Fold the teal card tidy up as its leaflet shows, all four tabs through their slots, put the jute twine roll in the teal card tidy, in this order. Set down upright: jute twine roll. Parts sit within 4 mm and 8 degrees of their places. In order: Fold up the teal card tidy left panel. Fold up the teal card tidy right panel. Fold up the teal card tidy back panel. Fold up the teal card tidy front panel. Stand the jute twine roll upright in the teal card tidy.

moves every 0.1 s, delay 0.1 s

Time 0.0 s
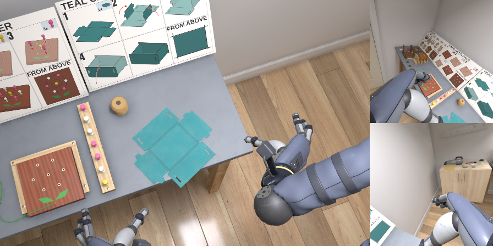C571 R549724326471567568591497541096t515488623i521606624m504606625r487607622l472604602e604656300 L466715278504563578600490502096t515512623i521394624m504394625r487393622l472396602e428698194

hold
B505500495
B518500482
B534499466
R498503505 B545498454
L497503508 B548498452
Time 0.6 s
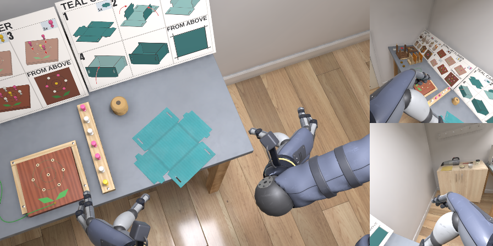C571 R553724334477567571594497533096t515488623i521606624m504606625r487607622l472604602e606656305 L466714294511562578599491494096t515512623i521394624m504394625r487393622l472396602e420698214

B542498459
B529499471
hold
R502496493 L502497491
hold
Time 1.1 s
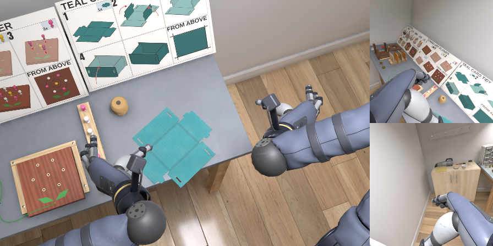C571 R558724345484567572597497525096t515488623i521606624m504606625r487607622l472604602e607656309 L467715312518563576598490485096t515512623i521394624m504394625r487393622l472396602e415698236

hold
hold
hold
hold
hold
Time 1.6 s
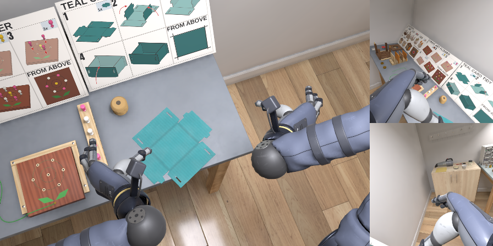C571 R557724345483567572597497525096t515488623i521606624m504606625r487607622l472604602e607656309 L466715312518563576598490485096t515512623i521394624m504394625r487393622l472396602e414698235

hold
hold
hold
Rm500498500
Ri498500500m500481499r500489501l500498501
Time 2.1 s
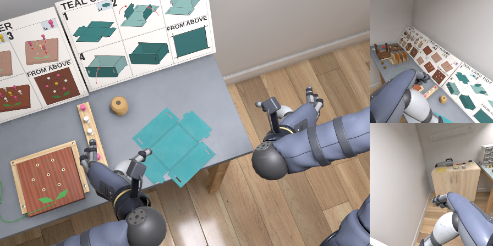C571 R557724345483567572597497525096t515488623i521606624m504606625r487607622l472604602e607656309 L466715312518563576598490485096t515512623i521394624m504394625r487393622l472396602e414698235

Ri496500500m500456485r500458494l502476507
Ri495500500m502445462r502437467l506446496
Rm502460457r503451448l507440468
Ri498500500m502484470l505463455
Rm501496488l501490466
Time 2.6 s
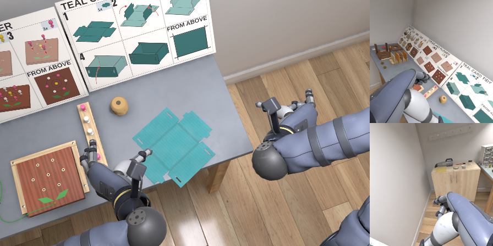C571 R557724344484567572597497525072t515488623i516604624m506545585r490540580l478541585e607656309 L466715311518563576598490485096t515512623i521394624m504394625r487393622l472396602e414698235

Rm500499494l500500486
Rm500500495r500500495l500501494
Lm500502500
Li498500500m500519499r500511501l500502501
Li496500500m500544485r500542494l502524507
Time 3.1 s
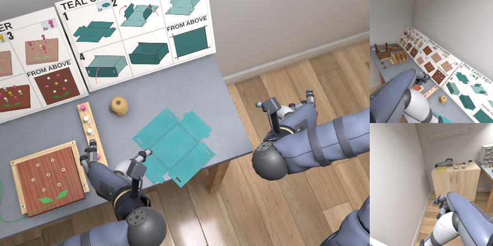C571 R557724344484567572597497525072t515488623i515606624m506544574r490540566l479539560e607656309 L466715311518563576598490485096t515512623i521394624m504400625r488396622l472396603e414698235

Li495500500m501554462r502563467l506554496
Lm502540457r503550448l507560468
Li498500500m502517470l505537455
Lm501504488l501510466
Lm500501494l500500486
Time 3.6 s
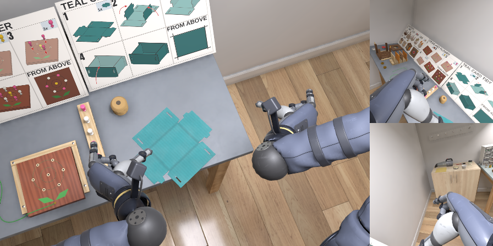C571 R557724344483567572597497525072t515488623i515606624m506544574r490540566l479539560e607656309 L466715311518563576598490485071t515512623i515395624m506457579r490461571l479462566e414698235

Lm500500495r500499495l500499494
hold
R502501501500502503500
R505503503500504506500
R508506506499506510500e515508499
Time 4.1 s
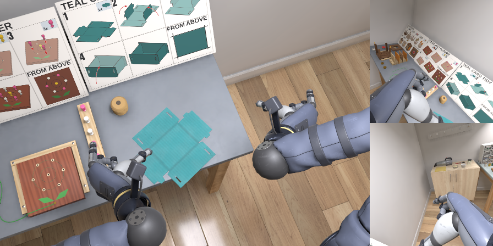C571 R558725345483567573598501522072t515488623i515606624m506544574r490540566l479539560e609657310 L466715311518563576598490485072t515512623i515394624m506456574r490460566l479461560e414698235

R510508507499509515500e520511498
R512511508499512519500e525515498
R514514509499514522500e529521498
R514518510498516525500e532526497
R513523510497519529500e534532497
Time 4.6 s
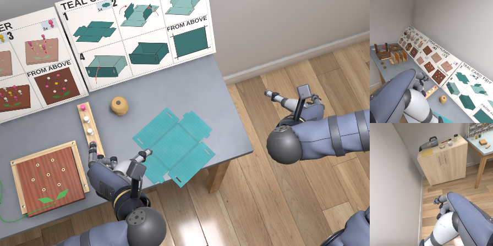C571 R564731350476561576593537500072t515488623i515606624m506544574r490540566l479539560e623667308 L466715311518563576598490485072t515512623i515394624m506456574r490460566l479461560e414698235

R511527508496521531500e534538497
R508531507495522533500e533543496
R503535505494523534500e530548496
R497538502492524535500e526553496
R489540499490524535500e521557497
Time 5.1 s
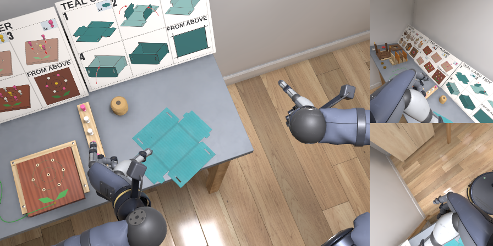C571 R567748353475553581547580463072t515488623i515606624m506544574r490540566l479539560e639690306 L467715311518563576598490485072t515512623i515394624m506456574r490460566l479461560e414698235

R481540496488523535500e515560497
R473540493486523534500e508563498 Le500500501
R464538489484521533500e500563500
R457534487483520532500e494560500
R451528484482517530500e488556501
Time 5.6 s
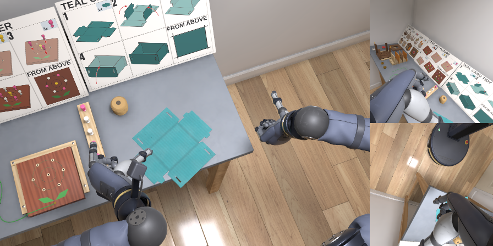C571 R554768350474557578481576438072t515488623i515606624m506544574r490540566l479539560e643717306 L467715311518563576598490485072t515512623i515394624m506456574r490460566l479461560e414698235

R449524481481515527500e485551501
R448518478481513525500e480546502
R448513477482510523500e478541501
R451508477483508520500e477536501
R455504478484506517500e477530501
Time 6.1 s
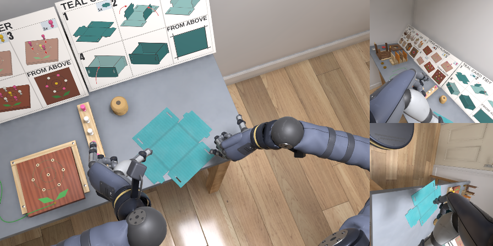C571 R526778339463567564437533430072t515488623i515606624m506544574r490540566l479539560e633744307 L466715311518563576598490485072t515512623i515394624m506456574r490460566l479461560e414698235

R461501480486504514500e479525501
R468499482489502511500e482519501
R475498485491502509500e486514501
R483498489494501506500e490509500
R491499494496500503500e495505500
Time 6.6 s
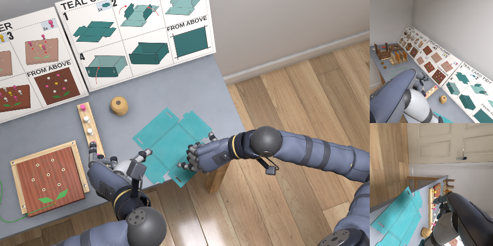C571 R507778328452571551428502430072t515488623i515606624m506544574r490540566l479539560e621757308 L466715311518563576598490485072t515512623i515394624m506456574r490460566l479461560e414698235

R497499498
hold
hold
Rt500501500i500499500 L500501500500501500500t500499500i500501500
R500501500t500509502i500491502 L500506501500505503500t500491502i500509502
Ri500491502 L500512502499510506500t500487501i500512501
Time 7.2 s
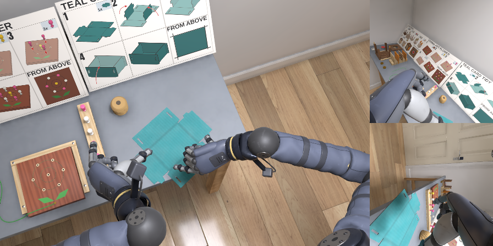C571 R506778328451571550429500430067t515491624i515602625m506544574r490540566l479539560e621758308 L467716312519563575598492482067t515509624i515398625m506456574r490460566l479461560e414699234

R500502500t500521503i500480504m500500498r500501498l500500498 L501517503499514507500t500486499i500515496
R500502500t500503501i500497501m500499500r500501500l501500500 L501520503499516508500t500489495i500512492
R500503500t500513501i500487501m500500499r500500498l500500499 L500521503499516509500t500489488i501513483
R500503499t501523499i501477498m500500497r500500497l500500497 L501521503499517509500t501489484i501511486e492508483
R500503499t501534497i502467496m500500497l501500497 L502520504499517509500t501490488i501510492
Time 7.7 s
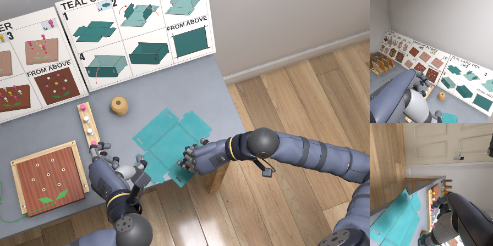C571 R506780328451571550429500430034t515512627i516579628m506544572r490540564l479539558e621758307 L467726313529568567589506455033t516488613i516422609m506456574r490460566l479461560e409705227

R500504499t500489499i500512499m500500502r500500502l500500502 L501519504500517509500t501488493i501508498
R500505500t499474499i498528500m500500502r500500502l500500502 L501520504499517509500t499494498i500504499m500500499r500500499l500500499
R500505500m500500502r500500502l500500502 L501521504499517509500t500498499i500503500m500500501r499500500
R500504500i500510498m500500501r500500501 L501520504499517509500t500499500m500500501r499500500
R500505500 L501520503499517509500r500500501
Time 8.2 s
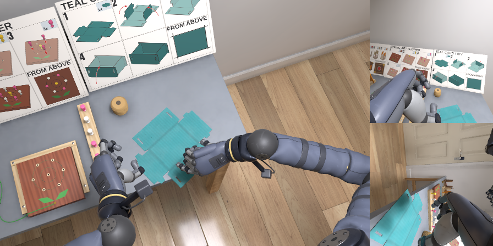C571 R506782328451571550429500430053t515500625i515594626m506543573r490540565l479539559e621759307 L468736315536574557571518432020t516479607i517430607m506457574r490460566l478461559e406709221

R500506500m500500501 L502520504499516509500t500497500l501500501e497503492
R500506500 L502520504499516509500t500494498i501507498m500500498r500500499l501500499e498500494
R500506501 L502520504499517509500t500499500i500501500m500500499r500500499l501500500e498501495
R501507500 L501520504499517508500i500499500e500500497
R500507500 L501520504499517508500m500500501l500500501e501498500
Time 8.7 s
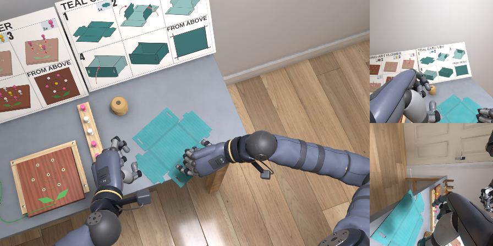C571 R506785328451571550429500430056t515498625i515595625m506543574r490540566l479539559e621760305 L470749317538582542540526412015t517475606i517432607m506457573r490460566l479461559e405710216

R500506500501500500500 L502520504500517509500e500496501
R500506500 L502520504500516509500
R500507500 L502520504499516509500
R500507500 L503520504498517509500
R500506500 L503520504499517509500
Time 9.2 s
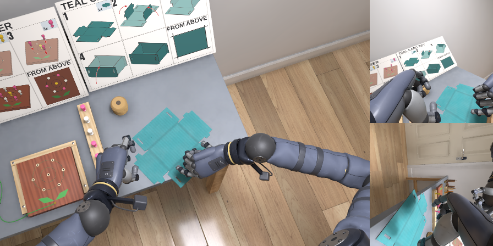C571 R506789328451571551429501430056t515498625i515595625m506543574r490540566l479539559e621760304 L471759318536588531510529405017t516476607i517431607m506457574r490460566l479461560e406708218

R500506499 L503520504499516509500
R500505499 L503521504499516509500
R500505500 L503520504499517509500e517468526
R501505500 L503520504499517509500
R501504500 L503520505499516509500
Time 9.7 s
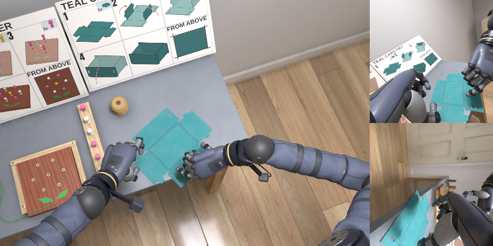C571 R506792328451571551429501430056t515498625i515595625m506543574r490540566l479539559e621762304 L472771320527595518472526407017t516476607i517431607m506457574r490460566l479461560e413693231

R500503500 L503520504499516509500
R500503500 L502522503499517510500
R500503500 L501524503499517510500e532486532
R500503500 L502528502498517509500e524502527
R499503500 L502531501498516509500e515513521
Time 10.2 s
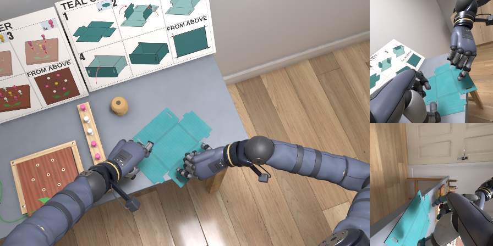C571 R506794328451571551429500430056t515498625i515595625m506543574r490540566l479539559e621762303 L473784322515598510441517421017t516476607i517431607m506457574r490460566l479461560e430684248

L501529500499513508500e508519516
R500501500 L501523500500510505500e504516510
L501513500500506503500e502511506
hold
hold
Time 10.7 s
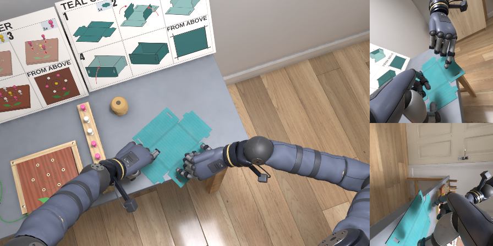C571 R506794328451571551429500430056t515498625i515595625m506543574r490540566l479539559e621762303 L473794322507599507429510431017t516476607i517431607m506457574r490460566l479461560e432690253

hold
L500500500
hold
R500503500 L500503500
R499508500500500501500 L500507500
R499514500 L499513500
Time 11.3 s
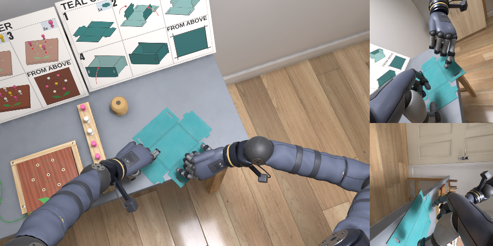C571 R506796328450570551429500430056t515498625i515595625m506543574r490540566l479539559e621763302 L473795322507599507429510431017t516476607i517431607m506457574r490460566l479461560e432692254

R499519501 L499518500e493520499
R499520500 L499521500e491525498
R498518500 L499522500500499500500
R499514500 L500520499
R500511500 L500515500
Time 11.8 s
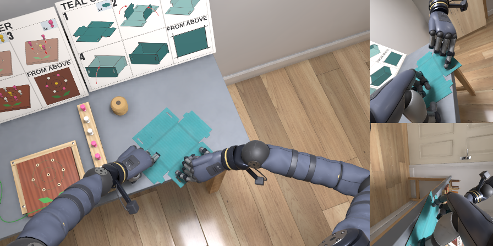C571 R505805328450570551429500430056t514498625i515595625m506543574r490540566l479539559e620765300 L472806322507600507429510430017t516476607i517431607m506457574r490460566l479461560e429703254

R501511500 L500510500
R501512501t503500500 L500507501
R500512501t505500500 L499504501
Rt507501500i504501501
Rt508501500i505501501
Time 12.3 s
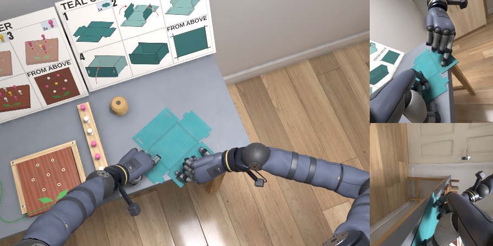C571 R505806328449569551429499430057t510497624i511595625m506543574r490540566l479539559e621766300 L473808322507599507429510430017t517476607i517431607m506457574r490460566l479461560e429706254

Rt509501501i506501501 Lt501500500
Rt510502501i507501501
Rt511502501 L499502501500500499500
Rt512502501i508501501 L499502502
Rt512502501 L500501503
Rt513502501i508501500 L502501505
Rt513503501i508501500 L504501506
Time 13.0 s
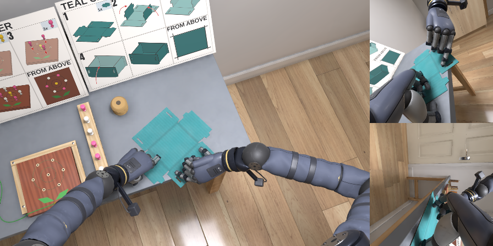C571 R505805328448568551429499430057t512497624i513595626m506543574r490540566l479539559e621765300 L473808322508599507429511430017t517476606i517431607m506457574r490460566l479461560e430706254

Rt513503501 L504501507
Rt514503501i508501501 L503501506
L502501505
L502500505t499499499
Rt513504501i507502500 L502499504
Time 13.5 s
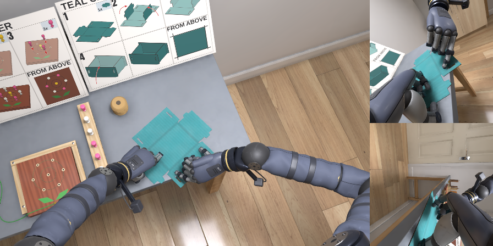C571 R505805328448568552429499430057t514497624i515594626m506543574r490540566l479539559e620765300 L474808324508599507429511430018t518477607i517431607m506457574r490460566l479461560e431706256

L502498504
Rt513505501 L502497504t499497498
L502496504
Rt514505500i507502500 L502495504t498496498
L503492505
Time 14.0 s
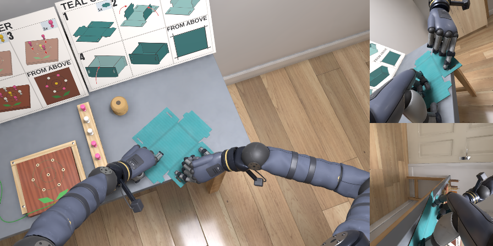C571 R505805328449568552428499430057t514497624i515595625m506543574r490540566l479539559e620765300 L475807324508599507429511430019t518478607i517431607m506457574r490460566l479461560e431705256

L504490506t499495498
Ri507502501 L506489508t499495497
Rt514506501 L507489509
L509489510t499494498
L510490511e506495504
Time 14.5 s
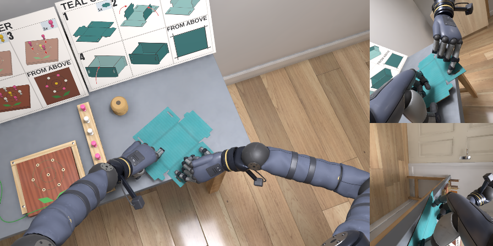C571 R505805328449568552428500430057t515497624i515595626m506543574r490540566l479539559e620766300 L476802325507599508430511430018t517477606i517431607m506457574r490460566l479461560e433700256

Ri506503500 L512491513e506497504
Rt513507501 L513493514e509497506
L514495516t500496500e512499509
Ri507503500 L514497517t501497501e512502509
L515501518t501499502e513506510
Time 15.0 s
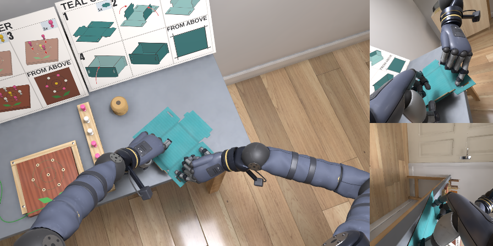C571 R505805329449568553428500431056t515498624i515596626m506543574r490540566l479539559e620766300 L482795331507599507429511430013t516472603i517431607m506457574r490460566l479461560e438697260

L515504517t501501503e512510510
Rt513506500i506502500 L514509517t500503503e512514510
L512514515t500504503e511519510
L509519512t500505503e508521507
R501514499 L507519509e505522505
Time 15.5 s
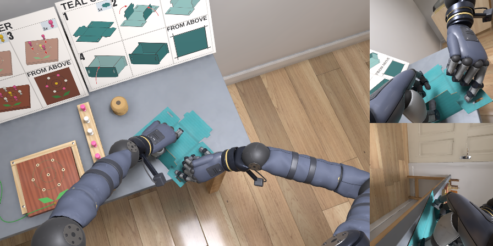C571 R505805329449568553428500431056t515499624i515596625m506543574r490540566l479539559e620765300 L490798339508599507429510430015t517474606i517431607m506457574r490460566l479461560e445704265

L504519506t500503501e501521501
Ri506501500 L502518503e499519501
L500514503e500515500
L500510502t500501499e499510499
Ri506500500 L500506502
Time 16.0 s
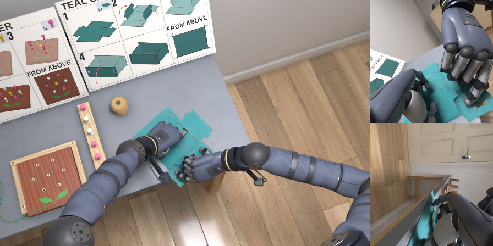C571 R505805329449568553428500431056t515499624i515596625m506543574r490540566l479539559e620766300 L492806341508599507429511430018t517477608i517431607m506457574r490460566l479461560e445712265

Lt501500499
Rt514505501i506500501
Lt501499500
Rt514506501
Ri506500501
hold
hold
Lt500499501
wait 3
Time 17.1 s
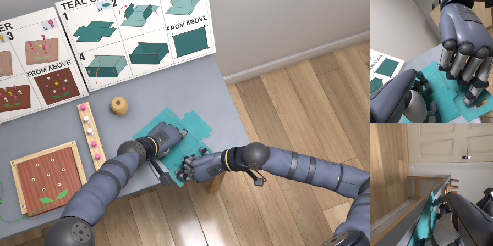C571 R505805329449568553428500431056t515498624i515596625m506543574r490540566l479539559e620765300 L492807341508599507429511430017t517475607i517431607m506457574r490460566l479461560e445713265

hold
Ri505500500
Lt499500500
hold
hold
hold
Ri505499501
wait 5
L499501502
L499494502500501500500
L498485501e494489497
L496479499500501500500e492484496
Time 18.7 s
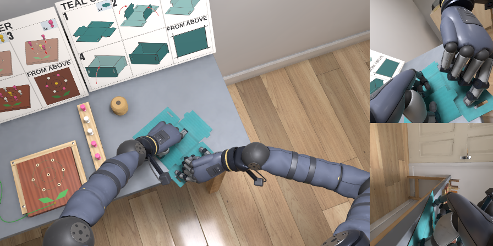C571 R505805329449568553428500430056t515498624i515595625m506543574r490540566l479539559e620765300 L492805341508599508429511431017t516476606i517431607m506457574r490460566l479461560e445712265

L492478495t501500500e490480494
L488481491e486482491
L484488487499500500500e485484489
L480498484496500503500e492484493
Ri506498500 L479507483492500507500e499486497
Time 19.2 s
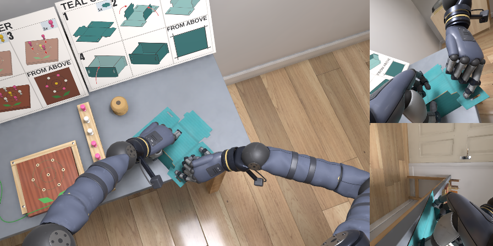C571 R505805329449568553428500430056t515498624i515595625m506543574r490540566l479539559e620766300 L486795336507600507428510431017t517476607i517431607m506457574r490460566l479461560e439703261

Rt514507501 L484508487493500506500
L489503492
L493500495
L495500497
Ri505498502 Le496502498
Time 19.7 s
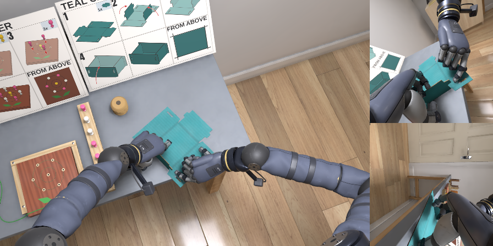C571 R505805329449568553428500431057t515498624i515596625m506543574r490540566l479539559e620766300 L480797329500600500428500431017t517476607i517431607m506457574r490460566l479461560e437698259

Rt513507501
L501502504
L502502505
Rt504505501i502497501
Rt502508501i501493501m500500498r500500498l500500499
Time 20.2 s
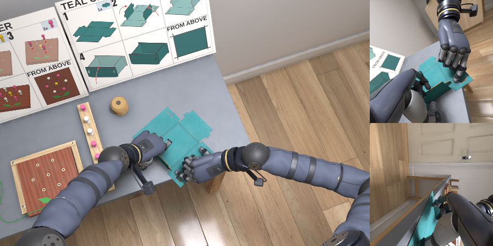C571 R505805329449568553428500430056t515498625i515595626m506543574r490540566l479539559e620765300 L480797330500600500428500431017t517476607i517431607m506457574r490460566l479461560e436699259

Rt501513501i501488501m500500497r500500497l501500497
Rt503516501i503485501m500500497
Rt505514501m500500497r500500497l501501497
Rt506509501i504489501m500500497r500500497
Rt507502501i504493501m500500497l500500498 L499502502
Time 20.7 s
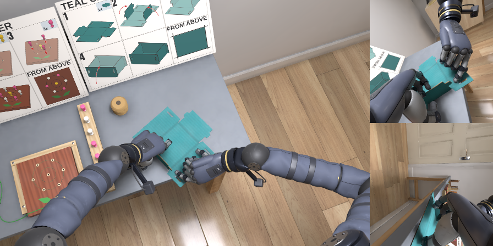C571 R505805328448569551429499430047t509506625i512592625m506543570r491540561l479540555e620766300 L480797330500600500428500431017t517476607i517431607m506457574r490460566l479461560e436699259

Rt506500501i503496501m500500497r500500497l500500498 L499503503
Rt506498500i503497501m500500497r499501498
Rt507496500i504498501l500501499
Ri504499501m500500501r500501501l500500501
Rt507495500i504500500m500500503r500500502l500500502
R501507502499500498500t507494500 L500499501t499508500i499491500
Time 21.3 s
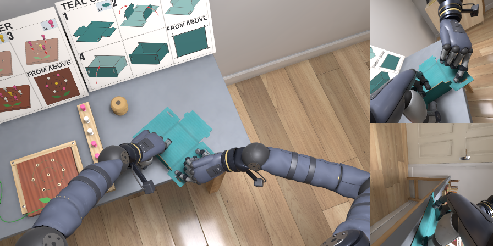C571 R505806328448569551429499430047t508506625i511593625m506543567r490541559l479540554e620765300 L480797330500600500428500431017t517476607i517431607m506457574r490460566l479461560e437699259

R500500501500500499500t506492500i503503500m500500504r500500502l500500502 L501494500501500499500t497514508i498483511
R500495500500500500500t506490500i503505501m500500505r500500502 L503488499503500497500t498517515i498478518
R500492499t505492500i502505500m500500505r500500502l500500502 L504482497504500496500t497518515
R500492499t503495500r500500502 L504483496503500497500t502512509i500495506
R500495499r500500502l500500502 Lt502506503i500498501e500492498
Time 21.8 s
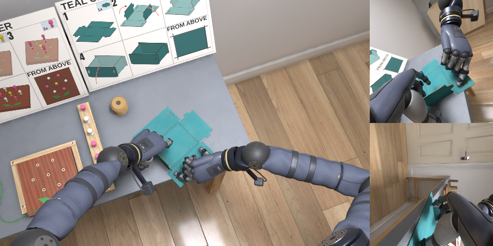C571 R505804328448569551429498430059t514496624i515598626m506543573r490541562l478540556e621765300 L481793330504600504428505431048t515495621i515407624m506457574r490460566l479461560e434697257

Ri500501500r500500502 L501499500t501502501e505493502
Rr500500502 Le508494505
Rt500501500l501500501 L500500501t499501500e508492504
Rr500499501 Le509492504
Rl500499501 Le509492504
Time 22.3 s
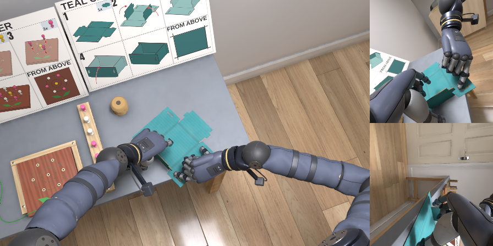C571 R505803328448569551429498430061t515495625i515599625m506543574r490541566l479540559e621765301 L482790329505600505428507431055t515501624i515405625m506457574r490460566l479461560e437692258

Rl500499501 Le509492504
Le510493505
R501498503499500499500t499505500i500494500 L502499499502500500500e507492502
R502491512494500495500t500510498i500488495 L511495497507499503500
R503485521490500492500t500511494i500488493 L519493495511499506500
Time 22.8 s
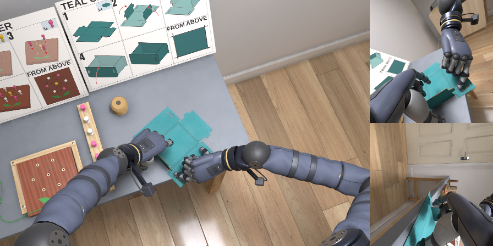C571 R505802328449569551429498430059t515496625i515597625m506543574r490540566l478539560e621764301 L482790329505600506428507431055t515501624i515405625m506457574r490460566l479461560e441688259

R504484524488500490500t500511488i501487484 L523495494512499508500
R504487525487499490500t500511484i501489486 L523499495513498509500
R504490525487499490500t501512488i501490491 L524501495513498510500
R503494525487499490500t501511494i501495499 L526501495513498510500
R502495526487500490500t501507497i501495498m500500499r500501500l500500499 L530503492512500509500i504498500
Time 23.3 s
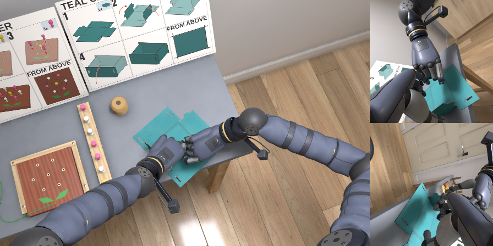C571 R508797339461586533429496430028t516516609i516575608m506543574r490539565l479539560e614759312 L491788328489595528430512430054t515501624i511407625m506457574r490460566l479461560e437690257

R501497526487500490500t501503499i501496499m500501501r500501501l501500500 L530504492512500510500i505495500e506524510
R500498525487500489500t500501500i500497500 L529507494511501511500i505492499e509529512
R499497529487502489500 L530513492509503511500i506493500e514531514
R497496533487504489500i497499500 L529521490506505513500i507495500e519533515
R495496534486506489500t500508497i497491496m500500498r500500498l500500498 L528529489502507514500i508497500e520534514
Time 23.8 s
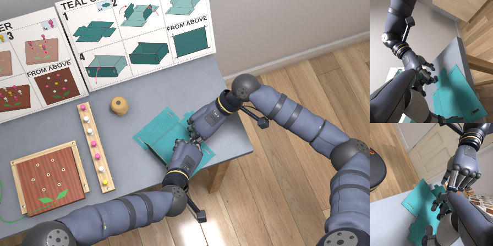C571 R513798351479597510432492427018t517523607i522568608m506544575r490540566l479539560e598756322 L499789330466581548433515427056t515501624i511404625m506457574r490460566l479461560e441706263

R493499531486506489500t501501500i496502500m501500500r499500500l499500500 L524536490498508513500i510499501
R492504525487506491500t500499500i496506501r499500500 L520536492498509513500i509499501e519533509
R500525510492503493500t500497501i498505501m500500501r500500501l500500501 L501526505501504511500i498502500e507532501
R500526503497502497500i499501500 L500521502500502507500i495503500e503528498
R500520499 L500516500e501522497
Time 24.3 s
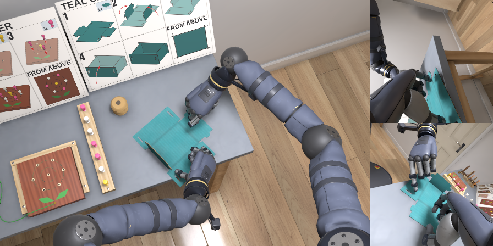C571 R513802362491599494429489431017t517525606i517570608m507544574r490540566l478539560e584753326 L505802329453572550428502430057t515502624i519403625m506457574r490460566l479461560e448720266

R500511499 L501512500e499518496
R500507500 L500512500e497517495
R500505502 L498513500e497515495
R499504502 Lt506498501i505500501
Lt508497501
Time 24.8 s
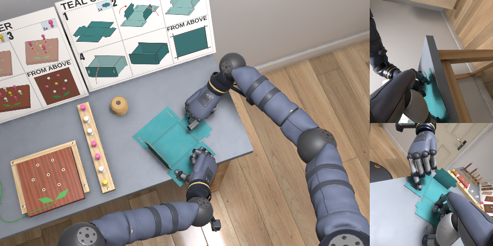C571 R513808361492599493428489431017t517524606i517569608m506544574r490540566l479539560e582754326 L506806329451570552428501431057t510504623i511405625m506457574r490460566l479461560e447728264

R500502502 Lt509497502i506500501
Lt510496502i507500501
Lt512496502i508499501
Lt509497501i506501501
R499502503 Lt506493501i504506501m500500499r500500499l500500499
R499503504 Lt506486502i504513502m500500497r500500497l500500497
Lt505482502i504517502l501500497
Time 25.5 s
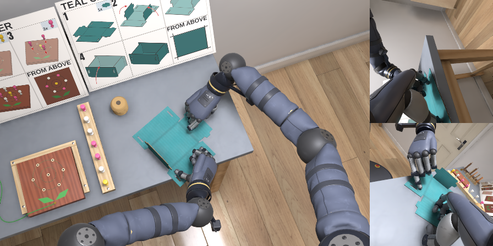C571 R513808361492599493428489431017t517525606i517569608m506544574r490540566l479539560e581754325 L506806329451569552428501430057t510503624i511405625m506457574r490460565l479461560e447729264

Lt506485502i504514502m500500497r500500497
Rt500499501 Lt507490501i504513501m500500497r500500497l501499498
Lt507494501i504511501m500500497l501500498
Rt500498501 Lt507496501i504509501m500500497r500500497l500500498
R497503501 L497511500t507498500i504507501m500500497l500500498e499506498
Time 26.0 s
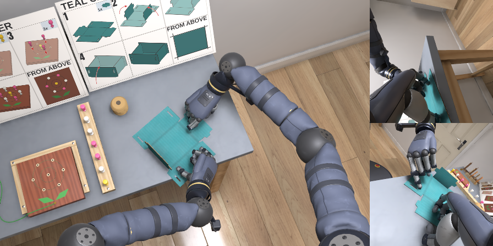C571 R513809361492599493428489431016t517525606i517569608m506544574r490540566l479539560e581754326 L506806329451569553428502431048t508495625i511407625m506456569r490460561l479460555e447729264

R495503499 L497510500t507500500i503505501m500500497r500499498l500500498e497509496
R494503498 L496509500t507501500i503503501m500499498l500499499e496510495
R494503497t499499501 L497508500t507502501i504502501m500499500r500498500l500499500e497507496
R495503496 L497508500t507503501i504501501m500500502r500499502l500500501
R496502497 Lt507504500m500501503r500500503l500500502
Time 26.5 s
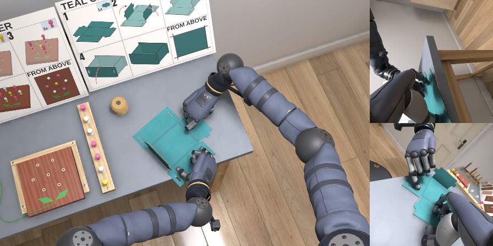C571 R511808360492599494428490432018t517523606i517569608m506544574r490540566l479539560e580755325 L506806329452570553427502431049t508495625i511407625m506456566r490459559l478459553e446732262

R497501498t500500501 Li504500501m500501504l501501503
R497501499 Lr500500502
R498500499t500502500 Lt506504500m500500503r500500502l500500502
R498498499 Li503499500
R498497499t500503499 Lm500500502r500500502l500500501
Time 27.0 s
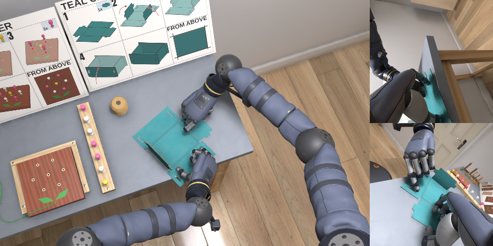C571 R510808360492599494428490431020t516522608i517569608m506544574r490540566l479539560e581755325 L506806329452570553427502431049t509496624i511407626m506457570r490459562l479460556e445732262

R497495499
R496492498t501504498 Ll500501501
R495490497t501505498
R494489496
R492488494t501506497 Lt506504500m500500501
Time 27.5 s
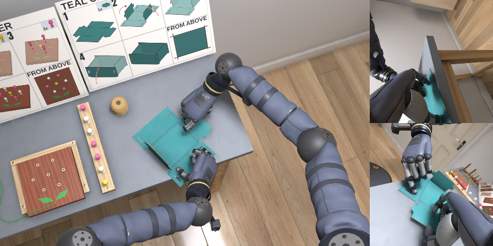C571 R510804359492599493428490432020t516522608i517569608m506544574r490540566l479539560e582754326 L506806329451570553427501431050t509497624i511407625m506457572r490459564l478461558e445732262

R491488492
R489490490t502506498
R487492489499500500500t502506499
R486493487
R484495485t503505500
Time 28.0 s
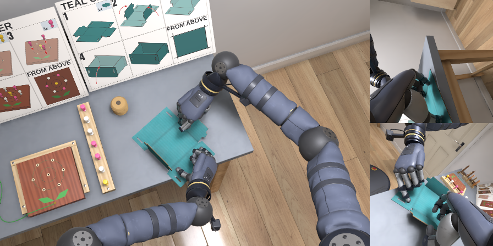C571 R506797355492599494428490432017t516525604i517569608m506544574r490540566l479539560e582753326 L506805329451570552428501431051t509498624i511408625m506457573r490459564l478461558e446732262

R483499485
R483503485t503501502
R484506485t502498503
R485511486
R486515488t500496503
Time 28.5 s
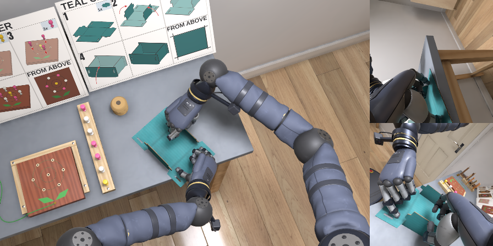C571 R497796347492599493428490432013t519528605i517569608m506544574r490540566l479539560e579756325 L506806329451570552428501431051t509498624i511407625m506457573r490459564l478461558e446732262

R489518491t500497502
R492519494t499497502
R496519498
R498517500t499498500
R498513500
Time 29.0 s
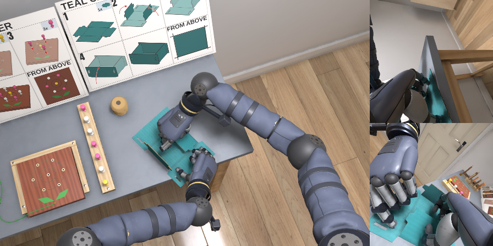C571 R493804343492599493428489432017t518525608i517569608m506544574r490540566l479539560e576759323 L506806329451570552428501431051t509498624i511407625m506457573r490459564l478461558e446732262

R499508500t499499500
R499504501
R499504501
hold
hold
Rt499500501
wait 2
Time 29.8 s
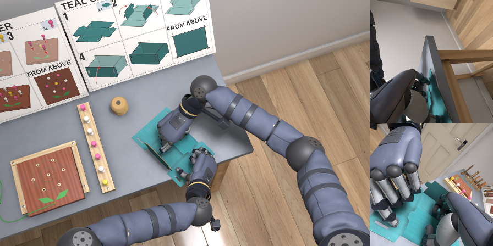C571 R493807343492599493428490432018t517524606i517569608m506544574r490540566l479539560e576760322 L506806329451570552428501431051t509498624i511407625m506457573r490459564l478461558e446732262

hold
Rt498500501
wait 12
Rt499501501
hold
R499502501
R499495501500499500500
R499487502
R502479505499499500500
R507477508
R511481512t501500499
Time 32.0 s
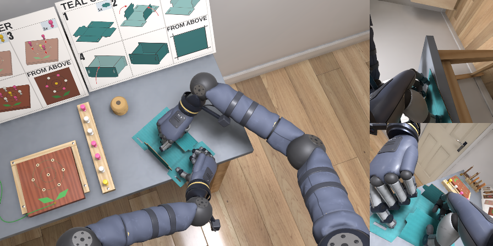C571 R493802344492599493429490431017t516525607i517569608m506544574r490540566l479539560e576758323 L506806329451570552428501431051t509498624i511407625m506457573r490459564l478461558e446732262

R515488516501500499500
R518498519504500496500
R518507520506500493500t500499500
R514507516505500494500
R509502511
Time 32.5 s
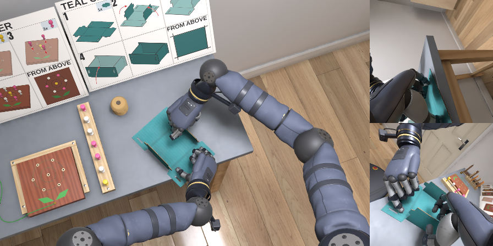C571 R502797352497600498428497431017t517525606i517569608m506544574r490540566l479539560e580754326 L506806329451570552428501431051t509498624i511407625m506457573r490459564l478461558e446732262

R506500508
R504500506
R502500503
hold
R498502500
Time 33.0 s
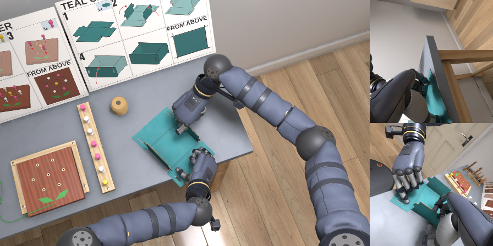C571 R505797355499600500428500430017t517524606i517569608m506544574r490540566l479539560e581753326 L506806329451570552428501431051t509498624i511407625m506457573r490459564l478461558e446732262

R497503499e501498501
R497502499
hold
R499501500
hold
R499500501t500497500i500503500 L497507500r500500501
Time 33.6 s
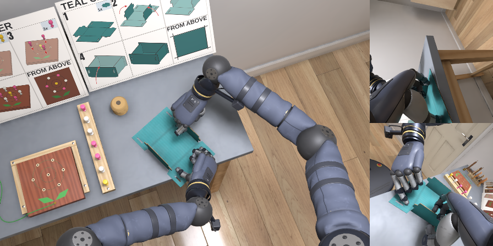C571 R504797354500600500428500430017t517524606i517569608m506544574r490540566l479539560e581752327 L506806329451570552428501431051t509498624i511407625m506457573r490459564l478461558e446732262

R499496501 L498503501499500500500t506504500i504498500l501500501
R498490500500501500500 L499498501500500500500t506506500i503496500m500500501e497504497
R495486500500504500500 L500494501t505507500i503495500r500501501e496505496
R492485499500508499500 L500492500t503497500i501504500l500500501e496503497
R491490499500512499500 Lt501490496i500512492e497501498
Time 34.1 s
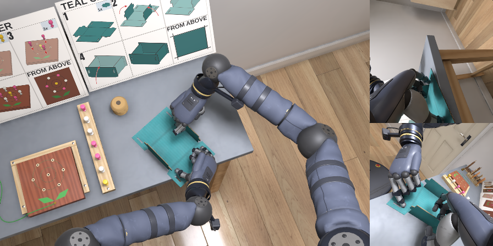C571 R503794354500600500426500432022t517521606i517572608m506544574r490540566l479539560e582751327 L506804330451570553427501431058t514503624i514403625m506457574r491459565l479461559e444733261

R490496499500514499500 L500498500t500487490i500512491
R490500500500515498500 Lt501487483i501512483
R490500501500515499500 Lt501490487i502510489
R490500501500514499500 L500500500t501488492i502510493
R490500500500514499500 Lt501490497i501509498
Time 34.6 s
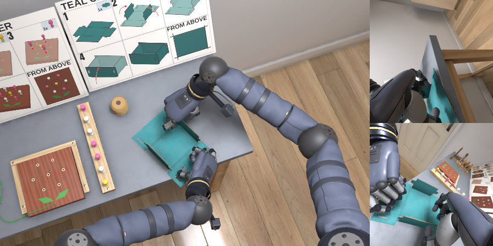C571 R498791354502600500412502452022t517521606i517572608m506544574r490540566l479539560e582752327 L506803330451570552428501431030t516485609i516423609m506457574r491460566l479461560e444733261

R489500499500514499500 Lt501489499i500505500
R489501500500515499500 Lt501492500i501505500
R490501501500515499500 Lt500498500i500501500
R490501501500515498500 Lt500499498i502509497m500500499r500499499l500499499
R490500501500514498500 Lt500503500i500503500m500500501r499500500l500499500
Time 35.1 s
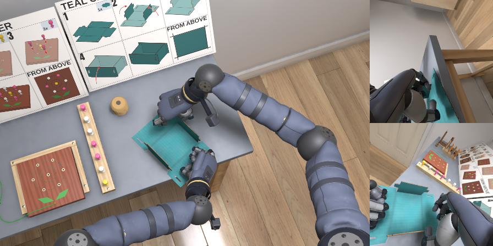C571 R493791355504600498403504478022t517521606i517572608m506544574r490540566l479539560e582753326 L506803330451570552428501431012t517471607i517433608m506457574r491460566l479461560e444733261

R489501501500514499500 Lt500499500i500501500
R489503501500514499500 Lt501492498i501506498m500500499r500500499l500500499
R488504502500515499500 Lt500498500i499499500m500499500r500500501l500501500
R487506503500515499500 Li499498501r500500501
R486509505500514499500 Li499496502m500500501r500500501
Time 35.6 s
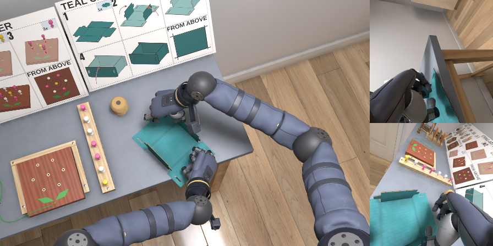C571 R487792355506600496400507504022t517521606i517572608m506544574r490540566l479539560e579755325 L506803330451570552428501431005t518468605i518439606m506457573r490460565l478461559e444733261

R485517508500511499500 L498502500
R484524510500508499500 L497503501e497509495
R485528512 L496504501499499500500e497512494
R487527511 L496504501e498510495
R493520507 L496504502
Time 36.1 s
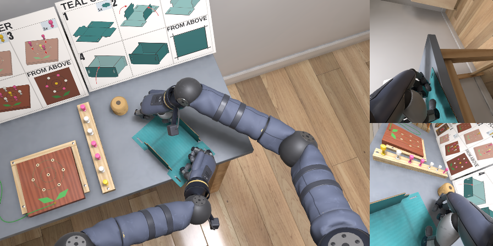C571 R479804361508600494403509522022t517521606i517572608m506544574r490540566l479539560e568757323 L504804330451570551428501430009t517471606i518435608m506457574r490460566l478461559e443737259

R498512503 L496503502
R500507500 L496503501
R500504499 L497504500499499500500
R500502500 L498503500
R500502500i499501501
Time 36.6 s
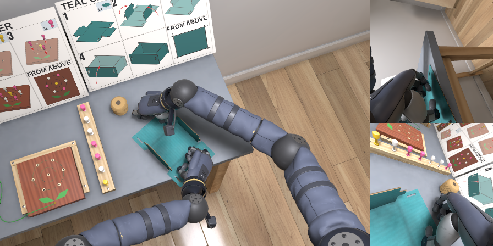C571 R477809362507600495403508522022t517521606i517572607m506544574r490540566l479539560e566758322 L502806331450571550429500430009t517471606i518435608m506457574r490460566l478461559e442738258

hold
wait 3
L500499500
Ri499502502 L501499499
hold
L500500500
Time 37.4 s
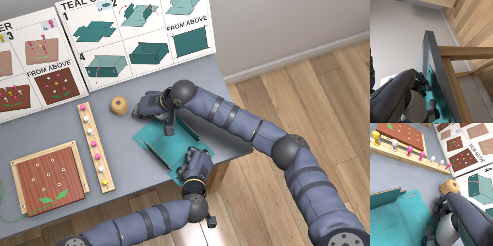C571 R477809362507600495403508522021t517521606i517571607m506544574r490540566l479539560e566758322 L503806330450571550429500430009t517471606i518435608m506457574r490460566l478461559e442738259

Ri499503502
L499500501
L496500504
L493500507
Ri499503501 L489500511
L486501514
R502502498i499504501 L487504513
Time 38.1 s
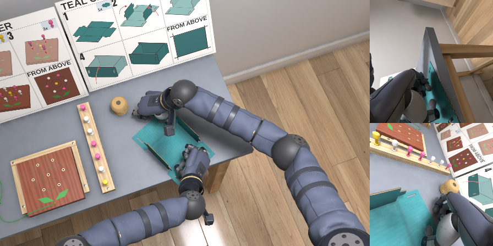C571 R477809362507600495403508522021t517521606i517572607m506544574r490540566l479539560e567758322 L499806334450571550429500430009t517471606i518435608m506457574r490460566l478461559e441737258

R504502496 L490507509
R505502495 L494508505
R505502494 L497508502
R505502496i500500501 L497508501t501500501
R504502498i500499501
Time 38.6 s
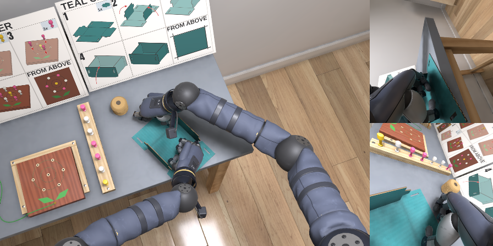C571 R479808360507600495403507522023t517521606i516575608m506544574r490540566l479539560e569759322 L496807337451571551429500430009t516470605i518436606m506457574r490460566l478461559e441738258

R502501500 Li500499502
R502501500i500497500 Lt502501502
R501500500 Li499499503
R501499500i501495499 Li499498503
R501497500 Lt503502502
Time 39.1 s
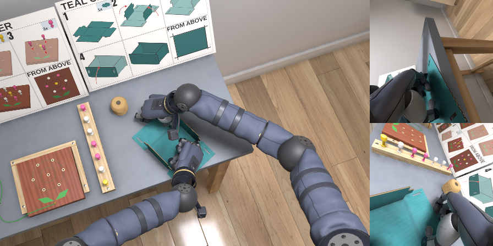C571 R480808359507600495403508522024t517521606i516576609m506544574r490540566l479539560e570759322 L496807337451571551429501430008t516470606i518436607m506457574r490460566l478461559e441738258

R501495500i501494498 Li499498503
R502493499i501493498
R503491498i501493497 Li499497503
R504490496i501492497 Lt504502502i499497504
R506489495 Li499496504
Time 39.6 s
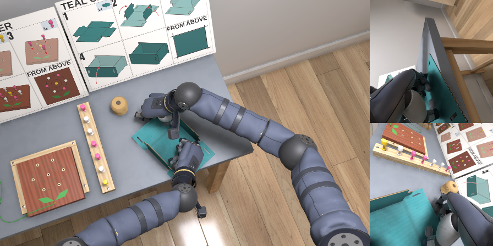C571 R480804358507600495403508522024t517521606i516576609m506544574r490540566l479539560e572758323 L496807337451571551428501430008t516470606i518437607m506457574r490460566l478461559e441738258

R508489493i502491497
R509491492
R511493491i501491498
R512495491 Li499495503
R512497491e515498502
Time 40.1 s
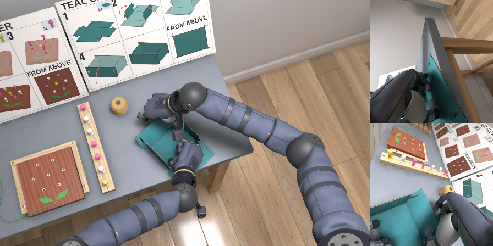C571 R483797354506600495403507522021t517521606i517571606m506544574r490540566l479539560e578758323 L496807337451571551428501430008t517470606i518436608m506457574r490460566l478461559e441738258

R512499491 Lt504503503
R509498493i500499501
R507499494i500501501
R505500495i500501501 Lt504504503
R505501496 Li499495503
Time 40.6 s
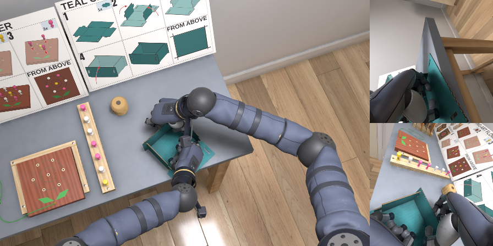C571 R488795350507600495403508522020t517521606i517569607m506544574r490540566l479539560e583757324 L496807337451571551428501430008t517470606i518436608m506457574r490460566l478461559e441738258

R504501496i500499500
R503502497i500499500
R502502497i500498499
Li499495503
hold
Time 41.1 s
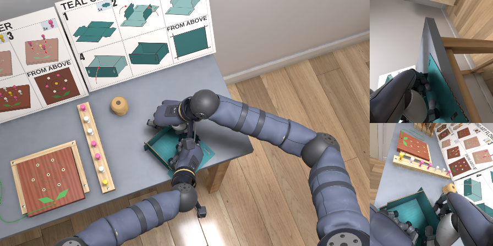C571 R490795349507600495403508522023t517521606i516574608m506544574r490540566l479539560e585758323 L496807337451571551428500430009t517470606i518436608m506457574r490460566l478461559e441738258

Ri501495498 Lt504504503
hold
Ri501494498 Lt504505504i499495503
hold
R499502501
R496501504i501494499
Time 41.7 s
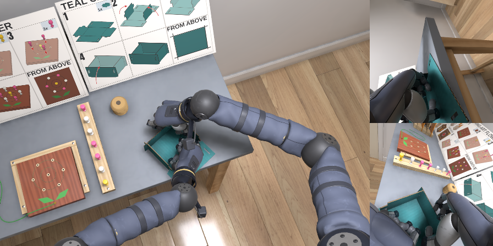C571 R490795349507600495403508522023t517521606i516574608m506544574r490540566l479539560e585758323 L496807337451571551428501430009t518470606i517435608m506457574r490460566l478461559e441738258

R494496505i501494499 L498506500t504509504i499491502
R494489505500496500500 L499500500500500500500t504510504i499490502e500496501
R495488504499492500500i500499500 L499495500t503510503i499492501
R496492503499489501500i500503501 L498492499t503508502
R496496502498488501500i499504501 L503492493t499501499i500501498
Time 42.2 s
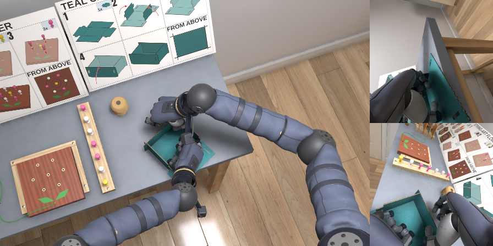C571 R488792351508600495402508516020t517521606i517568607m506544574r490540566l479539560e581755325 L496806338451571551428500430021t520477609i516426610m506457574r490460566l478461559e441736258

R496499502498487501500 L513493482t498489495i502511495m500500499r500500498l501499499
R496500502498487501500 L518496478500497497500t497496497i500497498m500499500r500499500l501500500
R496500502499487501500 L516498482499492493500t498499499i500501500r500500501e504509499
R496500502499487501500 L511499488498488490500t499498499i501505499m500500499r500500499l500500499
R496500502498486501500 L508499493498487489500t499501500i500503500m500501500r500501500l500500501
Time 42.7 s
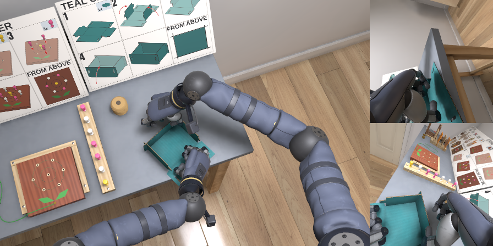C571 R485791352507600493401507490022t517521606i517572608m506544574r490540566l479539560e575753326 L502803329452574547434505425018t518475606i517428608m506456574r490460566l479461559e441739257

R496500502498487501500 L505501496498486489500t500497499i501504499m500500499r500500499l500500499
R496500502498487500500 L504501498498486489500t500502501i500498501m500500501r500500501l500500501
R496500502498487500500 L504500498499486488500i500498501
R496501502498487501500 L503500498499487488500i499498501
R496501502499487501500 L502501498498487488500e504510497
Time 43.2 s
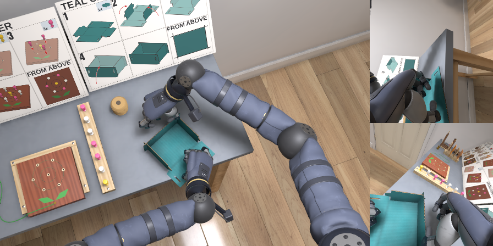C571 R483791353508599492406505466022t517521606i517572608m506544574r490540566l479539560e567750327 L505803327460586532457514411016t517475606i517431608m506456574r490460566l479461560e443746255

R496501502499487501500 L502501498498486489500
R496501502499487501500 L503501498498486489500
R497502502498487500500 L503501499499486489500
R496502502498487500500 L502501499499486488500
R496503502498487501500 L502501498498486488500
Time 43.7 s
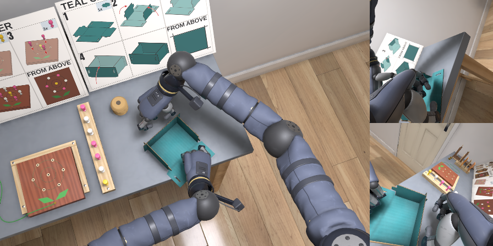C571 R482792354508599491416502446022t517521606i517572608m506544574r490540566l479539560e558746327 L507804326471593521482516403016t517475607i517431608m506456574r490460566l479461560e445751253

R497507501499488501500 L502501498498487488500e504508497
R498513500499490500500 L503501498499487489500
R500518499500493500500 L502501498499486489500
R501521498 L502503498498486488500
R503521497500499500500 L502505498498488490500
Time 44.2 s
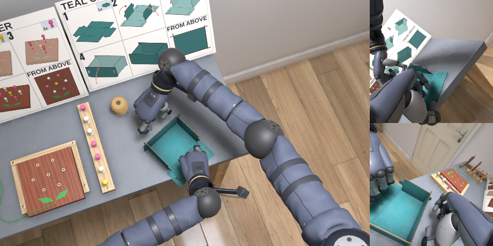C571 R480798354509599490428500430022t517521606i517572608m506544574r490540566l479539560e547743325 L509805324489599512513514402016t517475607i517431608m506456574r490460566l479461560e448758250

R504516496 L502507498499492493500
R503510497 L501508499500495496500
R503506498 L499506500
R502503498 L500504500
hold
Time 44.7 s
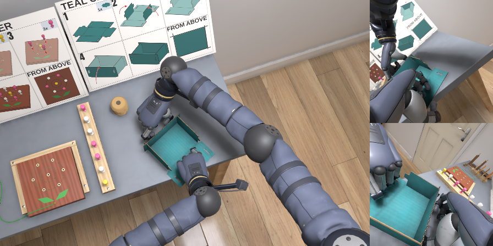C571 R482805353509599490428500430022t517521606i517572608m506544574r490540566l479539560e548746324 L509808324497599510525511404016t517475607i517431608m506456574r490460566l479461560e450761248

hold
hold
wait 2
R500499498
hold
R500499498
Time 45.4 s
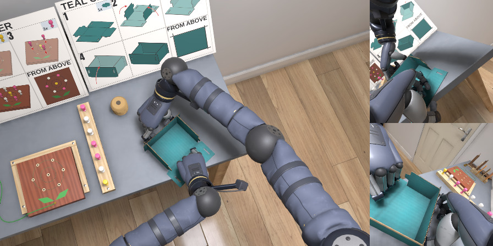C571 R482804352509599490429500430022t517521606i517572608m506544574r490540566l479539560e549747324 L509809324497599510525511404016t517475607i517431608m506456574r490460566l479461560e450761248

hold
hold
hold
R501500499 L498500501
R502500498 L496500503
R502500497 L494499504i500499500
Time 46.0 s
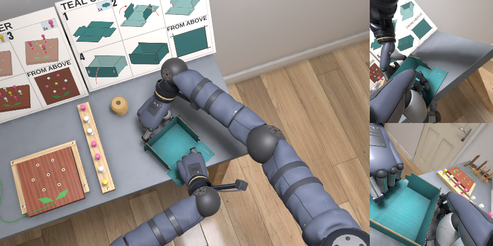C571 R482804352509599490428500430022t517521606i517572608m506544574r490540566l479539560e550747324 L509809324497599510525511404016t517475607i517431608m506456574r490460566l479461560e450761248

R502500498 L495499504
L496500504
R500500499 L497500503
L498498502i500501500
L498497502t499500499
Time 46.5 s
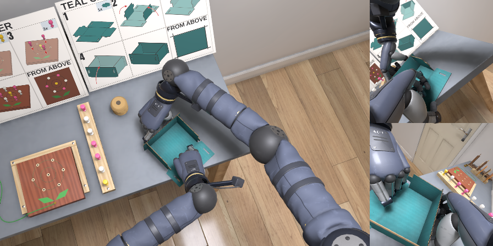C571 R483804351509599490428500430022t516521606i517572608m506544574r490540566l479539560e551748324 L507809326497599510525510404018t518476607i517430608m506456574r490460566l479461560e449760248

L498497502
Ri500501500 L498496501e497495503
L499495501t498498499
L499494502
L498492502
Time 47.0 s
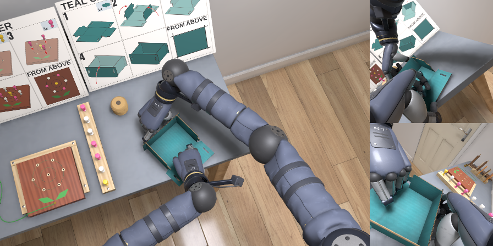C571 R483804351509599490428500430022t516521606i517573608m506544574r490540566l479539560e551748324 L507807326497599510525511404018t518477607i517431608m506456574r490460566l479461560e448759249

Rt502500500 L496489503t498497499
L495488504
L493487506t498497498
L492487508
L491488509t498496498
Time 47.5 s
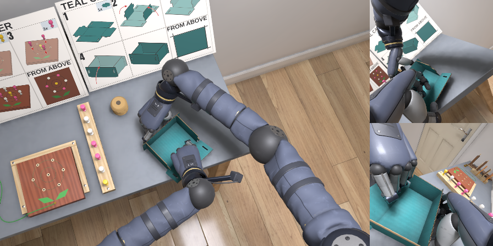C571 R483804351509599490428500430022t516522606i517573608m506544574r490540566l479539560e551748324 L505801328498599510525511404018t517477606i517431608m506456574r490460566l479461560e447756251

R501501499 L489489510
Rt503500501 L488490511
Ri500499500 L488493511
L489495510t499498501
L490496508
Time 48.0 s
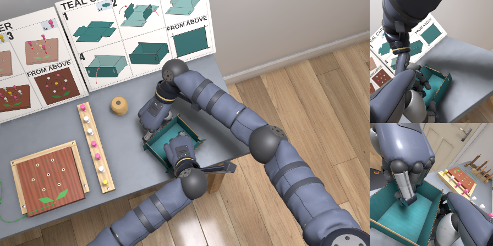C571 R483804351509599490429500430022t517521607i517572608m506544574r490540566l479539560e551748324 L500796333497599510525510404016t516474605i517431608m506456574r490460566l479461560e445753252

Rt502500500 L492497507t500499501
L494499506
Rt501500499 L494499506t500499500e498495502
L494500506
Ri500501500 L493501506
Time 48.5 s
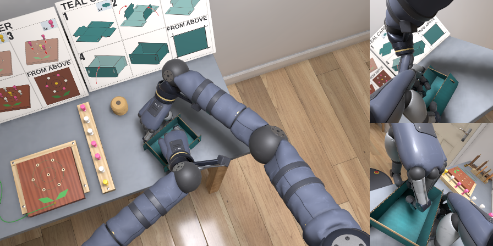C571 R483804351509599490428500430022t517521606i517572608m506544574r490540566l479539560e551748324 L497795336498599510525510404017t517476607i517431608m506456574r490460566l479461560e444751252

L494501505
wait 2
Lt496496498
L497500502t496499499i500496500
Rt504500500 L499496499t495500499
R501499499 L501490496t495500499
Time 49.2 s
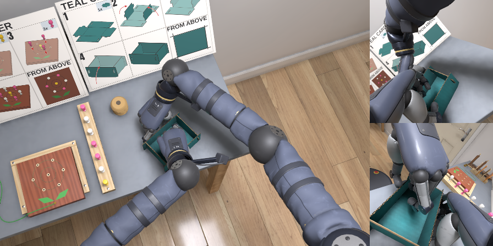C571 R482804351509599490428500430022t516521606i517573608m506544574r490540566l479539560e551748324 L496795337498599510525510404020t518478607i517429608m506456574r490460566l479461560e444751253

R497496504 L501478496t494508503i498490505
R492489508t500497501i500504500 L498467496501501500500t496506503i499494505
R491474508t497489508i499513510 L488468489506502501500t499510506i499491507e479488492
R493460505501500501500t497486515i499516518 L477475480511502502500t502510511i499487513
R491455506504501505500t497477516i499523514 L469483474514503502500t501515513i499489511
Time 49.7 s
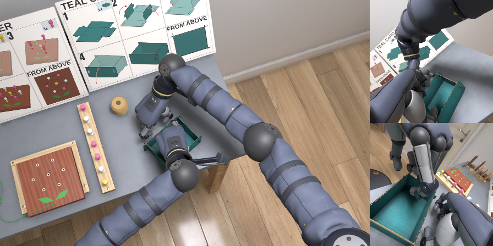C571 R480797354509599490428500430034t518514612i516582615m506544574r490540566l479539560e547742326 L493782334496599516524517404036t513487612i515417616m506456574r490460566l479461560e435747249

R486459508507502509500t500478509i500518505 L467489472515504502500t503510509i500495506
R482470510509503512500t500484501i500512499e512495507 L466492471515504503500t502506504i501498501e463503451
R478480511511504514500t499492498 L465493472516504503500e466500448
R477486512511504515500 L465493472516504502500i500498500
R477487512511504516500 L465493472515504502500
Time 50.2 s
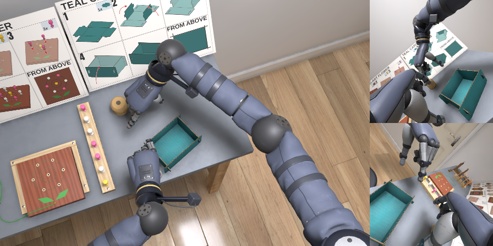C571 R472781359493600504426497433070t516489623i515605624m506544574r490540566l479539560e552740328 L477776321494591541517541411053t516500624i515407625m506456574r490460566l479461560e420748229

R477486512512504516500 L465492472516503503500t499500500
R478488512512504515500 L465493472516503503500e485496438
R479494512511503514500 L465493473516504502500e489493438
R481502511509503513500 L466493474515504502500e495493440
R488511506506502508500 L471495478513503502500e500495451
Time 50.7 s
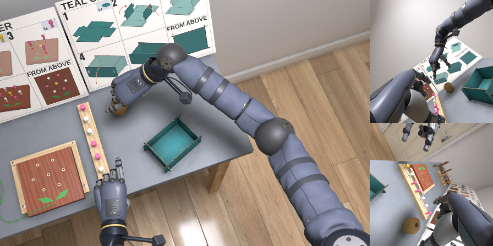C571 R457775367465590527423489437072t515487623i515605624m506544574r490540566l479539560e554745327 L456770306494573568508568427054t515500624i515406625m506456574r490460566l479461560e409746190

R496515502 L479497483510502502500e502496465
R500512500 L489499491
L496499498502500500500
hold
hold
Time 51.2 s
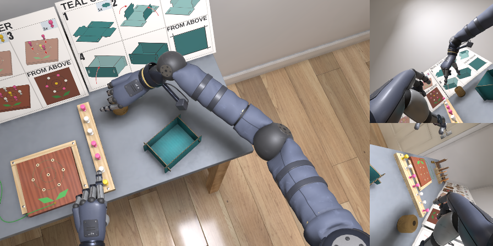C571 R455779368462587530423488437072t515487623i515605624m506544574r490540566l479539560e554747326 L448769301495564576505577436054t515500624i515406625m506456574r490460566l479461560e410745180

hold
hold
Ri502501500m500500509
Ri505501500m499511532
Ri507501500m499540546
Ri506501500m500553538
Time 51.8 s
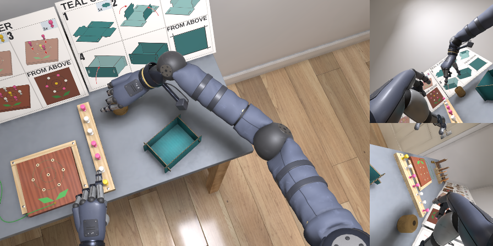C571 R455779368462587530423488437077t515487623i520604625m505556609r490540566l479539560e554747326 L448769301495564576505577436054t515500624i515406625m506456574r490460566l479461560e410745181

Rm501544516
Rm501527502
hold
Rm501507500
hold
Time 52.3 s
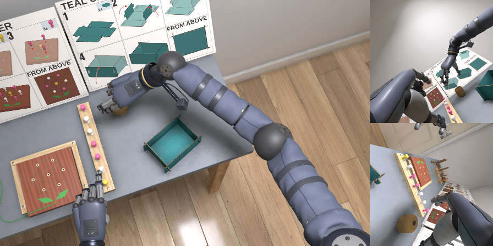C571 R455779368462587530423488437096t515487623i523605625m506606625r490540566l479539560e554747326 L448769301495564576505577436054t515500624i515406625m506456574r490460566l479461560e410745181

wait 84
R499504500t500505501i500498500m500498500
R498509501t500515501i500490500m500490500
R497514502t500516501i501489500m500488500
R496517503t500506500i501491499m500488500
R496520503t500504500m500495500
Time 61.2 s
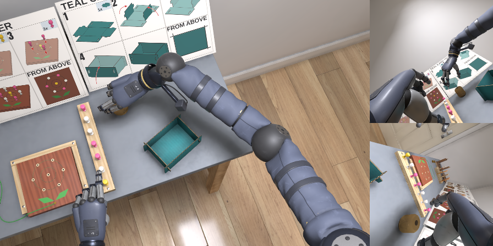C571 R454784369462587530423488437077t515502624i524593625m507596625r490540566l479539560e551748324 L448769301495564576505577436054t515500624i515406625m506456574r490460566l479461560e410745181

R496521502i500497500m500495500
R497519502t500507500m500499500r500500499l500500499
R497517502t500501500m500497500r500501500l501500500
R498514501500500500500t500499500r500500501
R500512500r500500501
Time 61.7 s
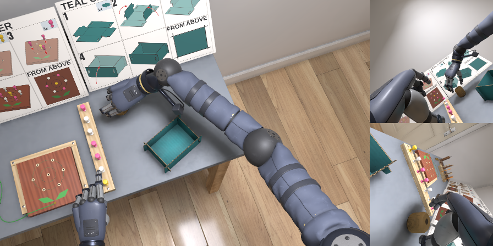C571 R452794370462587530423488437069t515506624i524589625m507590625r490541566l479539560e546749322 L448769301495564576505577436054t515500624i515406625m506456574r490460566l479461560e410745181

R500508500
R500506500
R500502500
hold
hold
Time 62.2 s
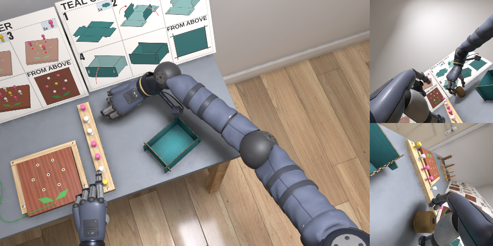C571 R452797370462587530423488437070t515504624i524589625m507589625r490540567l479539560e546749321 L448769301495564576505577436054t515500624i515406625m506456574r490460566l479461560e410745181

hold
Rt500505500i500495500m500496500
Rt500513500i500487500m500488500
Ri500487500m500488500
Rt500511500i500488500m500488500
Rt500501500i500499500m500499500r500500499
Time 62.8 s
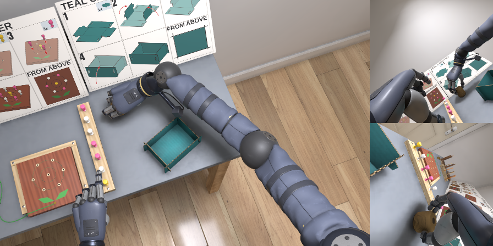C571 R452797370462587530423488437047t515516624i524577625m507578625r490540567l479539560e546749321 L448769301495564576505577436054t515500624i515406625m506456574r490460566l479461560e410745181

Rt500505499i500499499m500498499r500500498l500500498
Rt501510498i499498499m500497498r500500497l500500497
Ri499496500m500496499r500500497
R500498500t500510499i499494500m500493499r500500497l501500497
R500490500r500500497
R500479500t500510499r500500497l501501498
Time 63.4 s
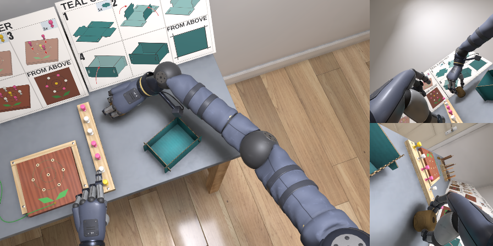C571 R452797370462587530423488437043t515518624i523575625m507577625r490540562l479539556e546749322 L448769301495564576505577436054t515500624i515406625m506456574r490460566l479461560e410745181

R500467500r500500497l500500498
R502460499t500512498i500495499l500500498
R508459494r500501497l500500498
R517465488e529501511
R529480480499501500500e543511508
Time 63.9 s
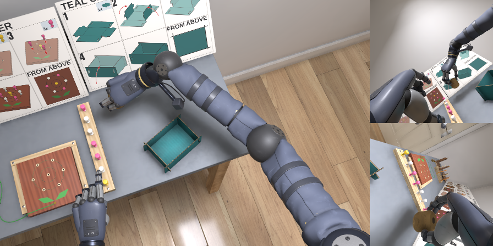C571 R454778368462587530423488437043t515517624i524574625m507576625r491540558l479540553e555747326 L448769301495564576505577436054t515500624i515406625m506456574r490460566l479461560e410745181

R538493473r499501499l500501499 L501500500
R543500469499501500500
R543501468500501500500
R543501468500501500500r500501499l500501499
R542502469499501500500
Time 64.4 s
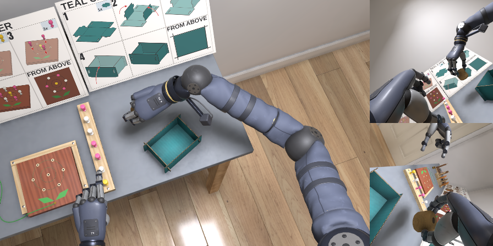C571 R475775353462587531421488439043t515518624i524574625m507576625r490541557l479541552e583756325 L448769301495564576505577436054t515500624i515406625m506456574r490460566l479461560e410745181

R542502469499501500500
R539504472
R526510481
R511514492
R502511499
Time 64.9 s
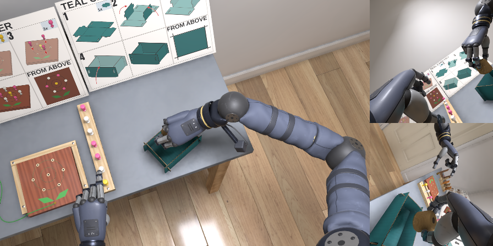C571 R493778340462587532421487440043t515518624i524574625m507576625r490542556l478541551e601758319 L449769301495564576505577436054t515500624i515406625m506456574r490460566l479461560e410745181

hold
hold
hold
R500506500
R499513500
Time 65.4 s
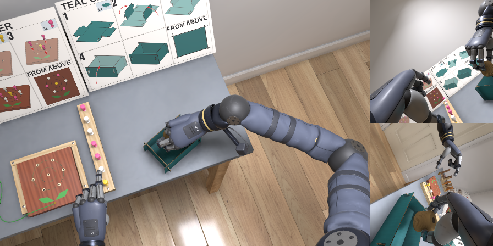C571 R493780340463587531421487440043t515518624i524574625m507576625r490542556l478541551e601758319 L448769301495564576505577436054t515500624i515406625m506456574r490460566l479461560e410745181

R500520500
R500523500
R500525500
R500524500
R500518500
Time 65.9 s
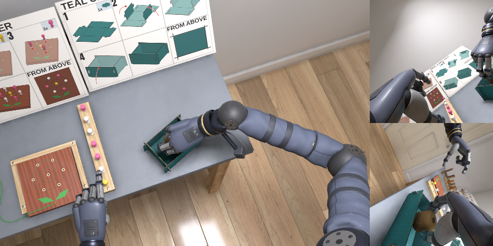C571 R493791340463587531421487440043t515518624i524574625m507576625r490542556l478541551e602762316 L449769301495564576505577436054t515500624i515406625m506456574r490460566l479461560e410745181

R500512499
R500507500
R500505500
R500503500
hold
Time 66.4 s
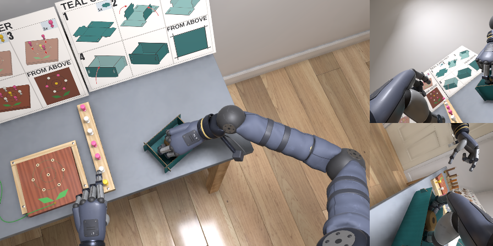C571 R493796340463587531421487440043t515518624i524574625m507576625r490542556l478541551e602763315 L448769301495564576505577436054t515500624i515406625m506456574r490460566l479461560e410745181

hold
Rt501506500i500498500m500497500
Rt501500500i500500501m500499500
Rt500499500i500502500m500501500
Rt500497500i500503500m500503500
Rt500497500i500504500m500504500
Rt500494500i500507500m500506500r500499502l500499501
Rt500496500m500504500r500497503l501497503
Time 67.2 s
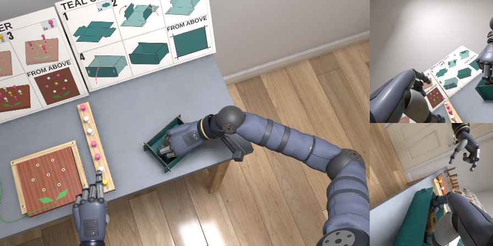C571 R493797340463587531421488440053t514513624i524580626m507582626r490542556l478541551e602764314 L448769301495564576505577436054t515500624i515406625m506456574r490460566l479461560e410745181

Rr500499506l501498505
Rr500500504
Rr500500503l500500502
R501495499t501500500r500500502l500500502
R502488498r500500502
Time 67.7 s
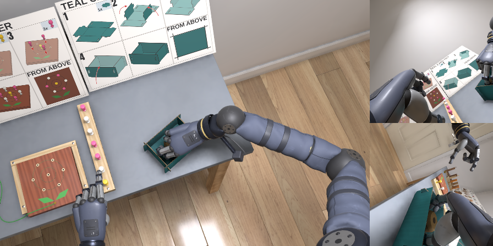C571 R493797340463587531421487440058t514510624i524583626m507583625r490540562l479539556e602764314 L448769301495564576505577436054t515500624i515406625m506456574r490460566l479461560e410745181

R504479497r500500502l500500502
R506471495r500500502
R508466495t500492500i500508500m500508500r500500502l500500502
R511464497500501501500t500489500i500511500m500511500
R520469503501501503500
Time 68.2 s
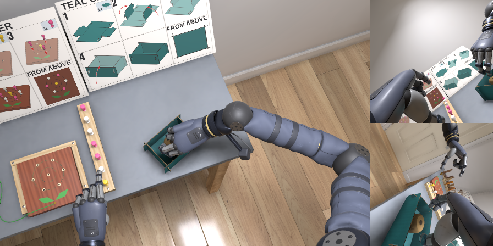C571 R496781338462587532421487441071t515504624i524590626m507590626r490540566l478539559e606758317 L448769301495564576505577436054t515500624i515406625m506456574r490460566l479461560e410745181

R531477512503501506500
R540485518504501509500
R543489520505501510500
R543490521505501510500
R542491521505501510500
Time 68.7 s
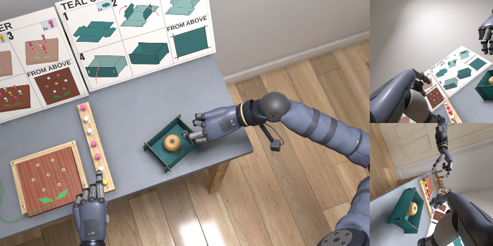C571 R514772345452579538422481441080t515500624i524594626m507594625r490540566l478539560e623750312 L449769301495564576505577436054t515500624i515406625m506456574r490460566l479461560e410745181

R538492519504502509500
R530494515503501507500
R519497510502501504500
R508499504
hold
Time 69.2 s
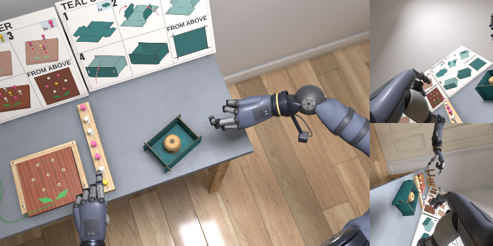C571 R529769353443570544423474441080t515500624i524594626m507594625r490540566l478539560e637744302 L449769301495564576505577436054t515500624i515406625m506456574r490460566l479461560e410745181

hold
hold
R500500500
hold
hold
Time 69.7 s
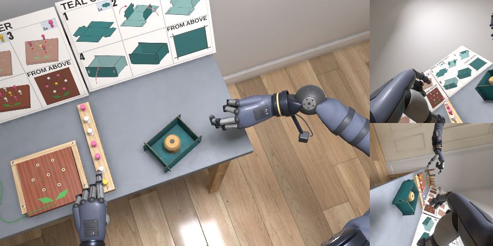C571 R529769353443570544423474441080t515500624i524594626m507594625r490540566l478539560e637743303 L448769301495564576505577436054t515500624i515406625m506456574r490460566l479461560e410745181

hold
hold
hold
hold
hold
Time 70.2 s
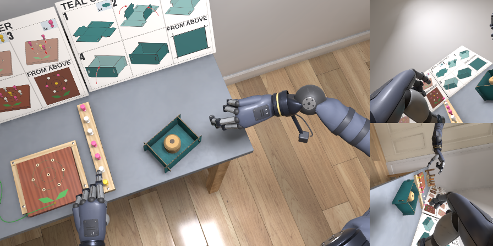C571 R529769353443570544423474441080t515500624i524594626m507594625r490540566l478539560e637744302 L448769301495564576505577436054t515500624i515406625m506456574r490460566l479461560e410745181

done
